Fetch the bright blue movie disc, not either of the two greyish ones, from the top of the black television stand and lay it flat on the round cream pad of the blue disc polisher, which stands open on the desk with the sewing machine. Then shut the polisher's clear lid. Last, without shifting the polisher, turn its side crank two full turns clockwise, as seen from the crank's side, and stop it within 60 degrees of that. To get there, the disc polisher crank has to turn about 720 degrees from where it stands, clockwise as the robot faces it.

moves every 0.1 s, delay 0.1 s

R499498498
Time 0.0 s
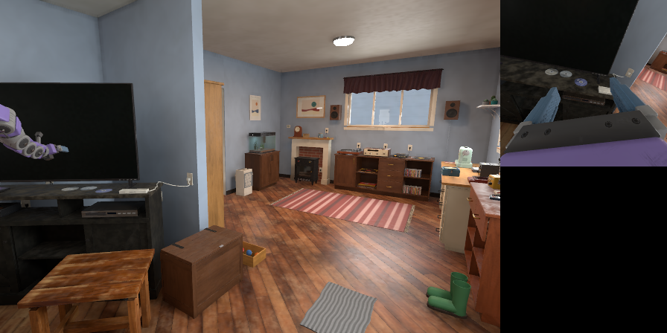C510 R225544633488520597592466518094e251497526

B502496500
B506486500
R501500500 B512473500
B518460500
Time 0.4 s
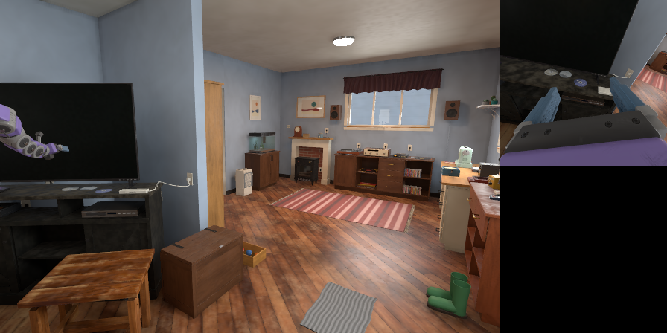C510 R227543636488520597592465518094e256497530

B522451500
B524446500
B525446500
B523451500
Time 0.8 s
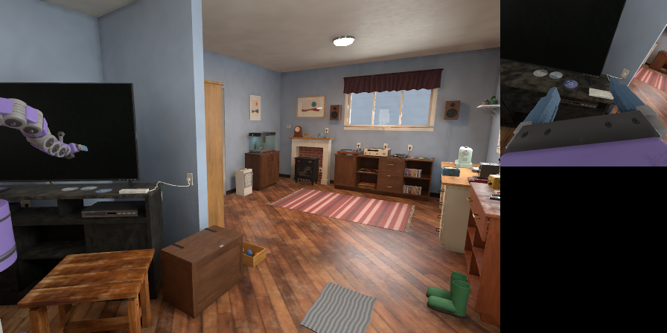C510 R250544652488520597592467518094e276498544

B520459500
B515469500
B509481499
hold
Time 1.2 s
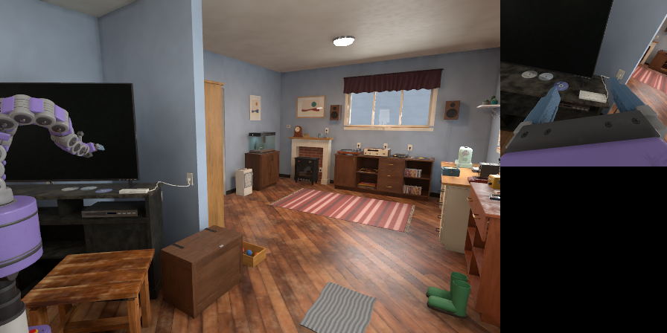C510 R263544662488520597593467518094e286497553

hold
hold
hold
hold
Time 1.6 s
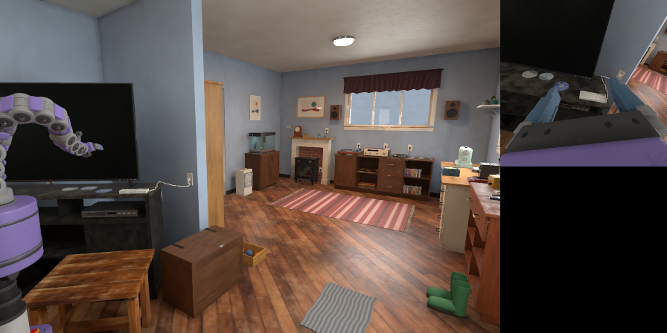C510 R260544661488520597592466518094e286495555

hold
hold
hold
hold
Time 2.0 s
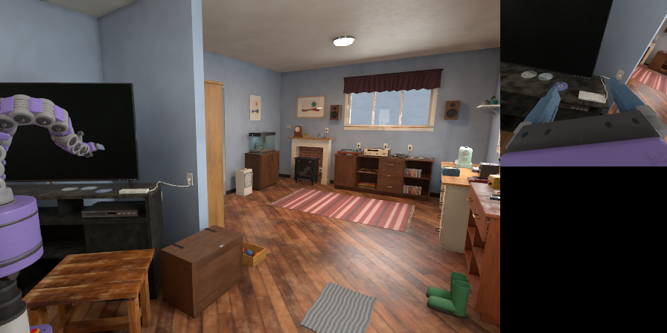C510 R262544662488520597592466518094e288497554

hold
R499499499
R499504499e501506500
R499511498e500514500
R499518498e500521499
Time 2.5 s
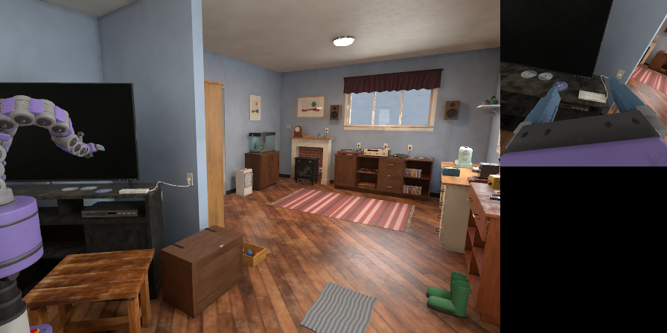C510 R262547662488520597592466518094e288500554

R499523498e501525500
R499526499e502526502
R499525499e502525502
R499520499e501522500
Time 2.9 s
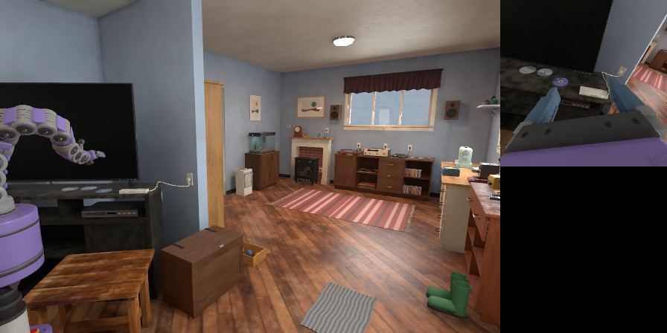C510 R262557662488520597592466518094e288508555

R499517498e500520499
R499518498e500521499
R499520499e500522500
R499521499e501523500
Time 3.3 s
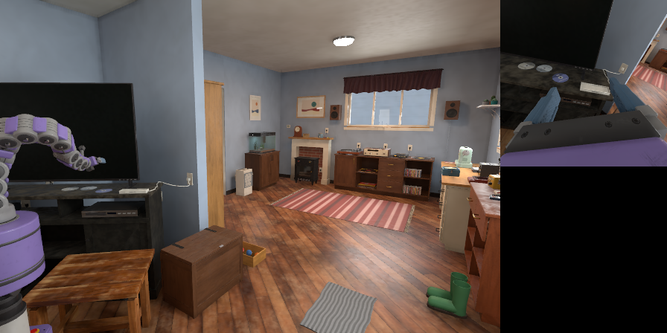C510 R262566662488520597592466518094e288517555

R499519498e500521500
R499512498e498517497
R499505499
hold
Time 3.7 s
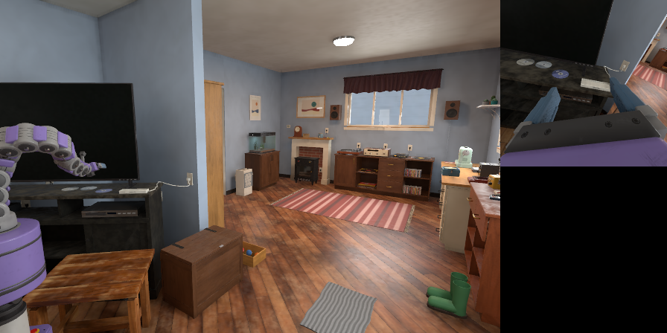C510 R262573661488520597592466518094e288526554

hold
hold
hold
R494507504494495493460
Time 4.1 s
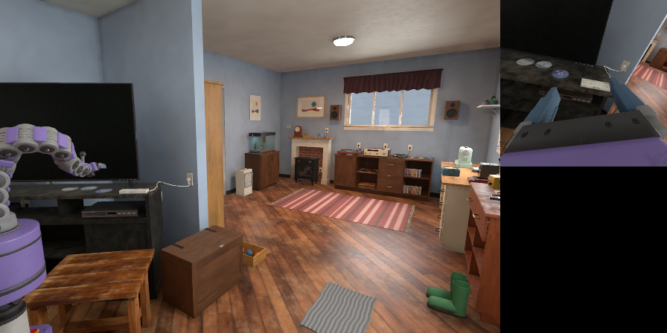C510 R262573662488520597592466518094e288527554

R488514511488491487460
R487515514486489484460
R488514513487489482460
R489514512488488481460
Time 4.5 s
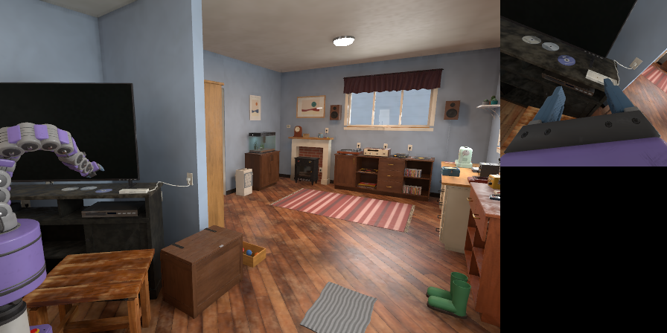C510 R258579666480538590581454537069e285522560

R487514513488487481463
R489513513489487480500
R490514513490486479500
R490514514491484478500e485500530
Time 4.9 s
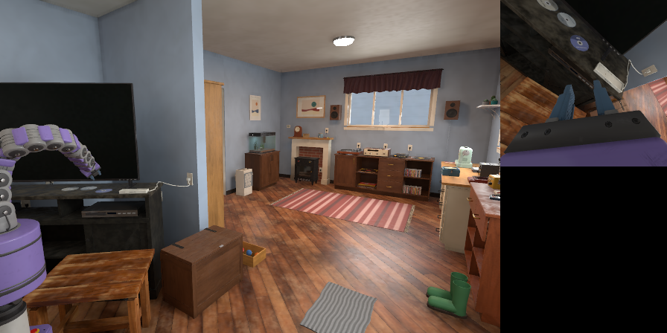C510 R253588673477560577552441562029e280522573

R490513515492483477500e478492534
R489512516493482477500e474488536
R489512517494481476500e471491539
R490511519495480476500e472497535
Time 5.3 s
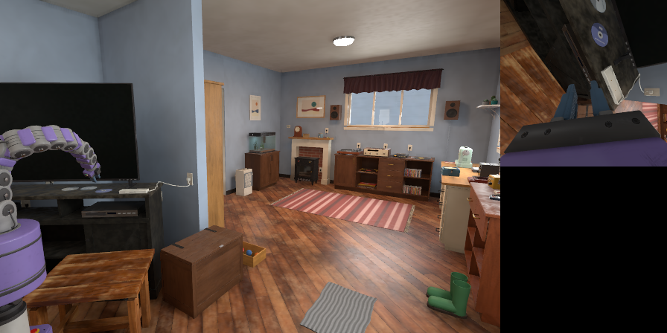C510 R249594679479573565517437576028e274520584

R489511519496478475500
R490510521498477475500
R489511522499475475500
R488510524499474476500
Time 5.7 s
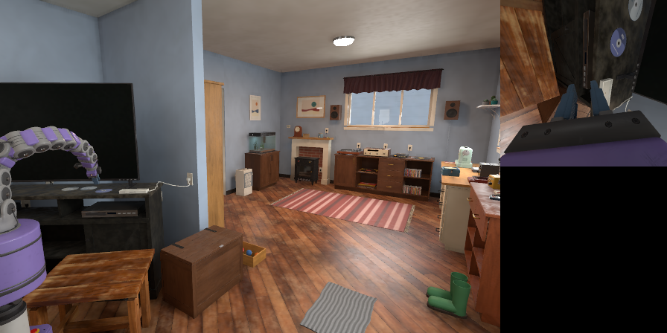C510 R244601689487583554463445575028e259522601

R489509524500474476500
R489509526502473476500
R488508527503472476500
R488508527503472476500
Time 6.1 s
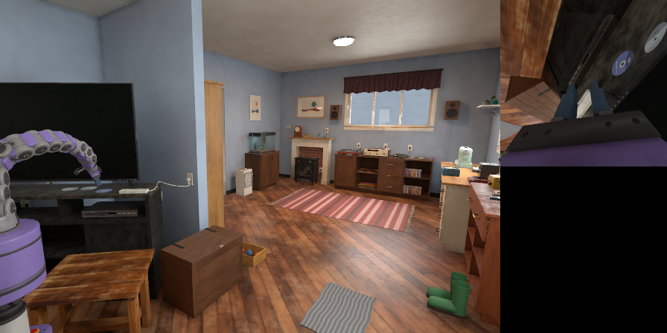C510 R240605698493585552425461554028e248525610

R487508527503472477500
R487507528505472477500
R487506529506471478500
R486506528505472478500
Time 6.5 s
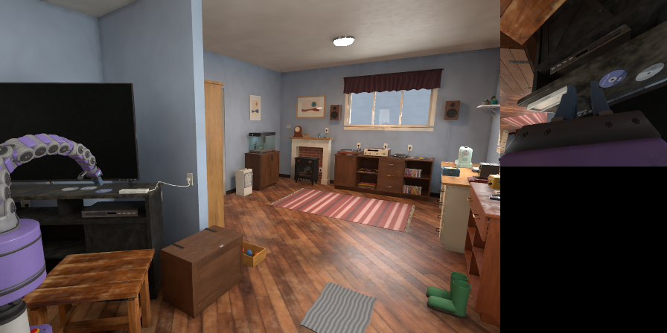C510 R235609710499584554402489515028e235530620

R487505528506473478500
R487505527507473479500
R488502527507474480500
R488501526508475480500
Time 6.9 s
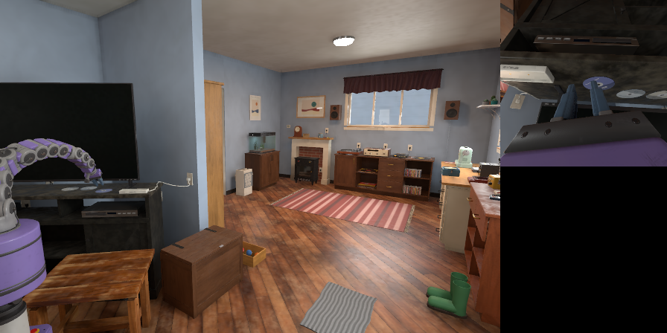C510 R229612722501579561405520475028e227536629

R487500525508476481500
R488500524508478481500
R488500524509478481500
R488501523509479481500
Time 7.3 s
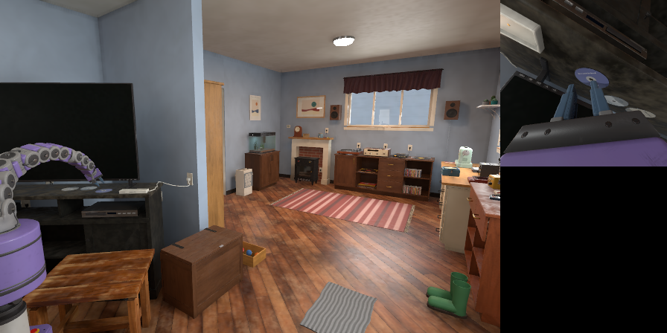C510 R223614734500572569429548449028e223542634

R490499522509481481500
R490500522509482481500
R490501520509483482500
R490500519510484482500
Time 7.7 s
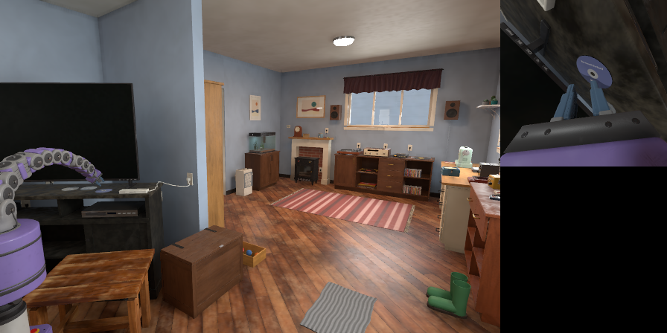C510 R219615743498564577461571441028e221549639

R491499520510485482500
R491502519510486482500
R492503516510487483500
R495499510507492489500
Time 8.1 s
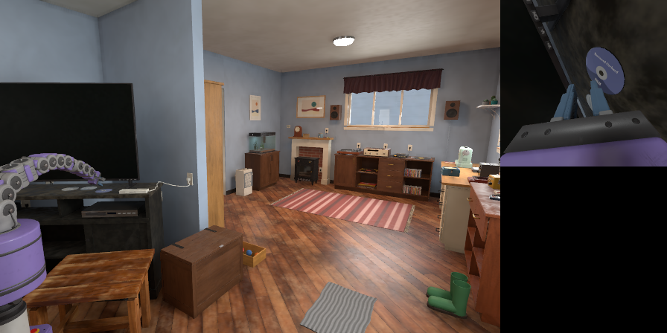C510 R215617752496554584495584446028e220558643

hold
hold
hold
R499498499
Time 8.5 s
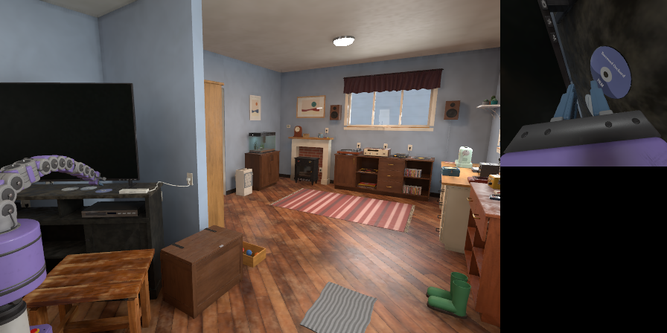C510 R214616754496550586502586450028e220561644

hold
R500503501
R501512505
R502519508
R503521508
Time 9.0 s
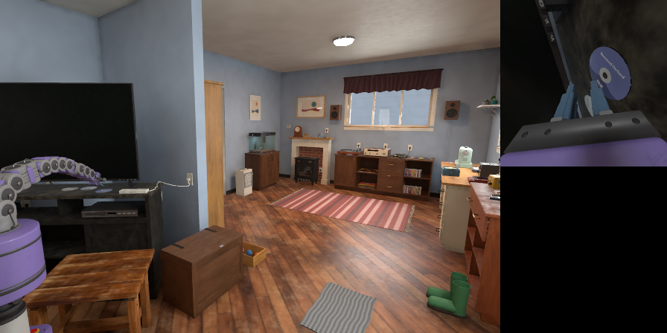C510 R214620756496550586502586450028e220567645

R503516505
R501512501
R500504500
R500502499
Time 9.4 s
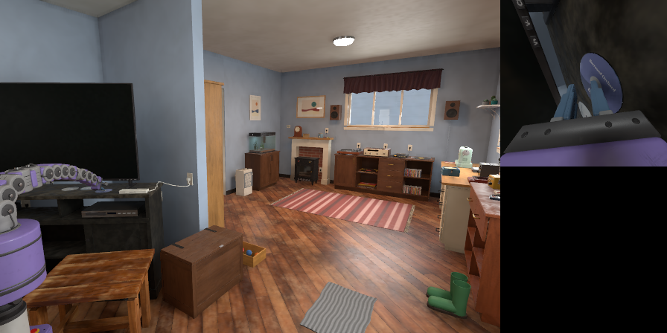C510 R215627758496550586502586450028e221575647

R500501499
R500501499
R500502493
R500502484
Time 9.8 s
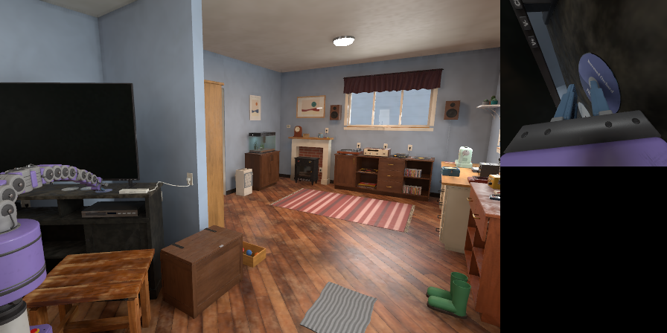C510 R215628758496550587502587450027e221575647

R501502476
R501502474
R501502473
R500502474
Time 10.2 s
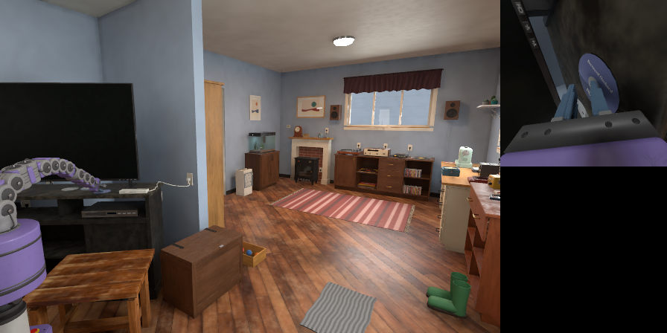C510 R215628750496549587502587451027e221566643

R500502474
R500502474
R500502474
R500501475
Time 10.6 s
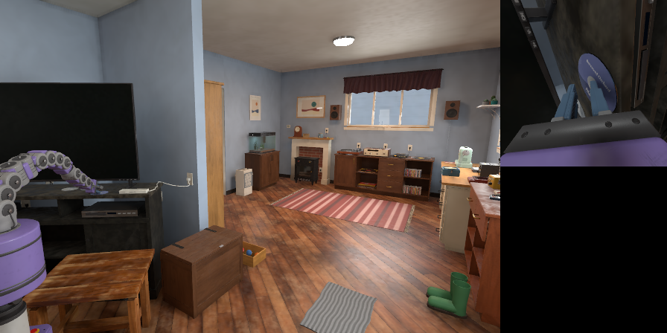C510 R216628739496549587502587451026e221558638

R501502480
R501502489
hold
hold
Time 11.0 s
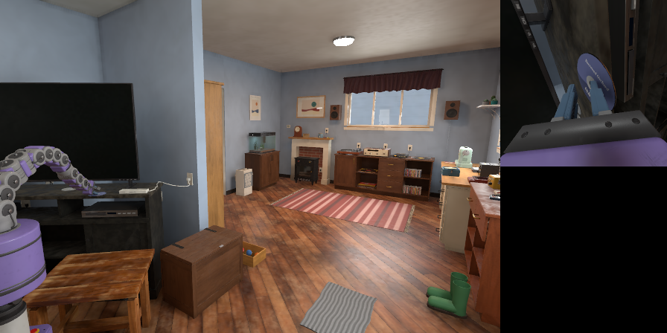C510 R216628731496549587502587451026e221553635

R500491495505500500500
R501484489512500500500
R501485482514500500500
R501495476514500500500
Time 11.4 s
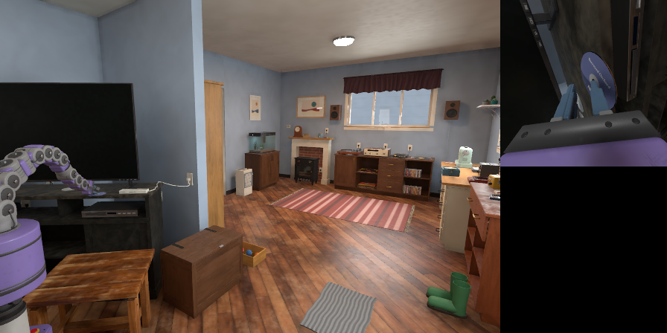C510 R216625729496542591502591458028e221553633

R501499473514500500500
R501500472514500500500
R501503475513500500500
R501507479513500501500
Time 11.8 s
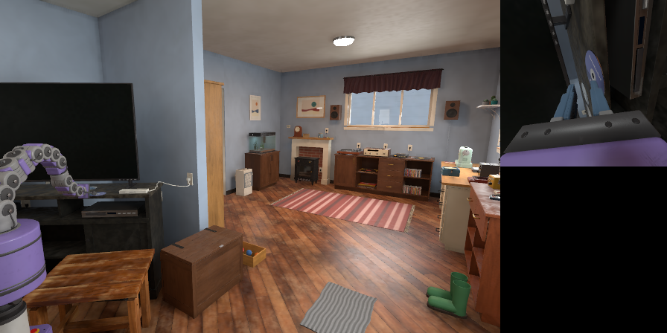C510 R217624717495521598502598479028e221559628

R500512487512500501500
R500516494511500500500
R500515501508500500500
R500510506506500500500
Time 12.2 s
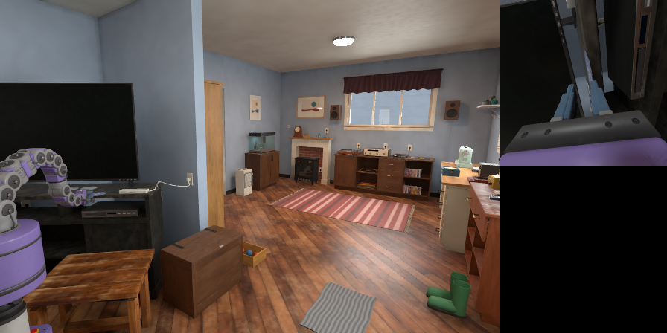C510 R217630713495505600501600495028e221573629

R499504511
R499499515
R499498516
R499499515
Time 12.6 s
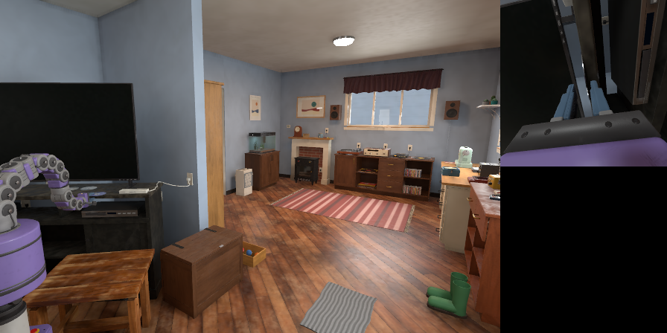C510 R217632718495501600501600499028e221577632

R500499509
hold
hold
R499498499500500500472
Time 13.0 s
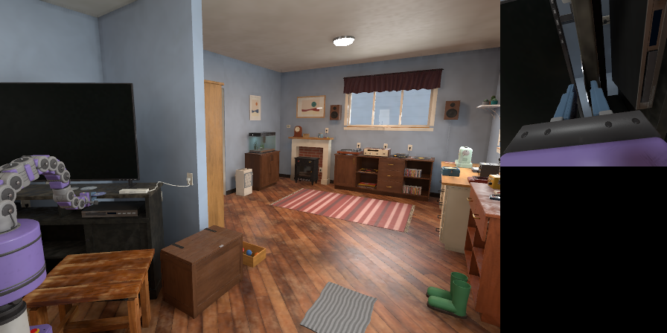C510 R217632722495501600501600499028e221578633

hold
hold
R500499499
hold
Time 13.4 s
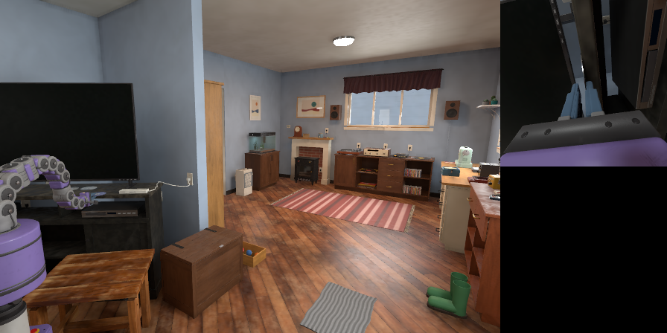C510 R217632722495501600501600499004e221578633

hold
hold
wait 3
R500497498
hold
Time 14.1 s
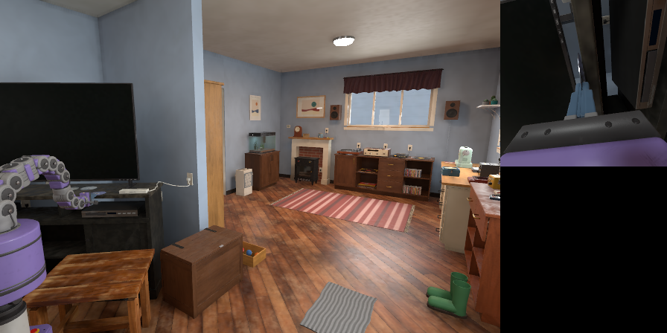C510 R217632722495501600501600499000e221578633

hold
hold
R500487496
R500475491499500500500
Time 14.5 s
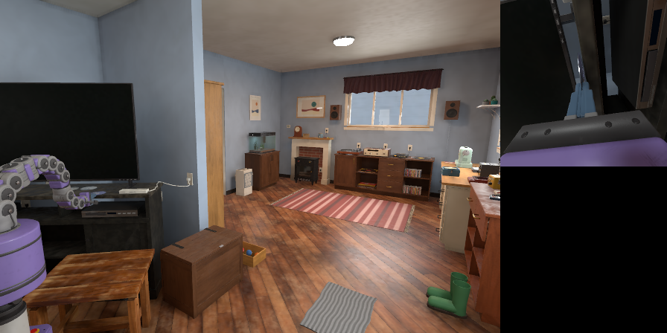C510 R217632722495501600501600499000e221578633

R500470483495500500500
R500470476490500500500
R500473468485500500500
R500472465484500500500
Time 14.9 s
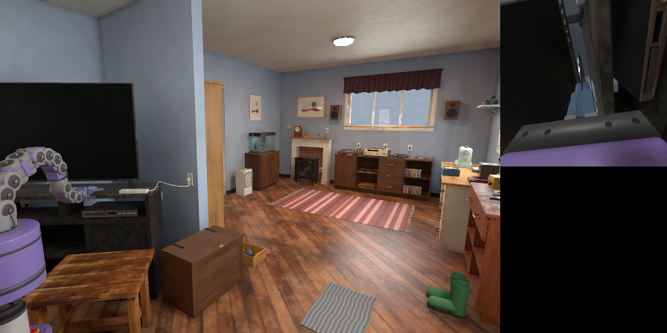C510 R217620713495512599501599488000e221555625

R497476465483500500500e501443472
R493479465482499499500
R489481465482497498500
R487484464482497498500
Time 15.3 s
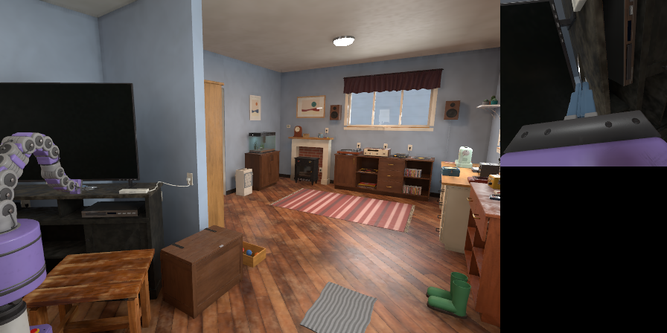C510 R215611697495536593502593464000e220531612

R485487464482497498500
R483487465482496498500
R483487465482496498500
R484486464482496498500
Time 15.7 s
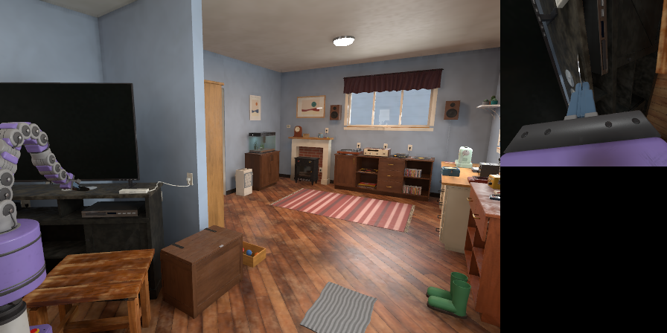C510 R210607684492556582507583444000e217519602

R484486464482496498500
R484486464482496498500
R483487463482496498500
R484487462482496498500
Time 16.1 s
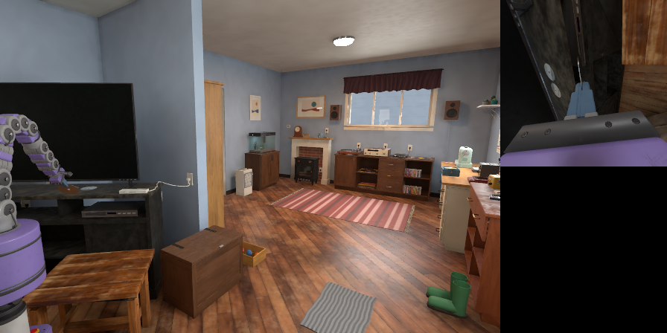C510 R203601668490576565513565425000e214506591

R484487462482496498500
R485486465483496498500
R491490478489498499500
hold
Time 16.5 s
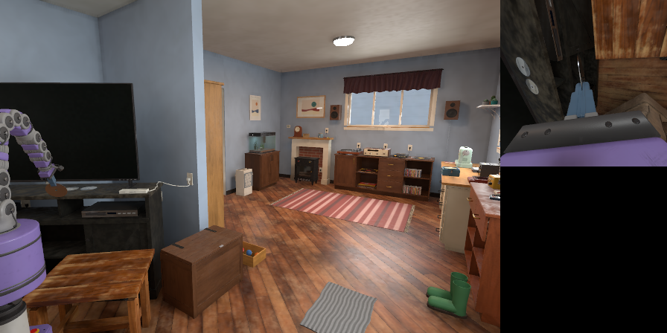C510 R196596652490590544520545413000e212497584

R500498499
hold
hold
R501499499
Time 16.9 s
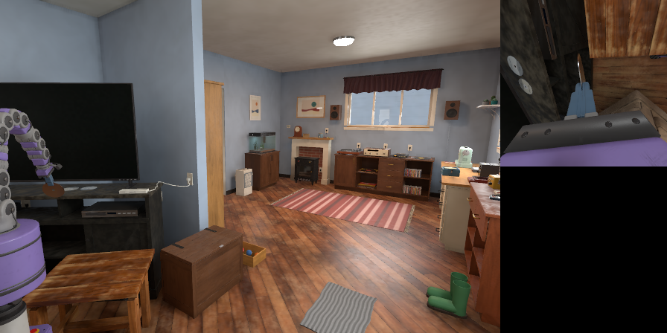C510 R195596650491591540520541411000e212496584

hold
R502499499
hold
R501499499
hold
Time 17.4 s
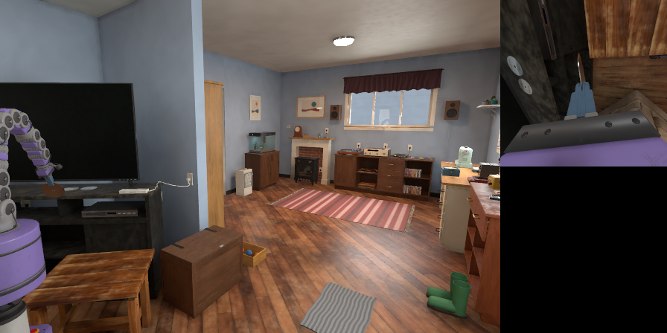C510 R196596650491591540520541411000e212496584

hold
B499497500
B495489499
B490476499
B485463499
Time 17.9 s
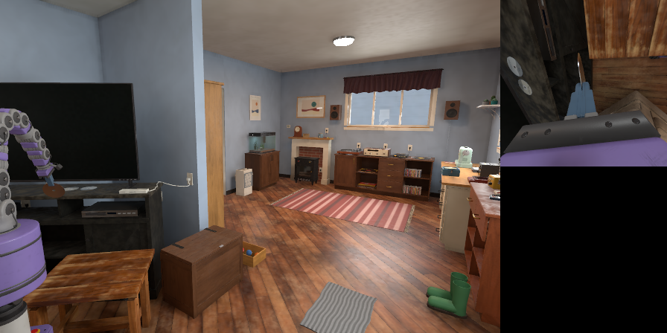C510 R197596650491591540521541411000e214496583

B481454498
B478447497
B476443497
B476443498
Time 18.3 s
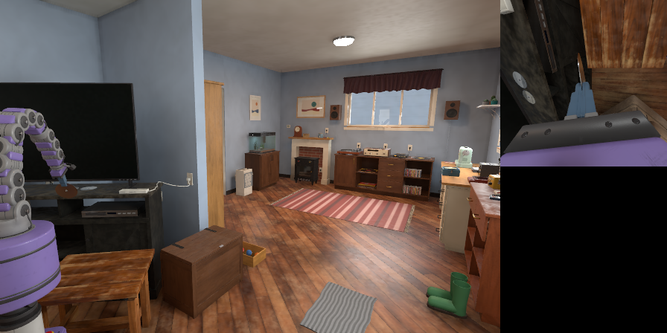C510 R226596646491591540519541411000e244496579

R498499499 B476445498
B478451498
B481458498
B486468498
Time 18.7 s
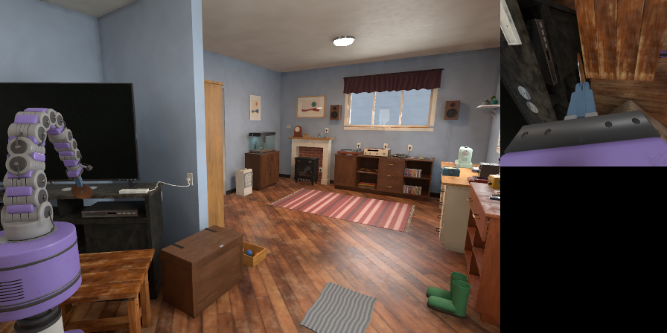C510 R251596642491591540519541411000e265496575

B491479499
B497490500
B500495500
B501491500
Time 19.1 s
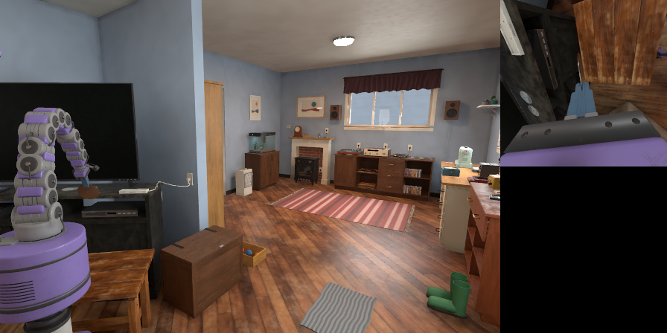C510 R256596641491591540519541411000e270496574

B500482500
B500472500
B501465500
B501459500
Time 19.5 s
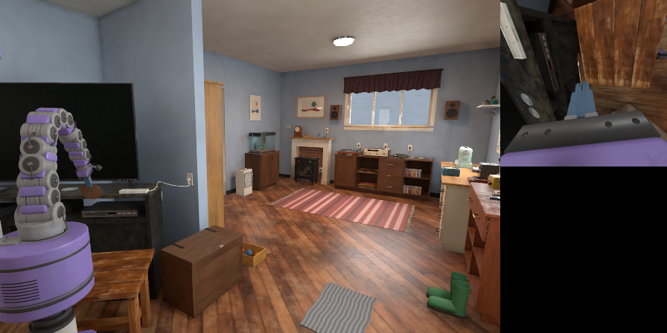C510 R265596643492591540519541411000e283496576

B501454500
B501449500
B501444500
B501439500
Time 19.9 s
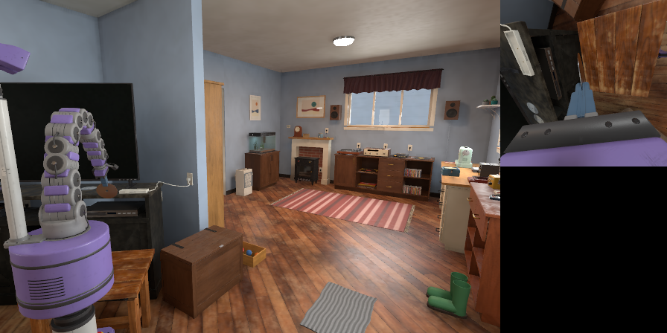C510 R285596648491591540519541411000e299496580

B501436500
B501433500
B501430500
B501428500
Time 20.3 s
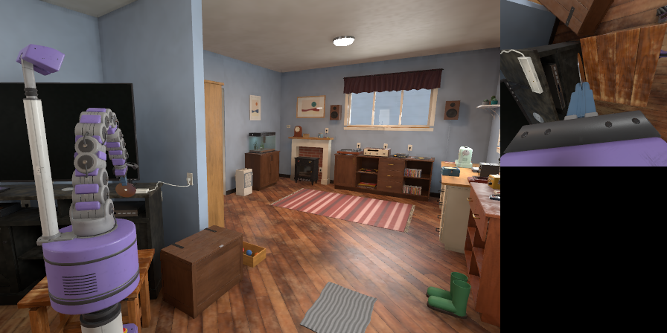C510 R312596654491591540519541411000e325496586

B501427500
B501428500
B501429500
B502431500
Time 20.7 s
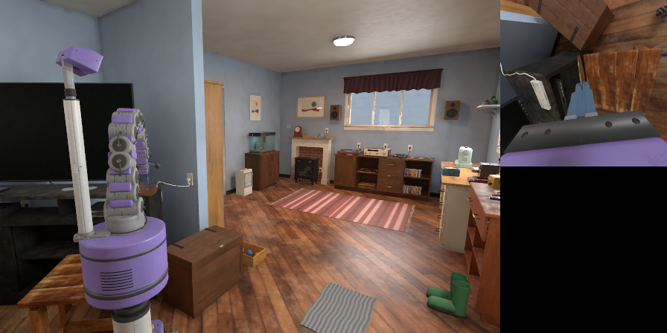C510 R347596662491591540519541411000e363496595

B502435500
B501438500
B501442500
B501447500
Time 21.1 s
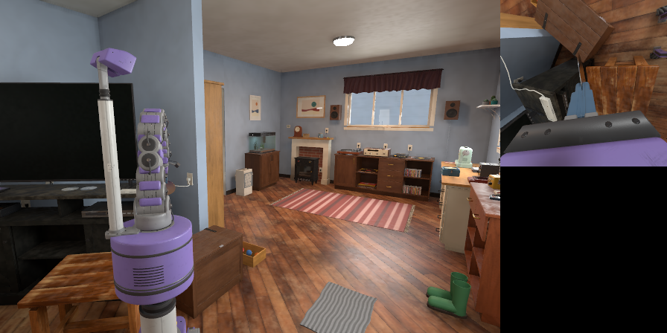C510 R373596668491591540519541411000e388496601

B501452500
B500458500
B500466500
B500473500
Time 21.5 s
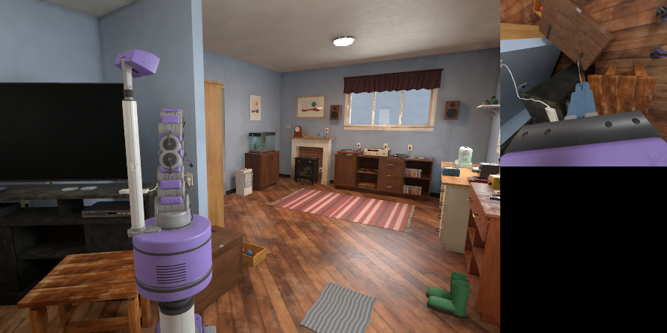C510 R392596672491591540519541411000e406496605

B501480500
B501487500
hold
B502498498
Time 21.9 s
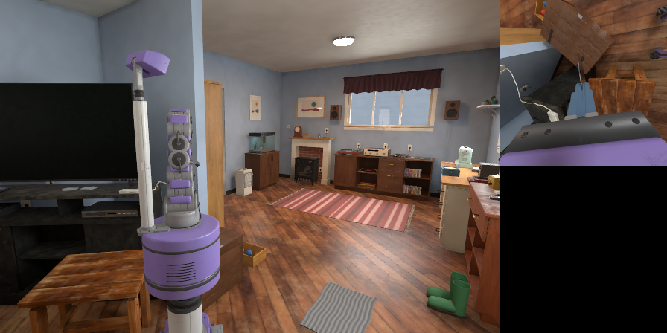C510 R397596674491591540519541411000e411496607

B507496496
B513492494
B518488491
B523484489
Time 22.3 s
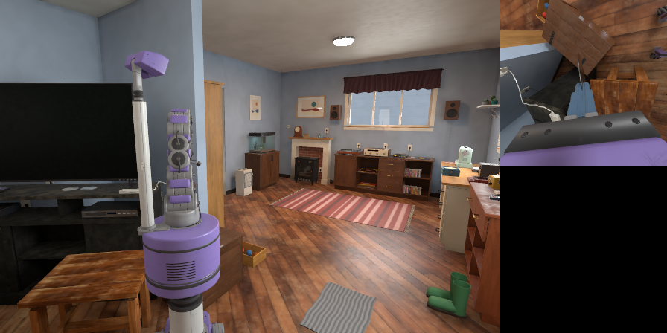C510 R400596680492591540517541410000e416496613

B529481486
B534479484
B537476482
B541474479
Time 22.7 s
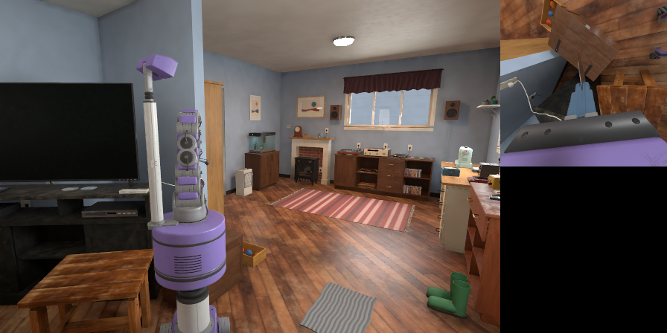C510 R414596696494591540513541410000e426496629

B546471477
B549468476
B552466474
B555464473
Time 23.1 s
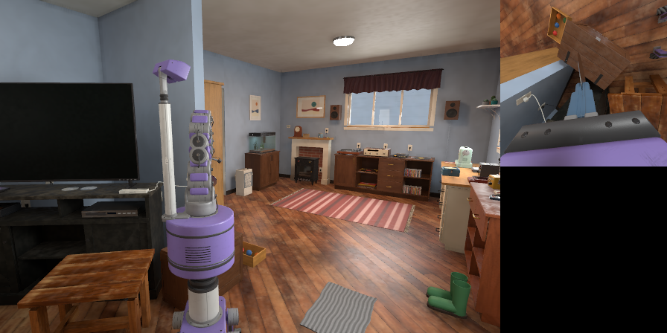C510 R431596717496591541507541409000e437496645

B556463472
B559461471
B560460470
B562459469
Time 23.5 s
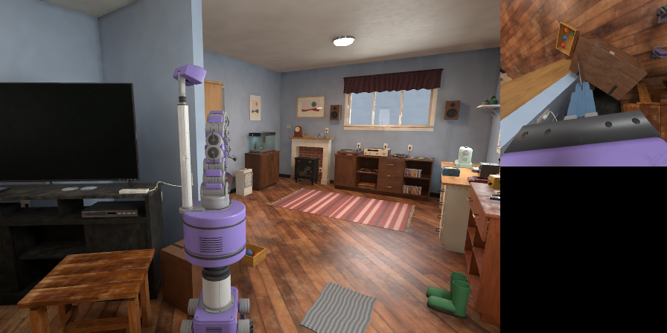C510 R458596743500591541500541409000e457496671

B562459469
B561459469
B561460470
B560461470
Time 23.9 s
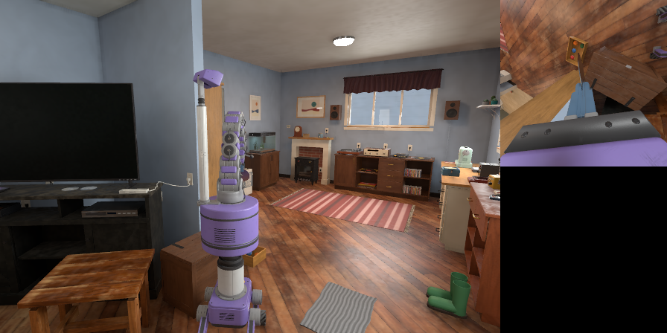C510 R490596769504591541491541409000e482496697

B559461470
B557462472
B555464473
B552466474
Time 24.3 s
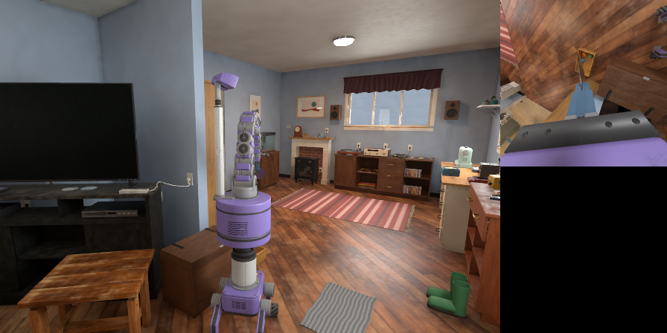C510 R525596793508591540482541411000e513496725

B549468475
B546470477
B542472479
B537475482
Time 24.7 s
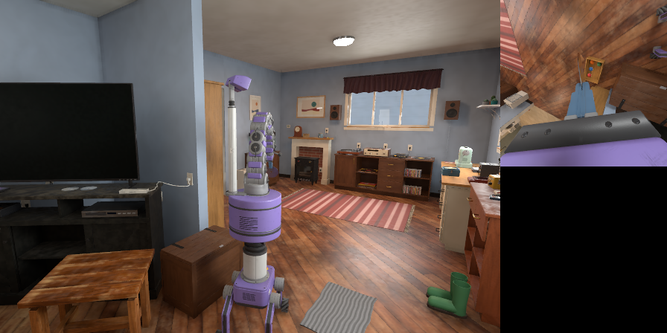C510 R551596808510591539476541412000e534496740

B533479484
B528482486
B523485488
B518488491
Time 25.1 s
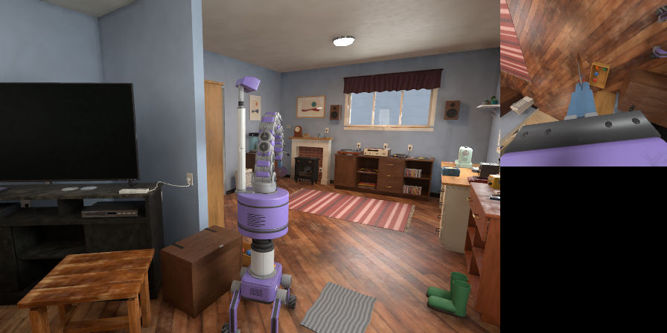C510 R567596815512591539472541413000e546496748

B513492494
B508495496
hold
B502500500
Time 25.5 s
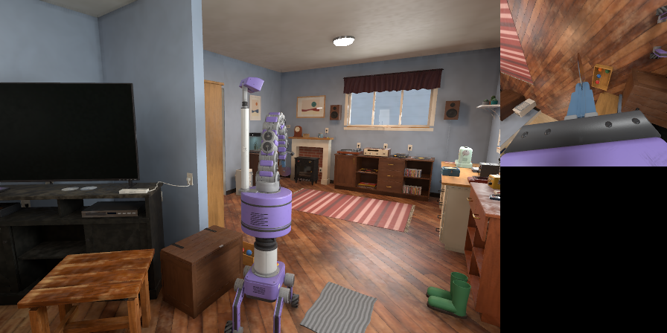C510 R574596818512591539471541413000e553496752

B505501499
B509501498
B513500497
B517500496
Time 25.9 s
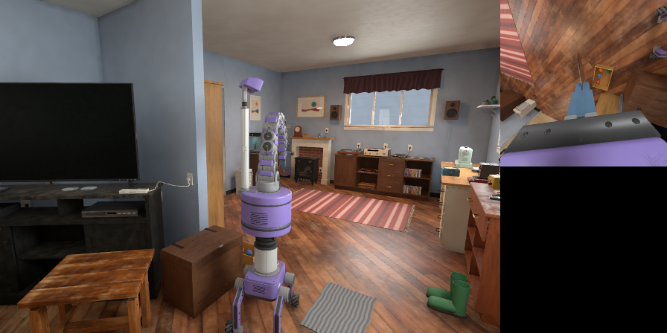C510 R575596821513591539471541414000e554496756

B520500495
B523500494
B526501494
B530501493
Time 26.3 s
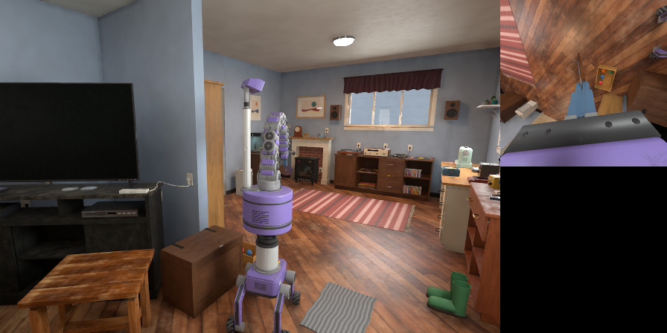C510 R580596828513591539469541414000e557496762

B534501492
B537501491
B540501491
B542500490
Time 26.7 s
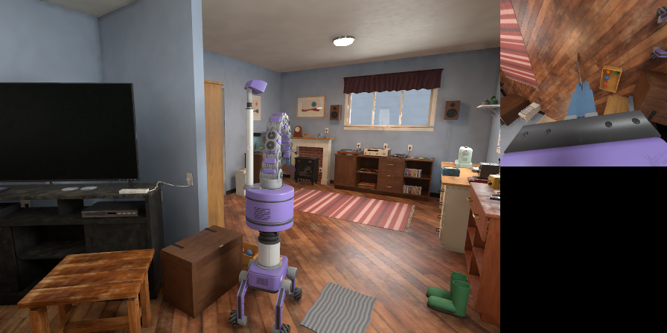C510 R587596842514591538467541415000e563496775

B545500489
B549500488
B552501488
B554501487
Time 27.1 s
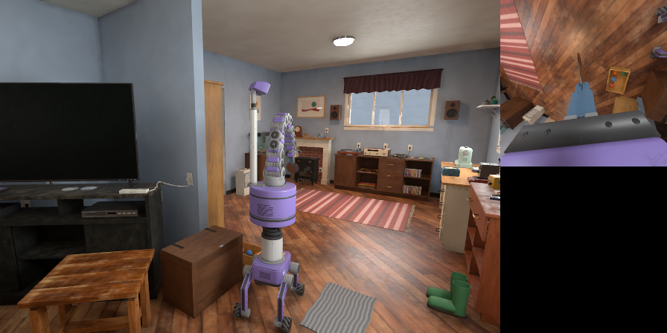C510 R601596861516591538464541416000e575496797

B557501487
B559501486
B561501486
B563500485
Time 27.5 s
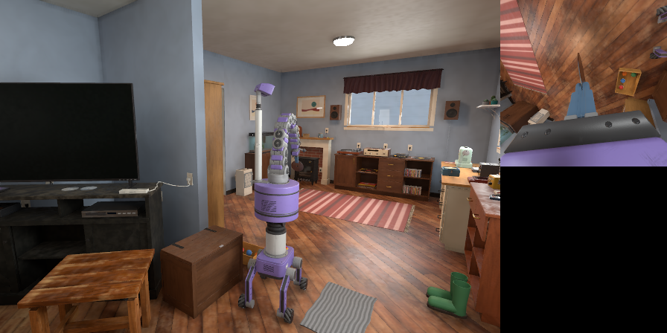C510 R615596882517591537461541418000e587496819

B565500484
B567500484
B568501484
B570501483
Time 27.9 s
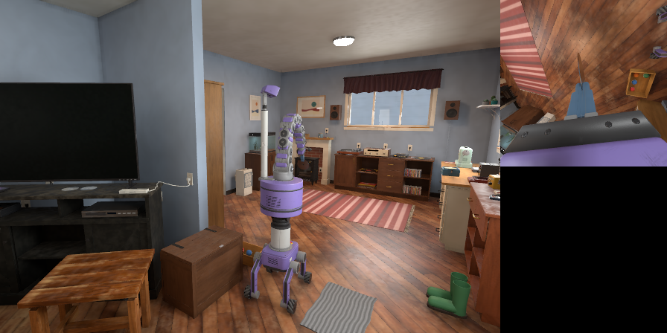C510 R634596905519591536457541420000e603496844

B572501483
B574501483
B574500482
B575500482
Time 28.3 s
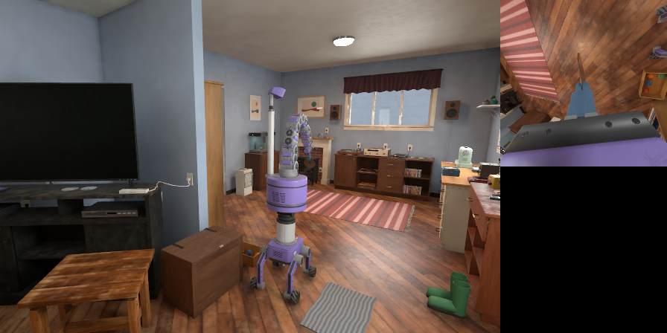C510 R655596929521591535452541422000e621496870

B575500482
B576501482
B576501482
B578501482
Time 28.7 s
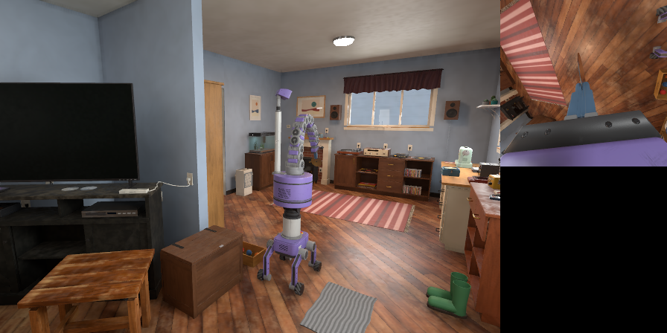C510 R676596950523591534449541425000e636496889

B578500482
B577500481
B577500481
B576501482
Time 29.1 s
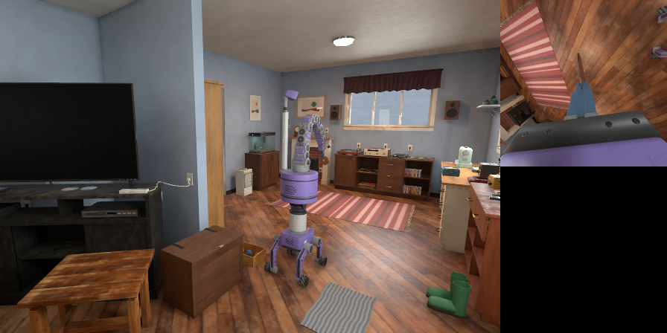C510 R701596973525591533445541428000e658496915

B575501482
B575501482
B574501483
B573500483
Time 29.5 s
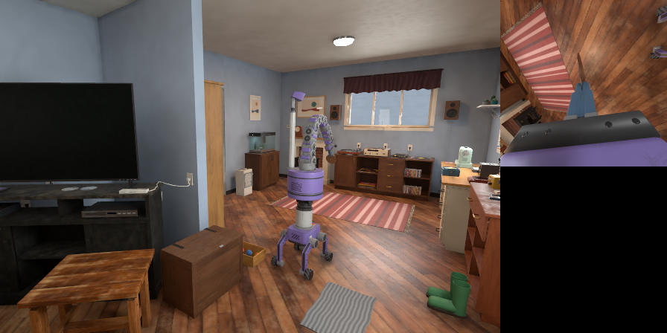C510 R730596998526591531440541431000e686496944

B572500483
B570500483
B569501483
B566501484
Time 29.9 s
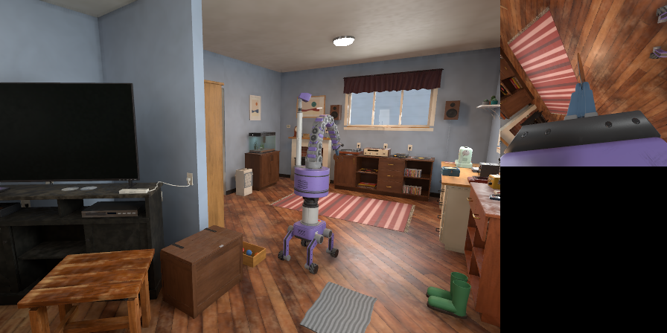C510 R752596999528591530437541434000e703496960

B566501485
B563501485
B561500485
B559500486
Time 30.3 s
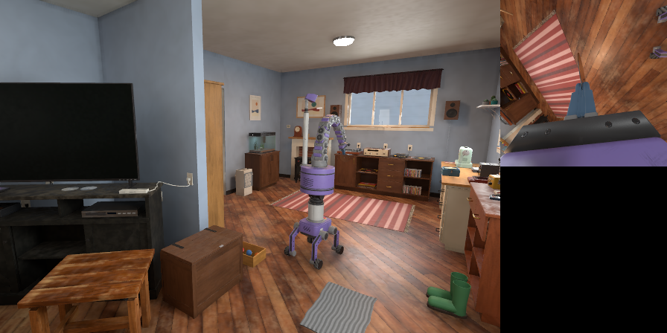C510 R779596999530591528434541437000e730496983

B556501487
B553501487
B552501488
B548501489
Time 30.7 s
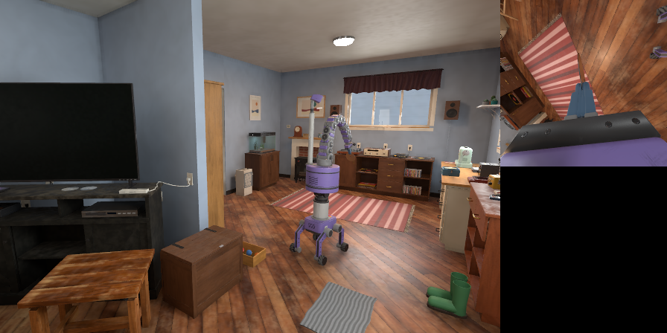C510 R797596999530591527432541439000e744496994

B545500489
B543500490
B540500491
B537501491
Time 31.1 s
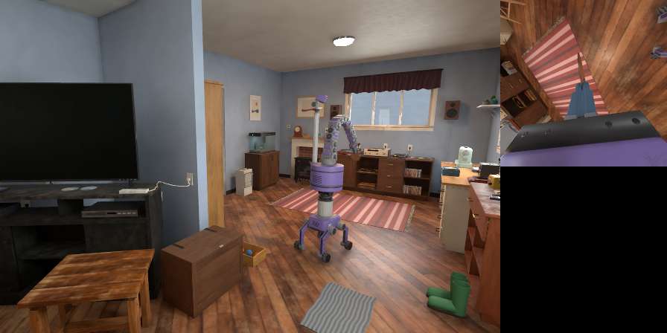C510 R814596999531591526430541442000e761496999

B533501492
B530501493
B527500494
B523500494
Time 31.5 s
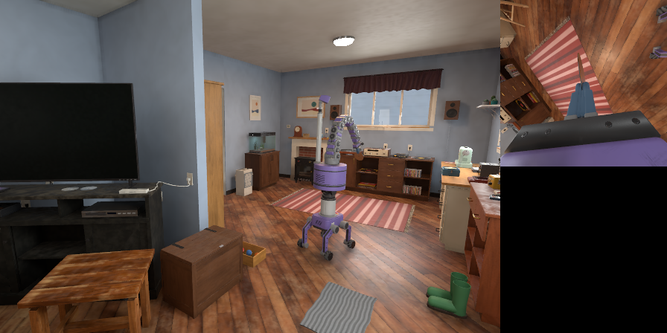C510 R828596999532591526428541443000e775496999

B520500495
B517501496
B513501497
B509500498
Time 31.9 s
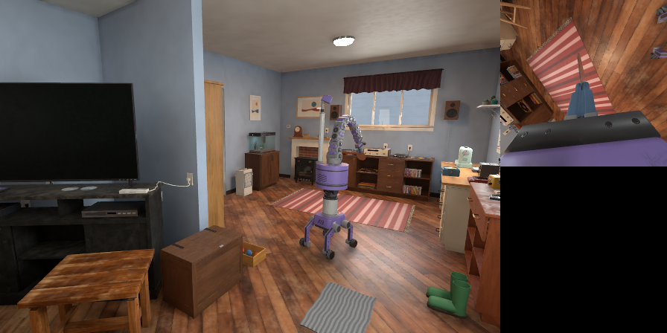C510 R835596999532591525428541444000e782496999

B505500499
B502500499
B503501498
B506502497
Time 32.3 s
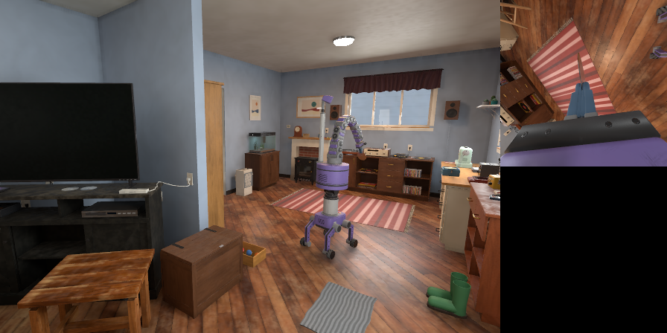C510 R837596999532591525427541445000e783496999

B510504495
B514506493
B518508490
B523509488
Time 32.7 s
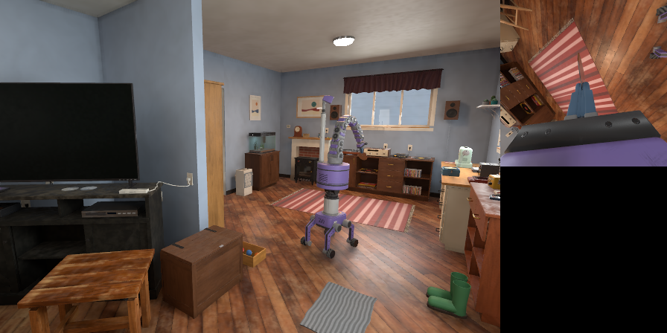C510 R842596999533591525426541446000e787496999

B527510486
B530512484
B534513482
B539515480
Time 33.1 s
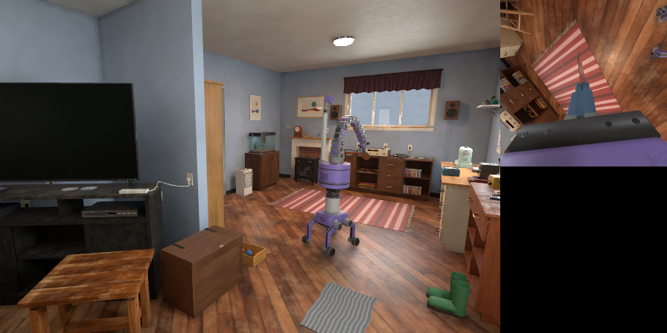C510 R851596999534591523424541449000e794496999

B542516478
B545517476
B549518475
B552519473
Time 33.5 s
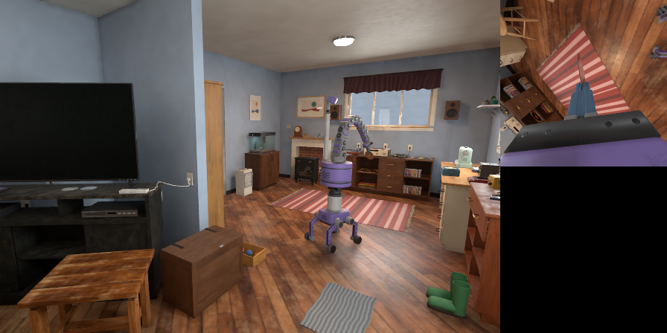C510 R871596999536591521421541455000e812496999

B555521471
B557522470
B560522469
B562523468
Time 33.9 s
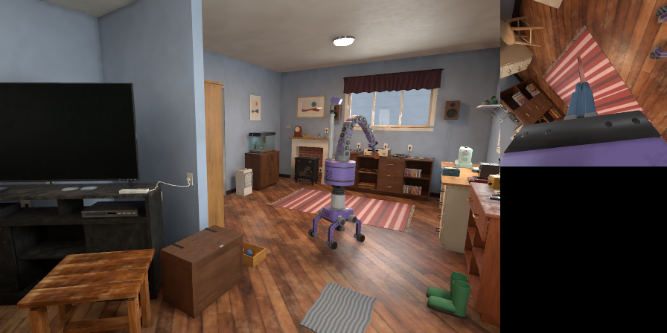C510 R891596999537591518417541462000e826496999

B564523467
B566524466
B567525465
B568525464
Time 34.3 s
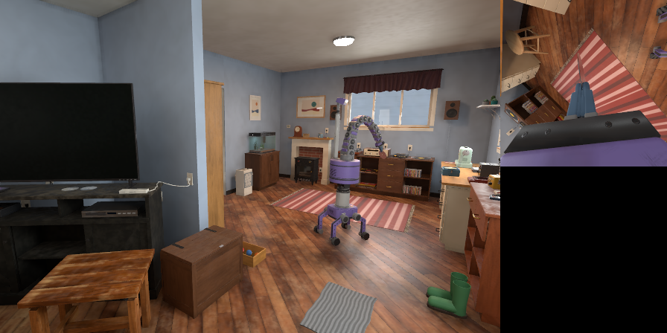C510 R921596999539591513413541471000e856496999

B570526463
B571526463
B571526463
B571526463
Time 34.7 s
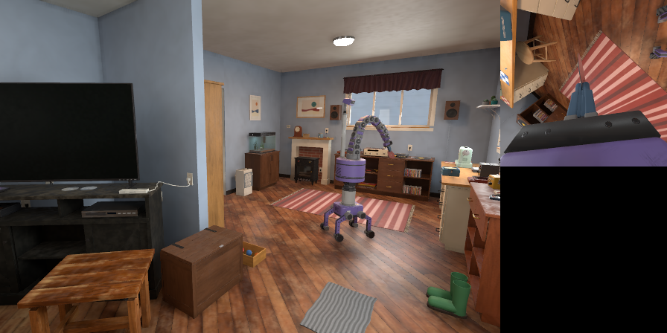C510 R951596999540591509411541481000e884496999

B571526463
B571526463
B570526464
B570525464
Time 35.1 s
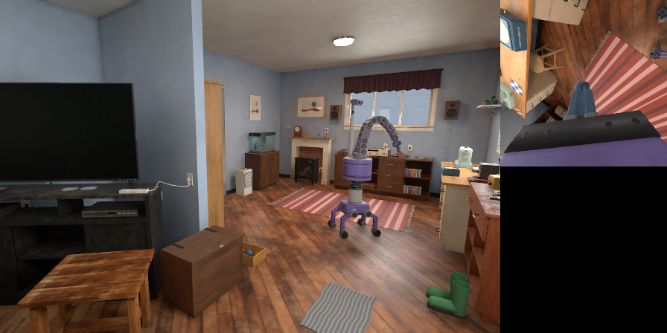C510 R981596999541591504409541491000e913496999

B569525464
B570528466
B566528466
B563526467
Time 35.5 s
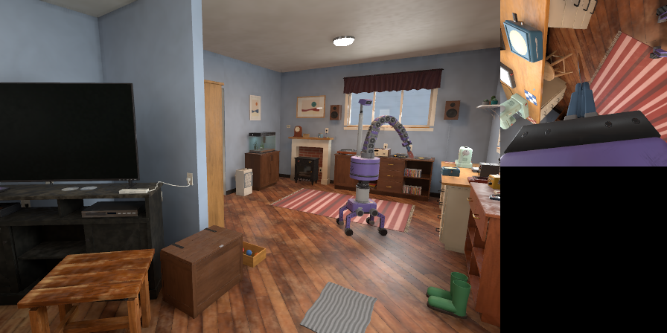C510 R999596999541591500409541501000e943497999

B561521468
B559519469
B556518470
B554518471
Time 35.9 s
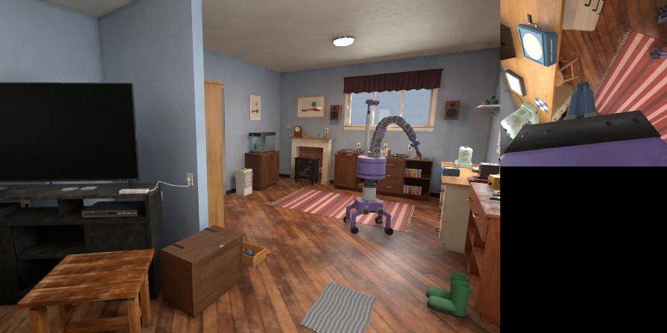C510 R999595999541591496409541510000e969497999

B550518473
B548518475
B546518477
B541518479
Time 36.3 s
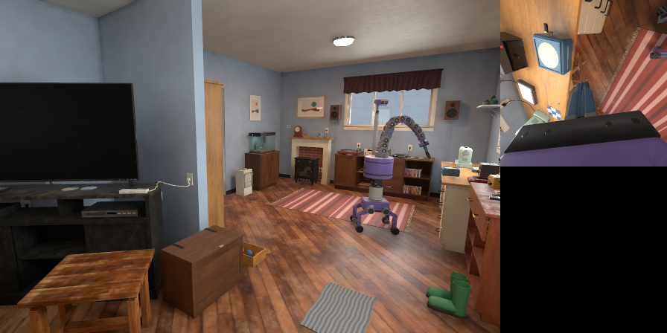C510 R999596999540591494410541517000e989497999

B537517480
B534513482
B530511484
B526509486
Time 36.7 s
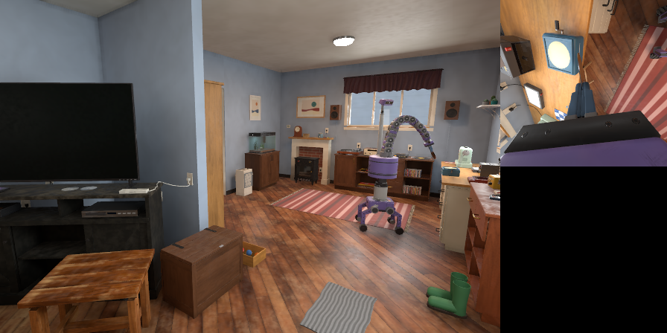C510 R999595999540591491411541521000e999497999

B522508488
B518506491
B514505493
B509504495
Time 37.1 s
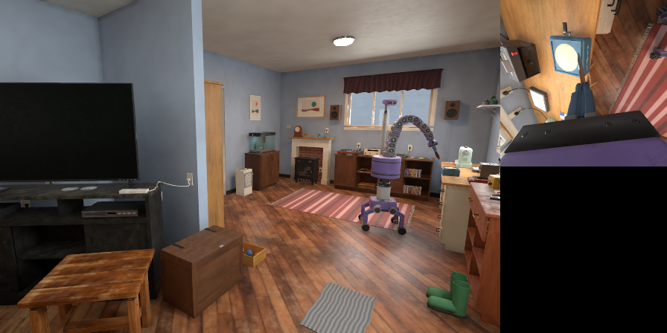C510 R999595999540591490412541524000e999497999

B505502497
hold
hold
hold
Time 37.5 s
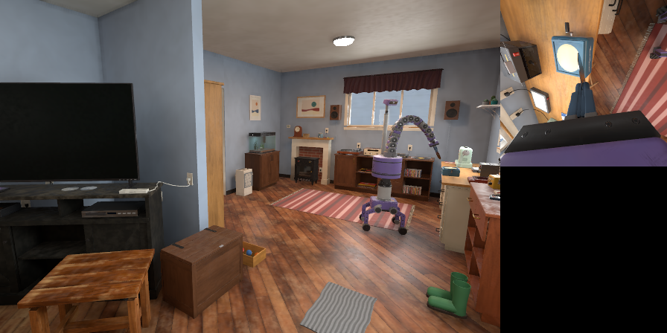C510 R999595999540591489412541525000e999497999

hold
hold
R508511497498500493500
R516521493496500486500
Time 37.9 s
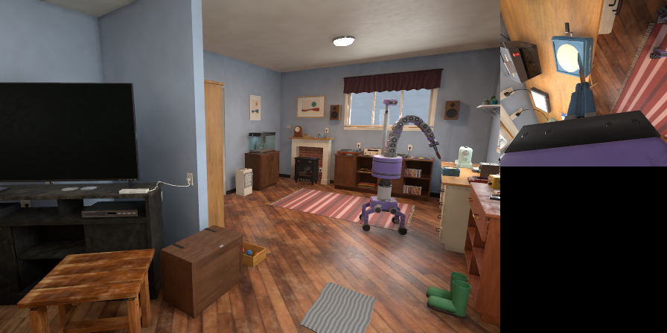C510 R999597999543589489414545524000e999498999

R519526492495501483500
R519524492494501482500
R518525492495500482500
R519525491495500482500
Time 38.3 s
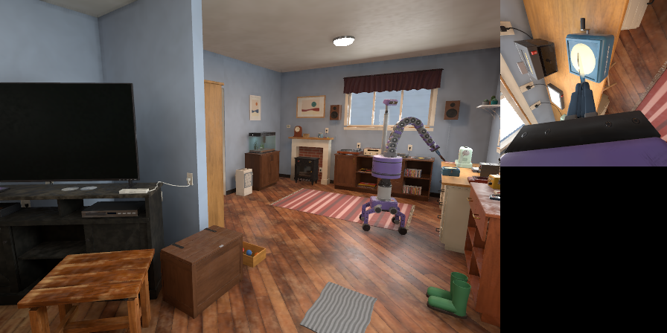C510 R999608999564575483428566521000e999510999

R517525491495501482500
R518524492495501482500
R518524492495501482500e519546466
R517524492494500482500e519550465
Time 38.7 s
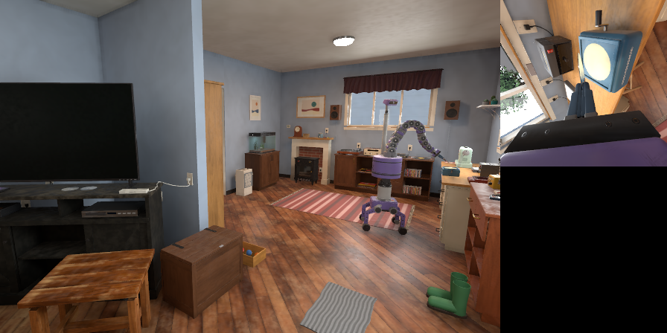C510 R999616999579558478445582517000e999522999

R516524491494500482500
R515524493495501483500
R509514496497501488500
hold
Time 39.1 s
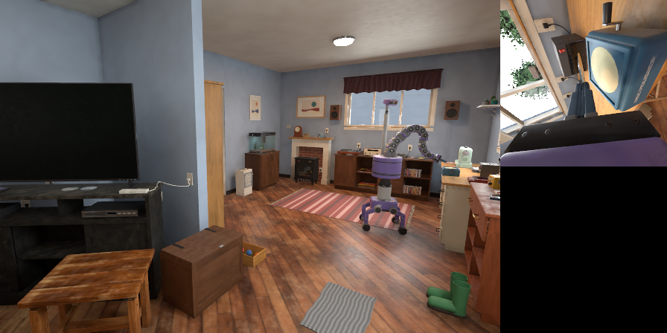C510 R999626999590535474467594511000e999547999

hold
hold
hold
hold
R501502502
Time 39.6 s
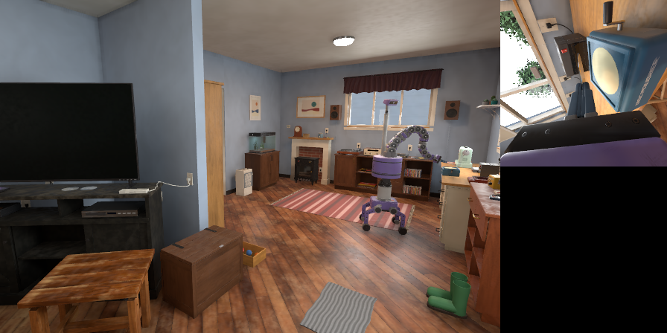C510 R999626999590534474468594511000e999547999

R501502503
hold
hold
R500501502
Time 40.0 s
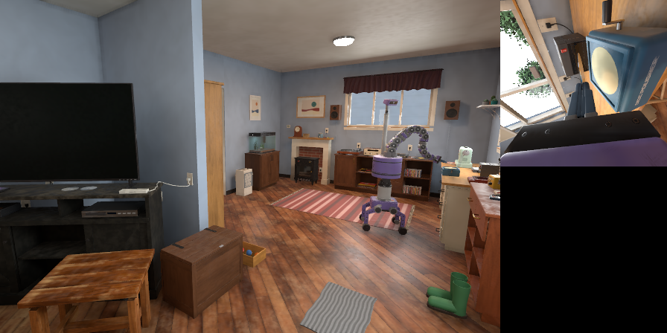C510 R999627999590534474468594511000e999548999

hold
R502505501499500498500
R508515499498499493500
R511522498498499491500
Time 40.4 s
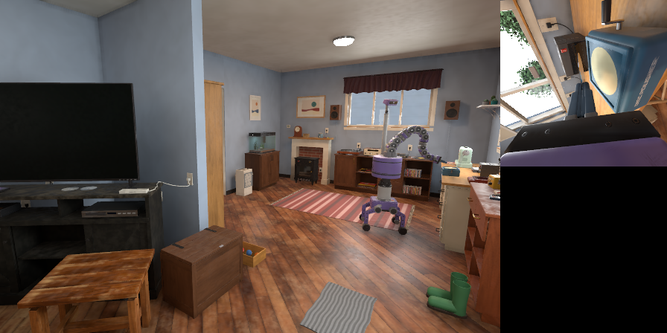C510 R999629999592530474472596510000e999553999

R506519500498500494500
R501511501
R499510501
R500509501
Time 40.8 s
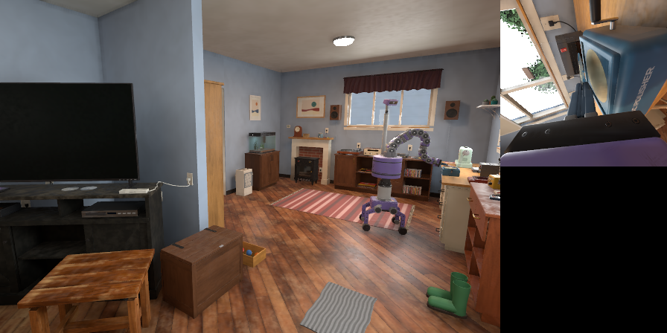C510 R999636999593525474477597508000e999563999

R500504501
hold
R500500501
hold
R500500502500500500514
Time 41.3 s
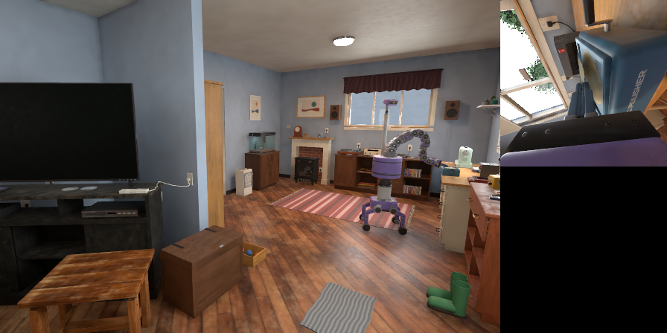C510 R999637999593525474477597508000e999564999

hold
hold
hold
R500500501501500502500
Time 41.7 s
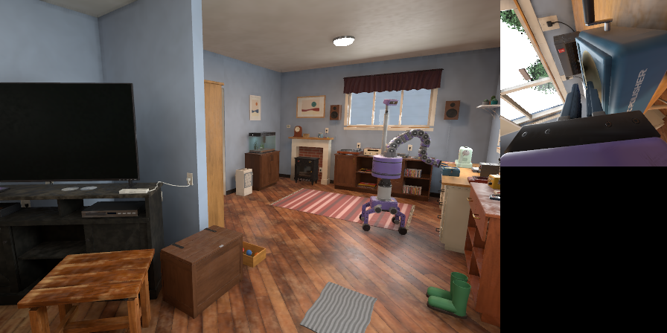C510 R999637999593525474477597508014e999564999

R499501501503500509500
R498502501504500514500
R498502502505500516500
R497501502505500516500e491467484
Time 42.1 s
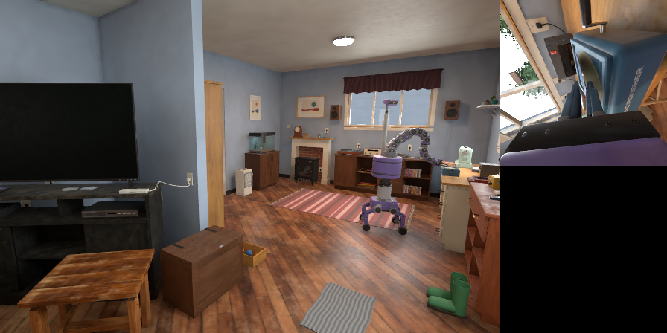C510 R999638999588542476461591513014e999554999

R495501503504500513500
R492502504503500510500
R491501505502500507500
R490498505502500504500
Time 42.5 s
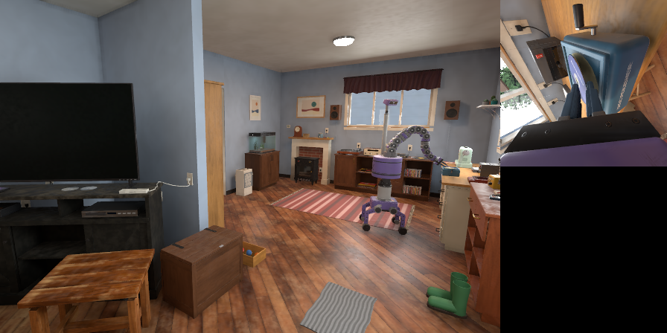C510 R999638999580555478448583517014e999545999

R489497505501500503500
R491497504
R496498504
hold
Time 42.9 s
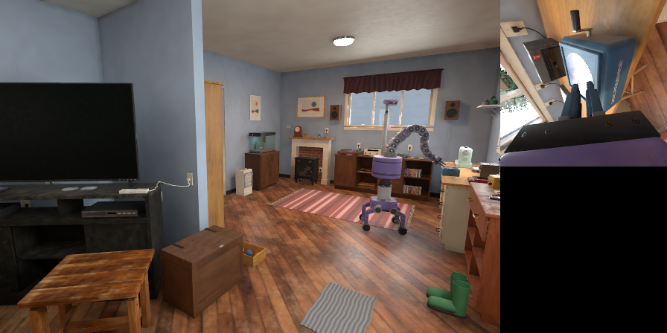C510 R999636999579557478445582518014e999543999

hold
R500500501
hold
R500499502500500500522
R505485502501500503500
R511467502502500508500
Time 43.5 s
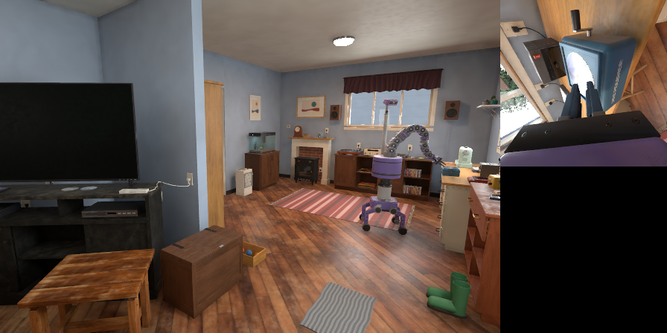C510 R999636999578558478445581518021e999540999

R515457501502501510500
R516459499502501511500
R522462495503500511500
R524465490503500512500
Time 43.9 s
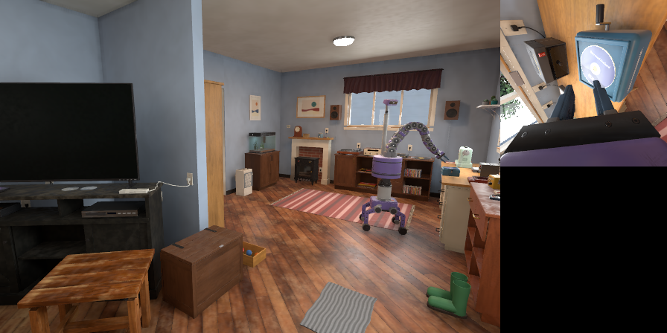C510 R999618999569569480434572521036e999521999

R526469487503500512500
R527470486504500511500
R526472486504500510500
R525474487503500509500
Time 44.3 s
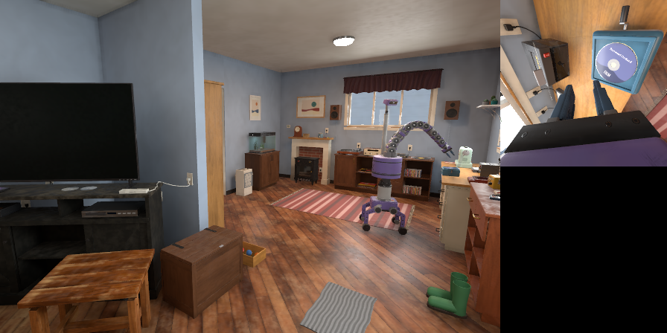C510 R999604999556581484422558524036e999515999

R523477489503500509500
R520481491502500507500
R518484493502499506500
R518487494502499506500
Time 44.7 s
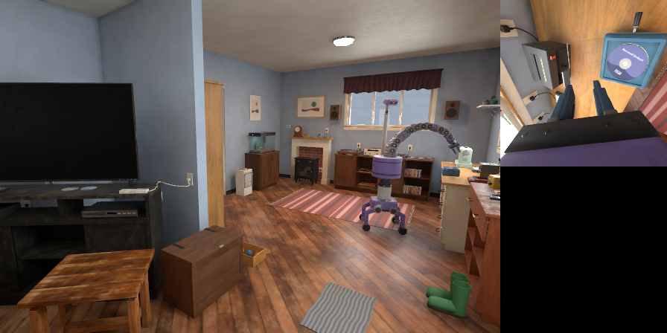C510 R999595999546588487416548526036e999516999

R522492491e521521479
R525501490e522529476
R521510491
R514518496500499499500
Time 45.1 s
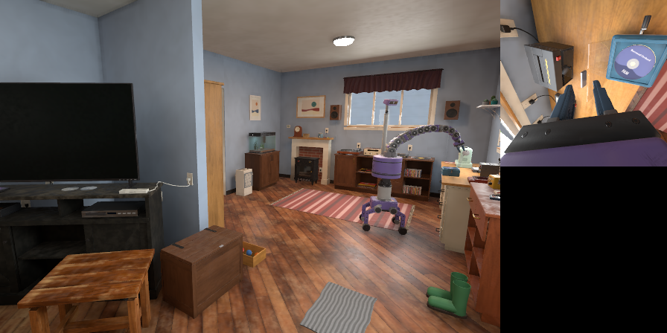C510 R999592999540591489413542526036e999524999

R504524501
R499527504
R497519504
R498510503
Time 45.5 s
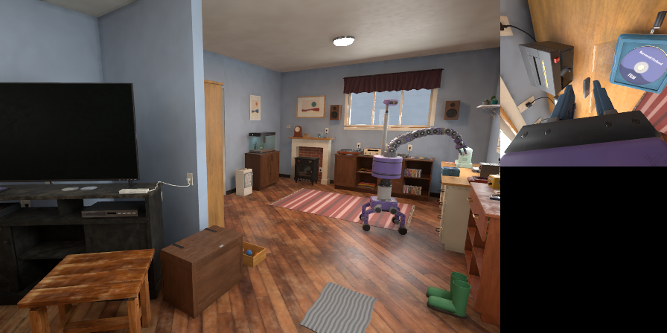C510 R999600999541590490413543525035e999531999

hold
hold
R500500502
hold
hold
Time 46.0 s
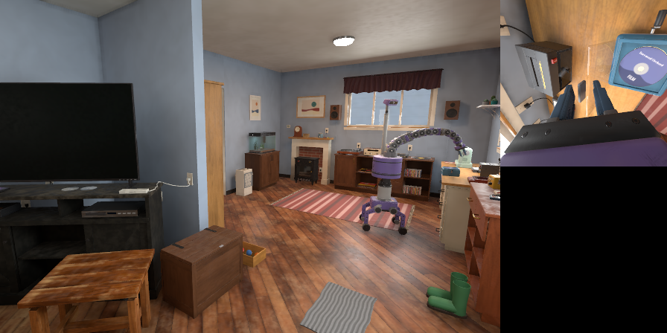C510 R999603999541591490413542525037e999532999

R500500502
hold
R500500502
hold
R500500502
R498500503
R488499508500501499500
R478498513499501498500
R471499517499500498500
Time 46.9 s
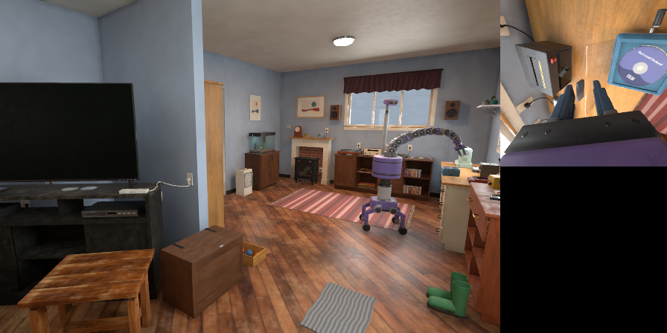C510 R999603999542590489414543526037e999529999

R468503520500499498500
R466508522500500498500
R466513522499500499500e473490491
R468517521499499499500e475494490
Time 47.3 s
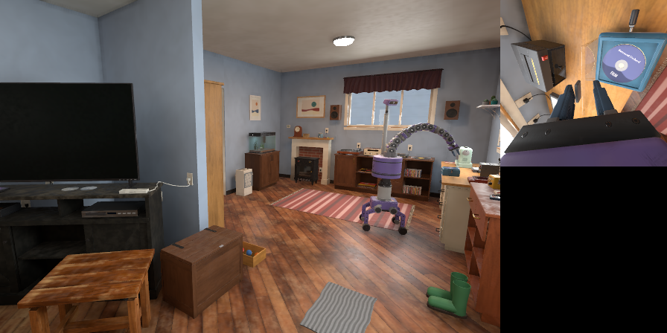C510 R999604999546588488416548526037e999517999

R469522522500499498500e479499491
R469523517499500498500e482502492
R472525517499500498500
R476527514499500497500
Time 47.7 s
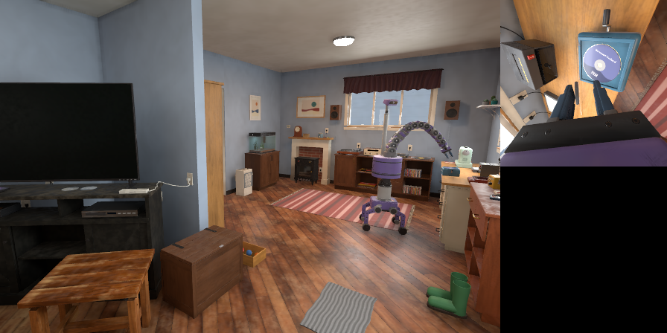C510 R999612999549586487418551525036e999516999

R479530513499500497500
R482532512499500497500
R485533511499500497500
R488531508
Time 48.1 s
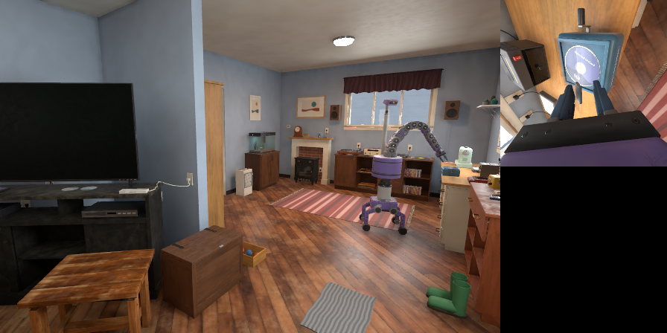C510 R999627999554583485421556524036e999525999

R491529507
R494524505
R497518503
R499511502500500499500
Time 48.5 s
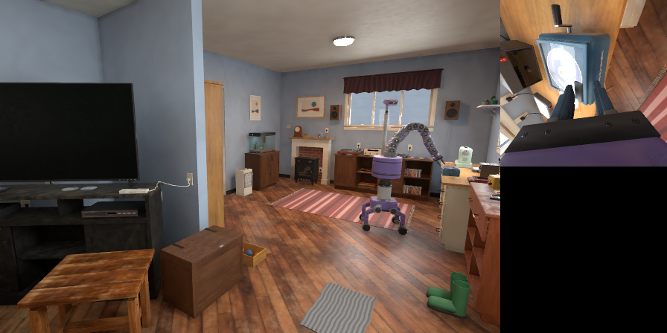C510 R999637999555582485421557524036e999531999

R499505502
hold
hold
hold
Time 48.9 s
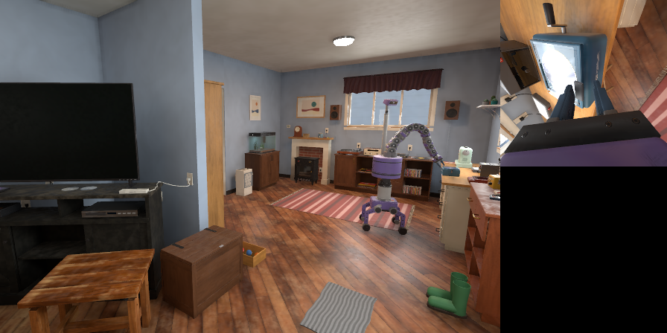C510 R999640999556582485422558524036e999533999

hold
R499502502
R500503502
R500504501
R500503501
R499502502
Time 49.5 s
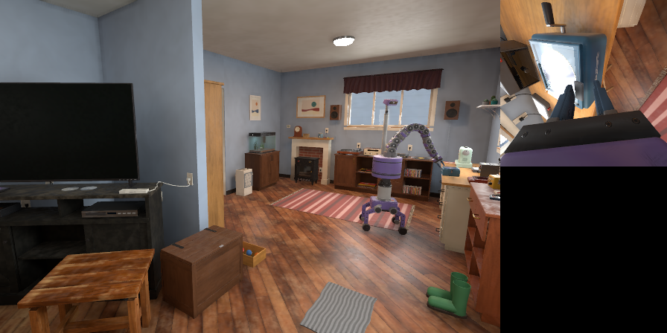C510 R999641999556582485422558524036e999534999

R500502502
R500503502
R499500501
R500500501
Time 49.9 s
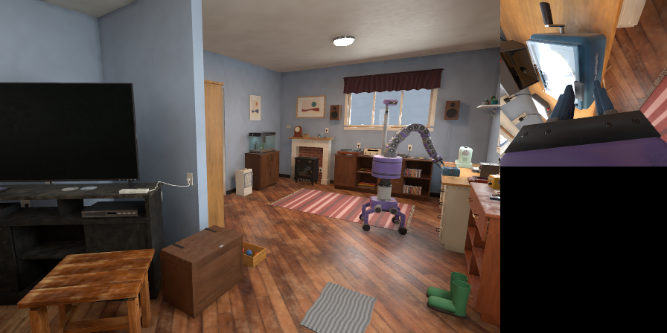C510 R999641999556582485422558524037e999534999

hold
R500501502
hold
hold
R494486503500499500500
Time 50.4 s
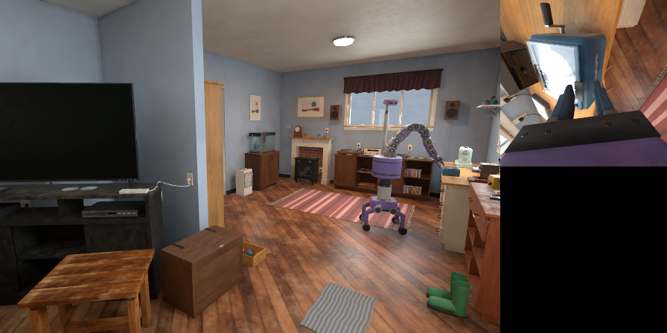C510 R999641999556582485422558524036e999534999

R488474502500498501464
R487477492500500500500
R489489478500504500500
R491498467500507500500
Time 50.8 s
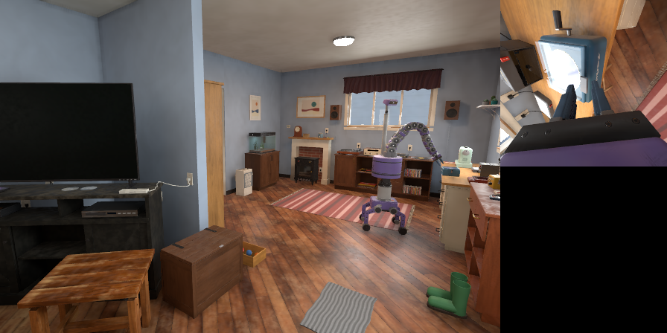C510 R999633999556582486422558523026e999527999

R491502463499508499500
R492504460499508499500
R492504460499508499500
R495507466499507499500
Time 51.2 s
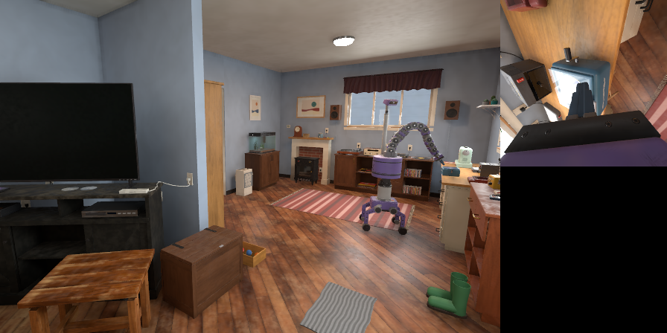C510 R999633999555581479426559532000e999528999

R500511473499506499500
R505517483
R508522490
R510525494
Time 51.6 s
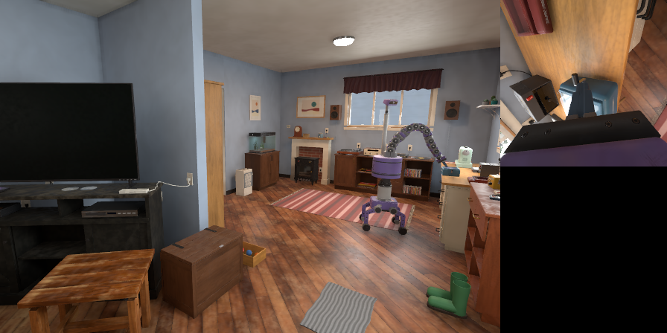C510 R999637999554580475429560537000e999532999

R510524496
R506516499
hold
hold
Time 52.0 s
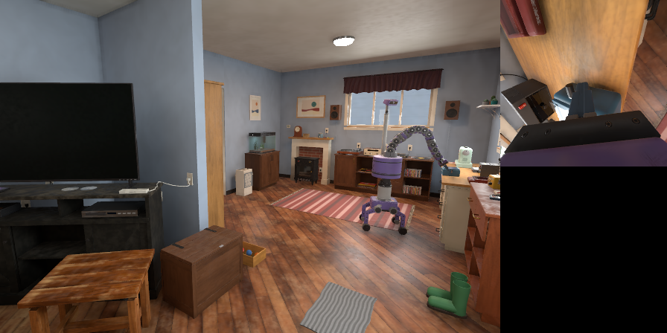C510 R999647999554580475428559537000e999541999

hold
hold
hold
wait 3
R515499494498501496500
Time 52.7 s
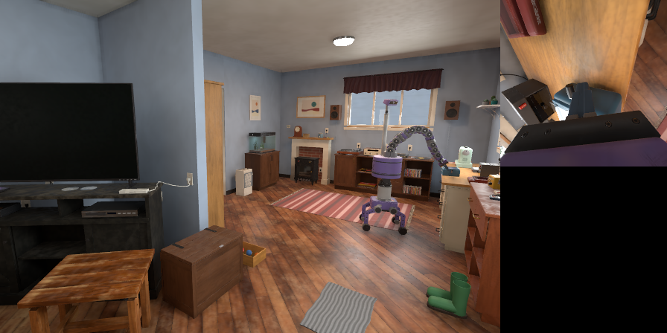C510 R999647999554580474429560537000e999541999

R528497487497501495500
R528499487501501502500
R522503490506500510500
R518508489507500514500
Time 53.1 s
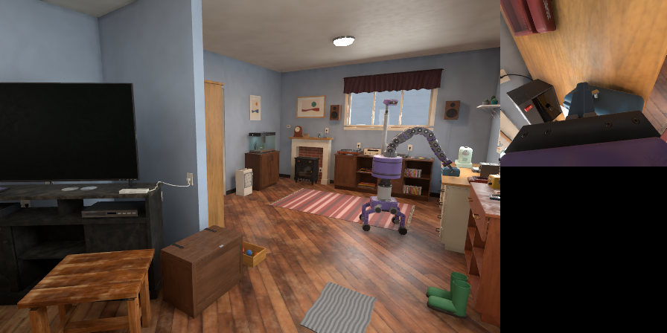C510 R999646999551582476427557538000e999544999

R513514488507501516500
R508520493507501516500e516527478
R505524499507500515500e519531486
R501525505507499514500
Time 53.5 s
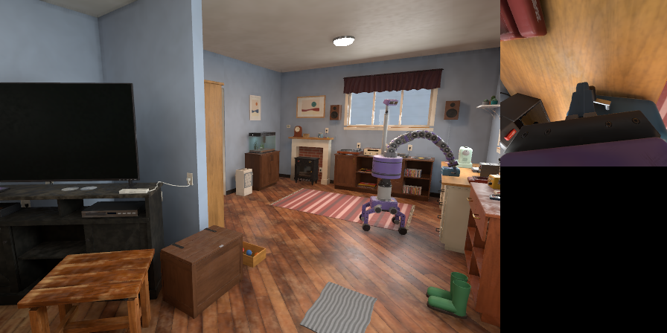C510 R999653999532593484418536544000e999549999

R496524507507500513500
R490523510507500514500
R487518510507500514500
R485511511508500515500
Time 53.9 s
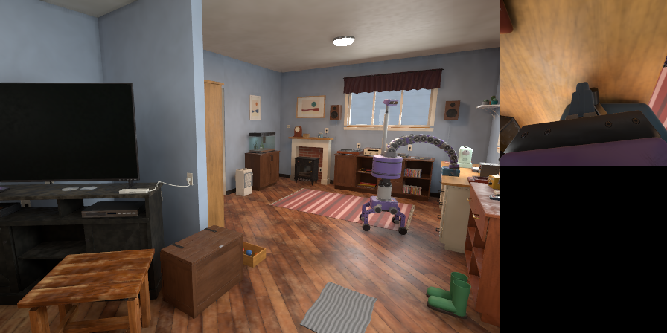C510 R999663999509599496412510546000e999563999

R484503510508500515500
R484498510508500515500
R485492510507500513500
R488487508506500510500
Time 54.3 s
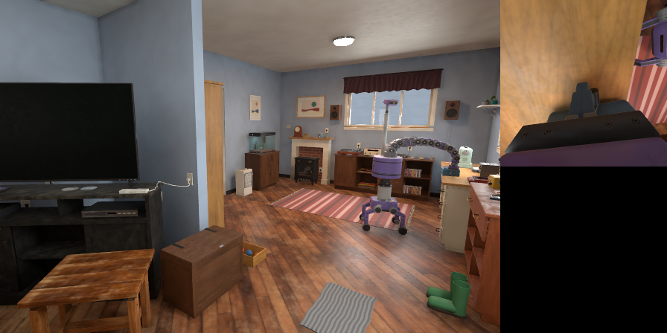C510 R999662999488599507412486545000e999569999

R492483505504500507500
R500481500502500504500
R505482497501500501500
R507485497499500497500
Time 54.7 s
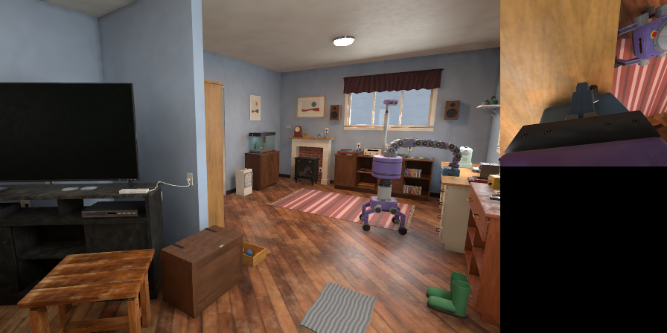C510 R999655999482598511413479544000e999569999

R503488499497500494500
R502489500496501492500
R499492500495501491500
R496492502495500490500
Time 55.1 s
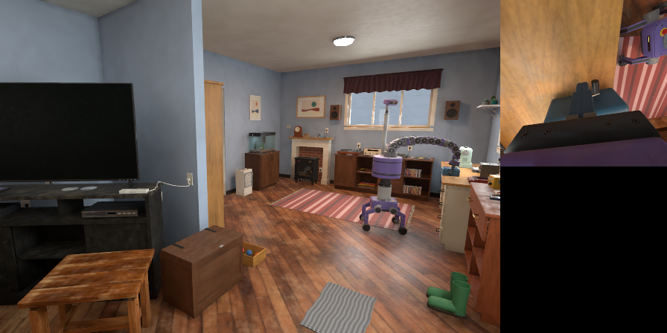C510 R999650999491599507411489545000e999560999

R493493504495500489500
R492495506494500488500
R489497507494500488500
R487500510494500488500
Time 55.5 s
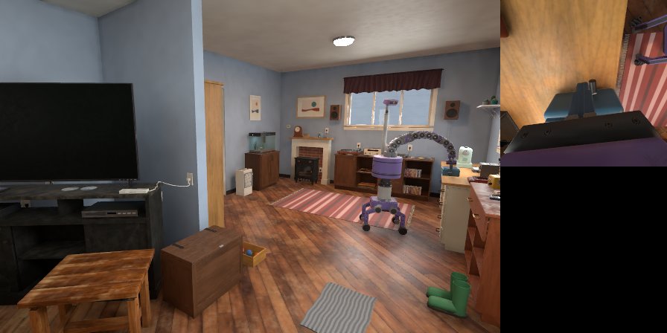C510 R999648999511599498411511545000e999544999

R486504510493500487500
R487508510493500486500
R488513509493500484500
R492516508493500484500
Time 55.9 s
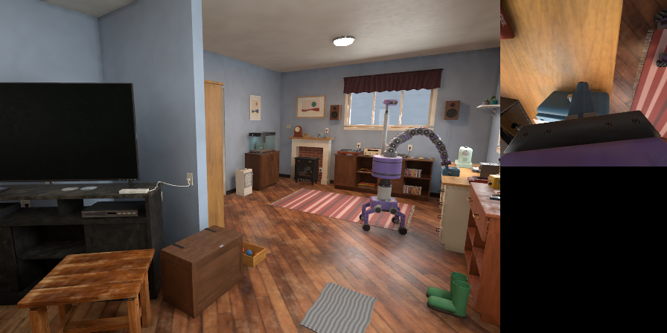C510 R999651999528595488415531543000e999540999

R497519507492499484500
R502520505492499483500
R505519502493500483500e495533489
R506516501492500484500
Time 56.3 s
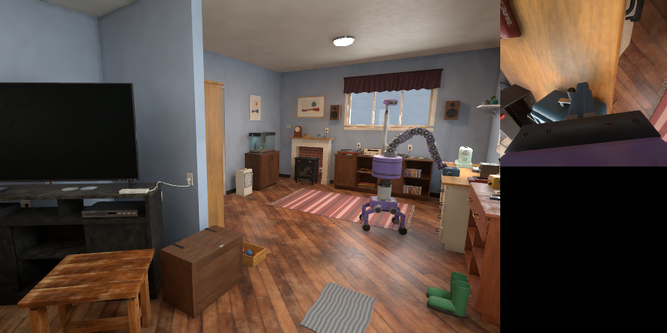C510 R999659999550584478426555538000e999548999

R510511500492500484500
R511507498492500484500
R510504497492500485500
R509500498493501487500
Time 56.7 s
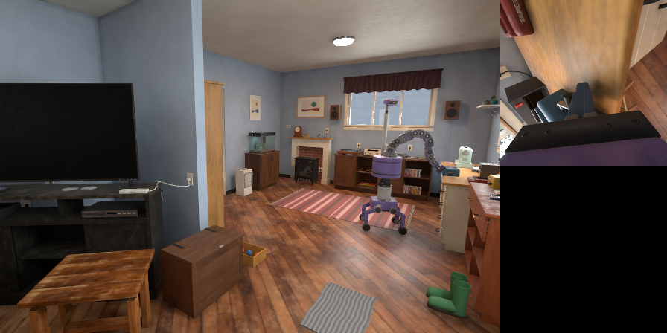C510 R999663999568567469441574531000e999561999

R506498500495501489500
R501496502496500491500
R498491503496500493500
R497488503497501495500
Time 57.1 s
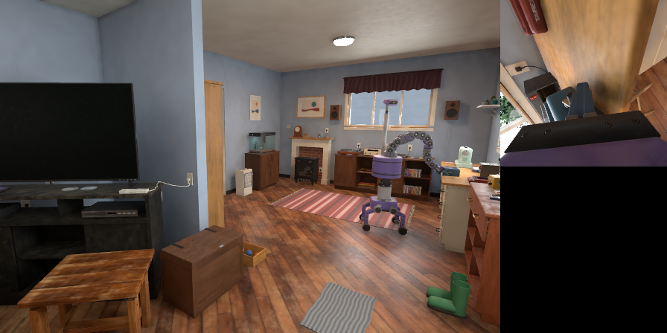C510 R999660999577553464454585525000e999568999

R497487503498501497500
R498485502
R501483501502500504500
R505483499504500508500
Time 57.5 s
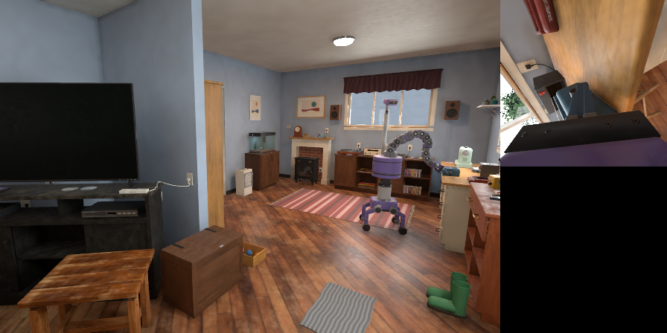C510 R999654999577553463454585525000e999562999

R510483496506501512500e491463479
R510486495506501513500
R505490498504500509500
hold
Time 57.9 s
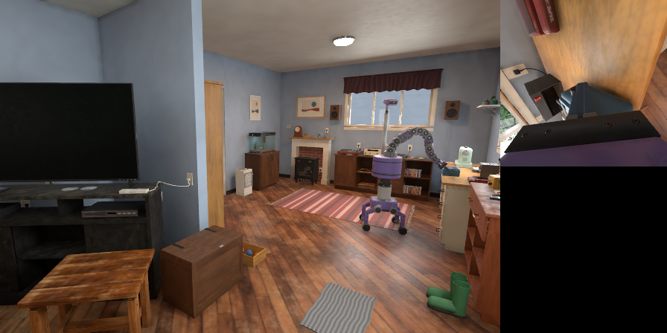C510 R999648999568565467442576531000e999551999

hold
R500502502
hold
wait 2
R500502501
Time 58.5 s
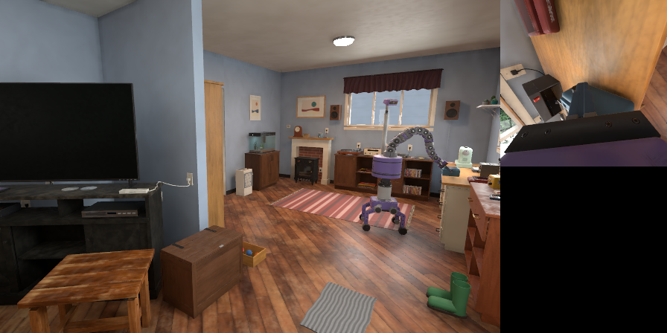C510 R999648999567567467441574531000e999549999

hold
R500501502
hold
hold
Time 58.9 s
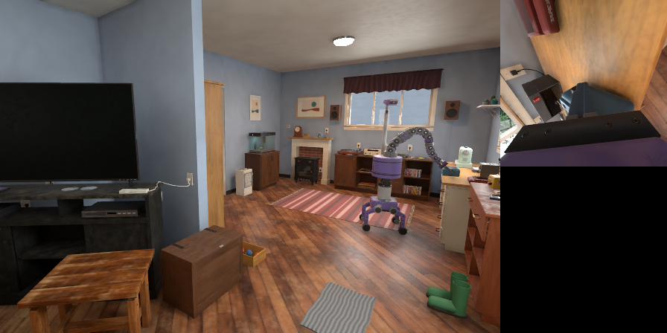C510 R999648999567567467441574531000e999549999

R505499499503500504500
R512495495506500511500
R517494492508500515500
R520497490508500516500
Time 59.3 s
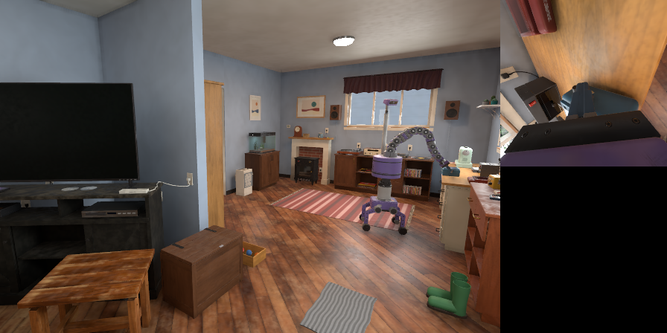C510 R999647999560575472434566535000e999546999

R519504490508500515500
R516510490507500515500
R510517492507501516500
R508522497507501515500e519531485
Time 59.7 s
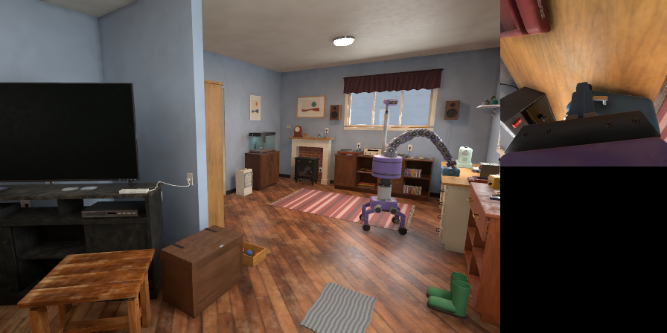C510 R999651999536591482419540543000e999548999

R504524504507500513500
R498525508507499513500
R492523509507499513500
R489519509507500514500
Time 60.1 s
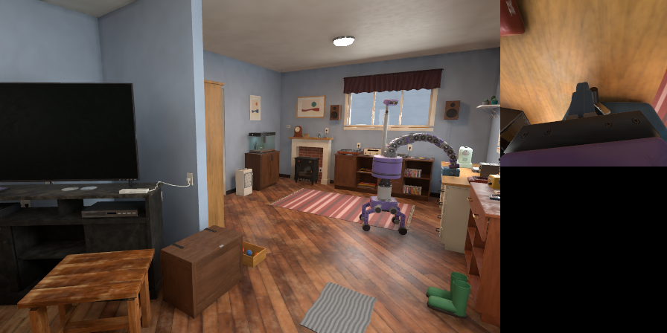C510 R999661999517598493413518545000e999560999

R486514511508500515500
R485506511508500515500
R483499511508500515500
R485494510507500514500
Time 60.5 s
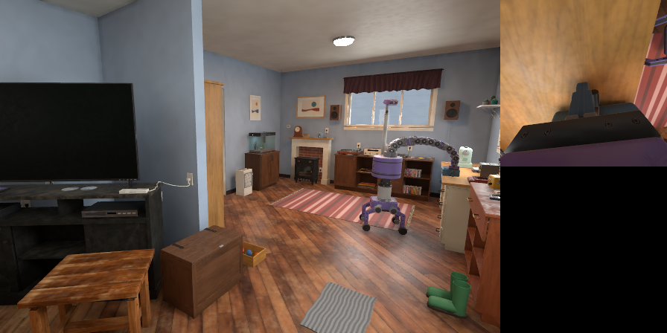C510 R999664999497600503411496546000e999567999

R488490509506499512500
R491486507505500509500
R497482503503500504500
R503480498
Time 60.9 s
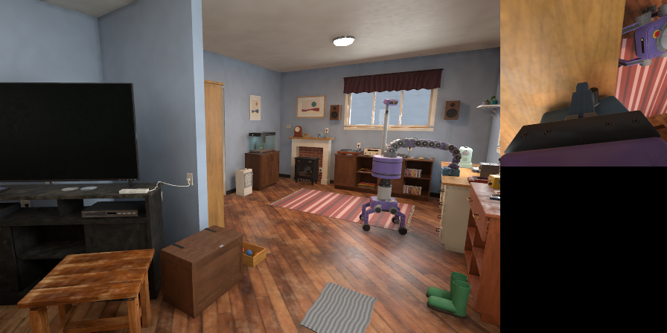C510 R999658999481598511413478544000e999570999

R507483495499501498500
R504488497497501495500
R501489500496500493500
R501489500495500491500
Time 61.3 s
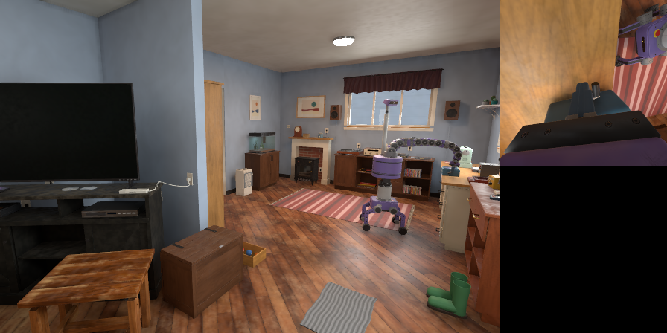C510 R999652999487599509412484545000e999566999

R498492501495500490500
R495493504495500490500
R493493505495501490500
R490496506494501489500
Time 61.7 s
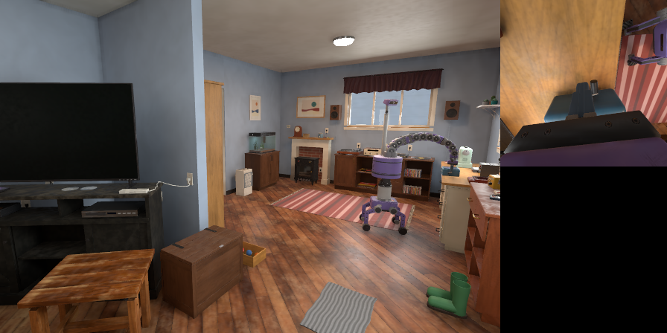C510 R999649999501600502411500545000e999551999

R488498507493500488500
R486502509493500487500
R486507511493500486500
R488511511493500484500e472503486
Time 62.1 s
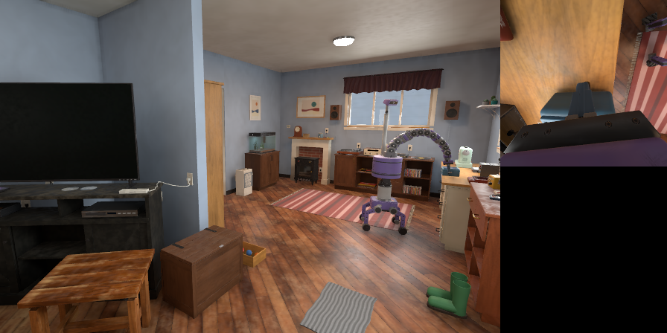C510 R999649999520598492413521545000e999541999

R491516511492499484500
R497519510493499484500
R499520505493500484500
R502519503492500483500
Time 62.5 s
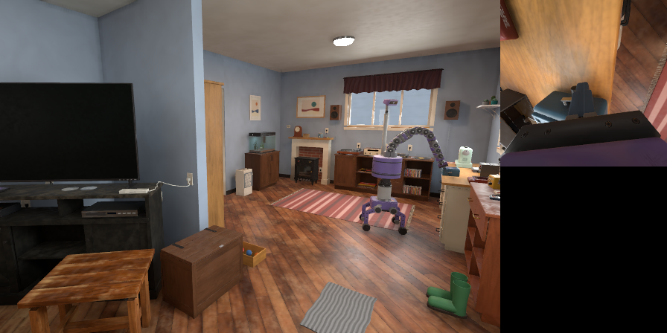C510 R999657999545587480423549540000e999547999

R506517501492500483500
R508513500492500484500
R511509497492500484500
R510505497492501485500
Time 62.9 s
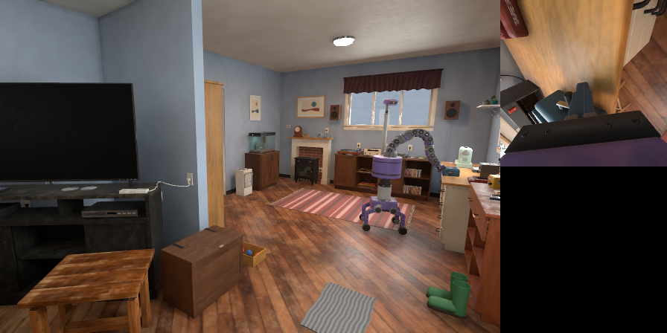C510 R999662999562573471435568534000e999557999

R510502497493501486500
R507498499494500488500
R502496501495500490500
R499493503496501493500
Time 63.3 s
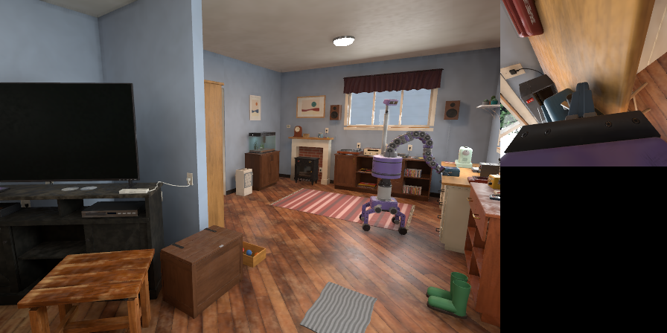C510 R999661999575556465451583527000e999569999

R498490504497501495500
R497487503498500496500
R497486503
R501484502501500503500
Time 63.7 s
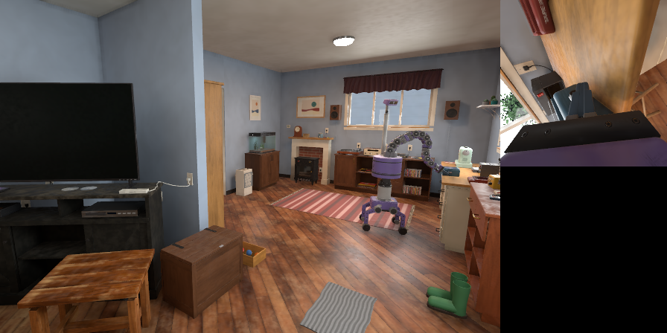C510 R999657999578551463455586525000e999568999

R505483500503501507500
R509482497505501510500
R510485495507500513500
R507489496505500510500
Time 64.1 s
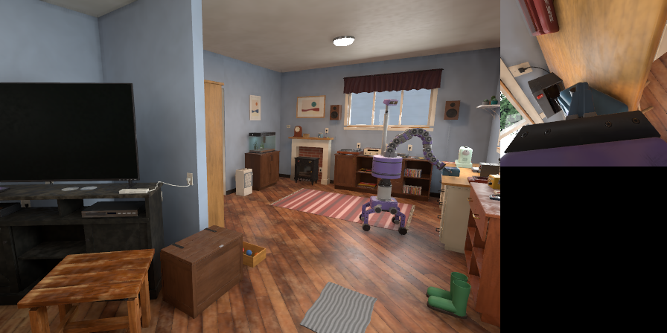C510 R999650999571562466446579530000e999557999

hold
R500500502500500502500
R499502502500500501500
R499501503
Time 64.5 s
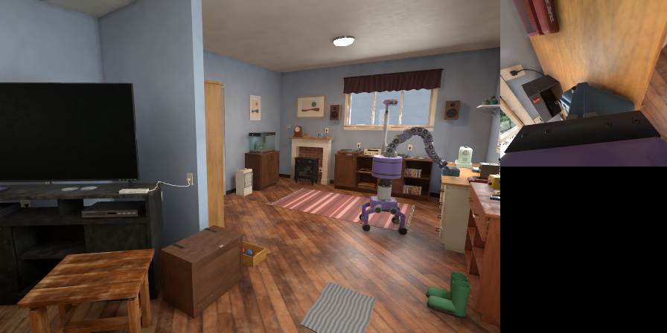C510 R999648999566567467441574532000e999550999

R491496507502500502500
R483489511503500505540e484479480
R481482513503499507540e481471480
R486478512504499508540
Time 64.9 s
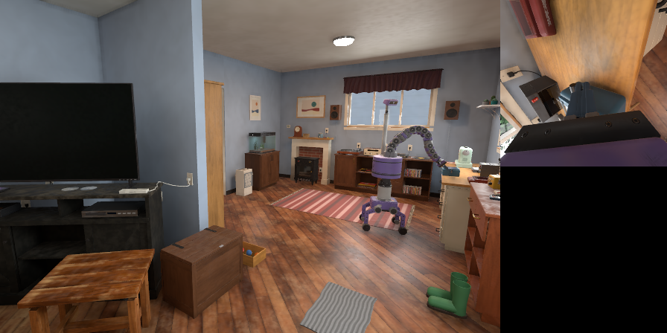C510 R999643999562572470436569534011e999542999

R488477509505500509540
R491475507505500509540
R492473507505499510540
R492473508505499510540
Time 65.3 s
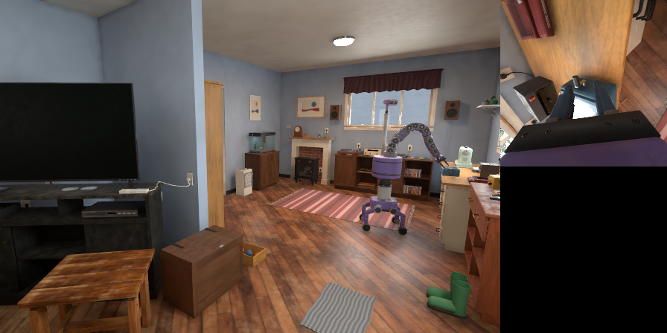C510 R999633999552582475428557538047e999527999

R492472507505500510540
R491473508505500510538
R491474507506500510500
R492473507506499510500
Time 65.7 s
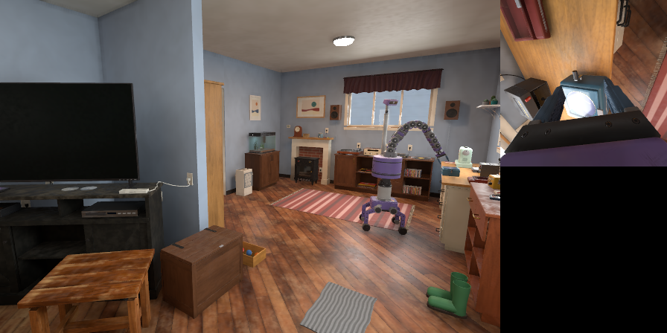C510 R999621999539590482420543542083e999516999

R494481505504499507500
hold
hold
hold
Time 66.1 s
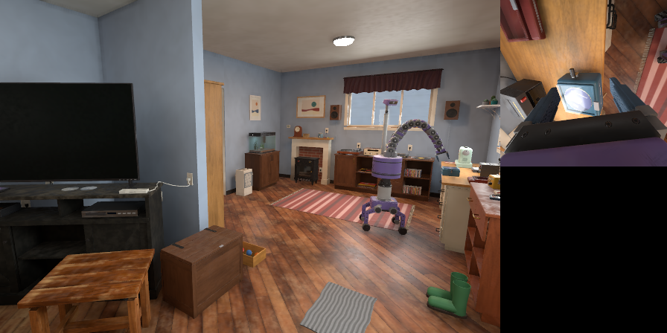C510 R999616999534593485418537543094e999512999

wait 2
R501499502
R501498502
R501499502
hold
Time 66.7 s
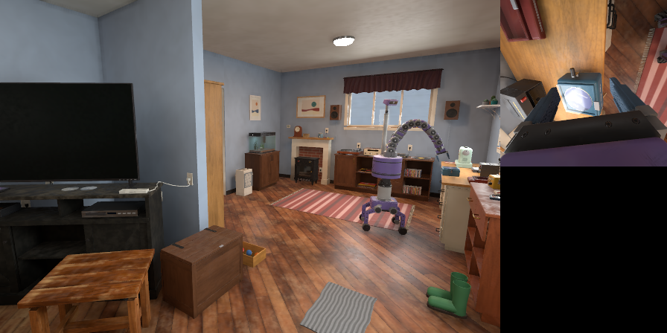C510 R999616999534593485417537543094e999512999

hold
hold
hold
hold
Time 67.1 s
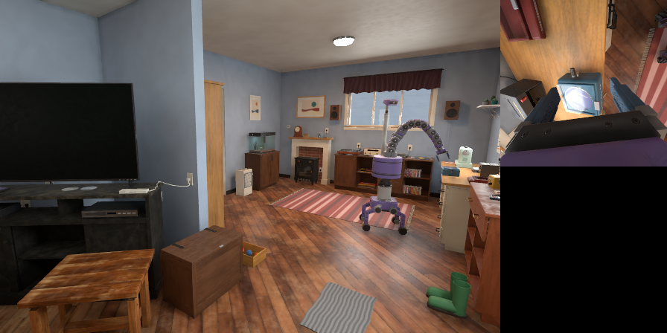C510 R999616999534593485418537543094e999512999

hold
hold
hold
hold
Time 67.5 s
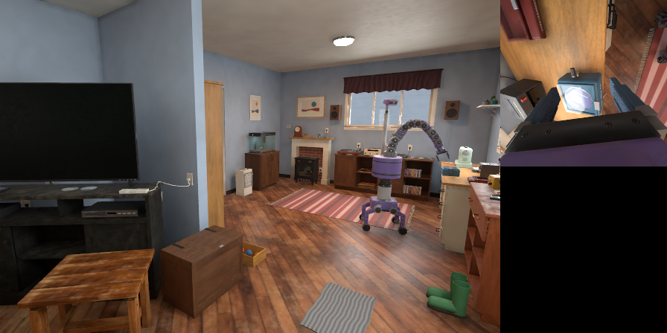C510 R999616999534593485418537543094e999512999

done
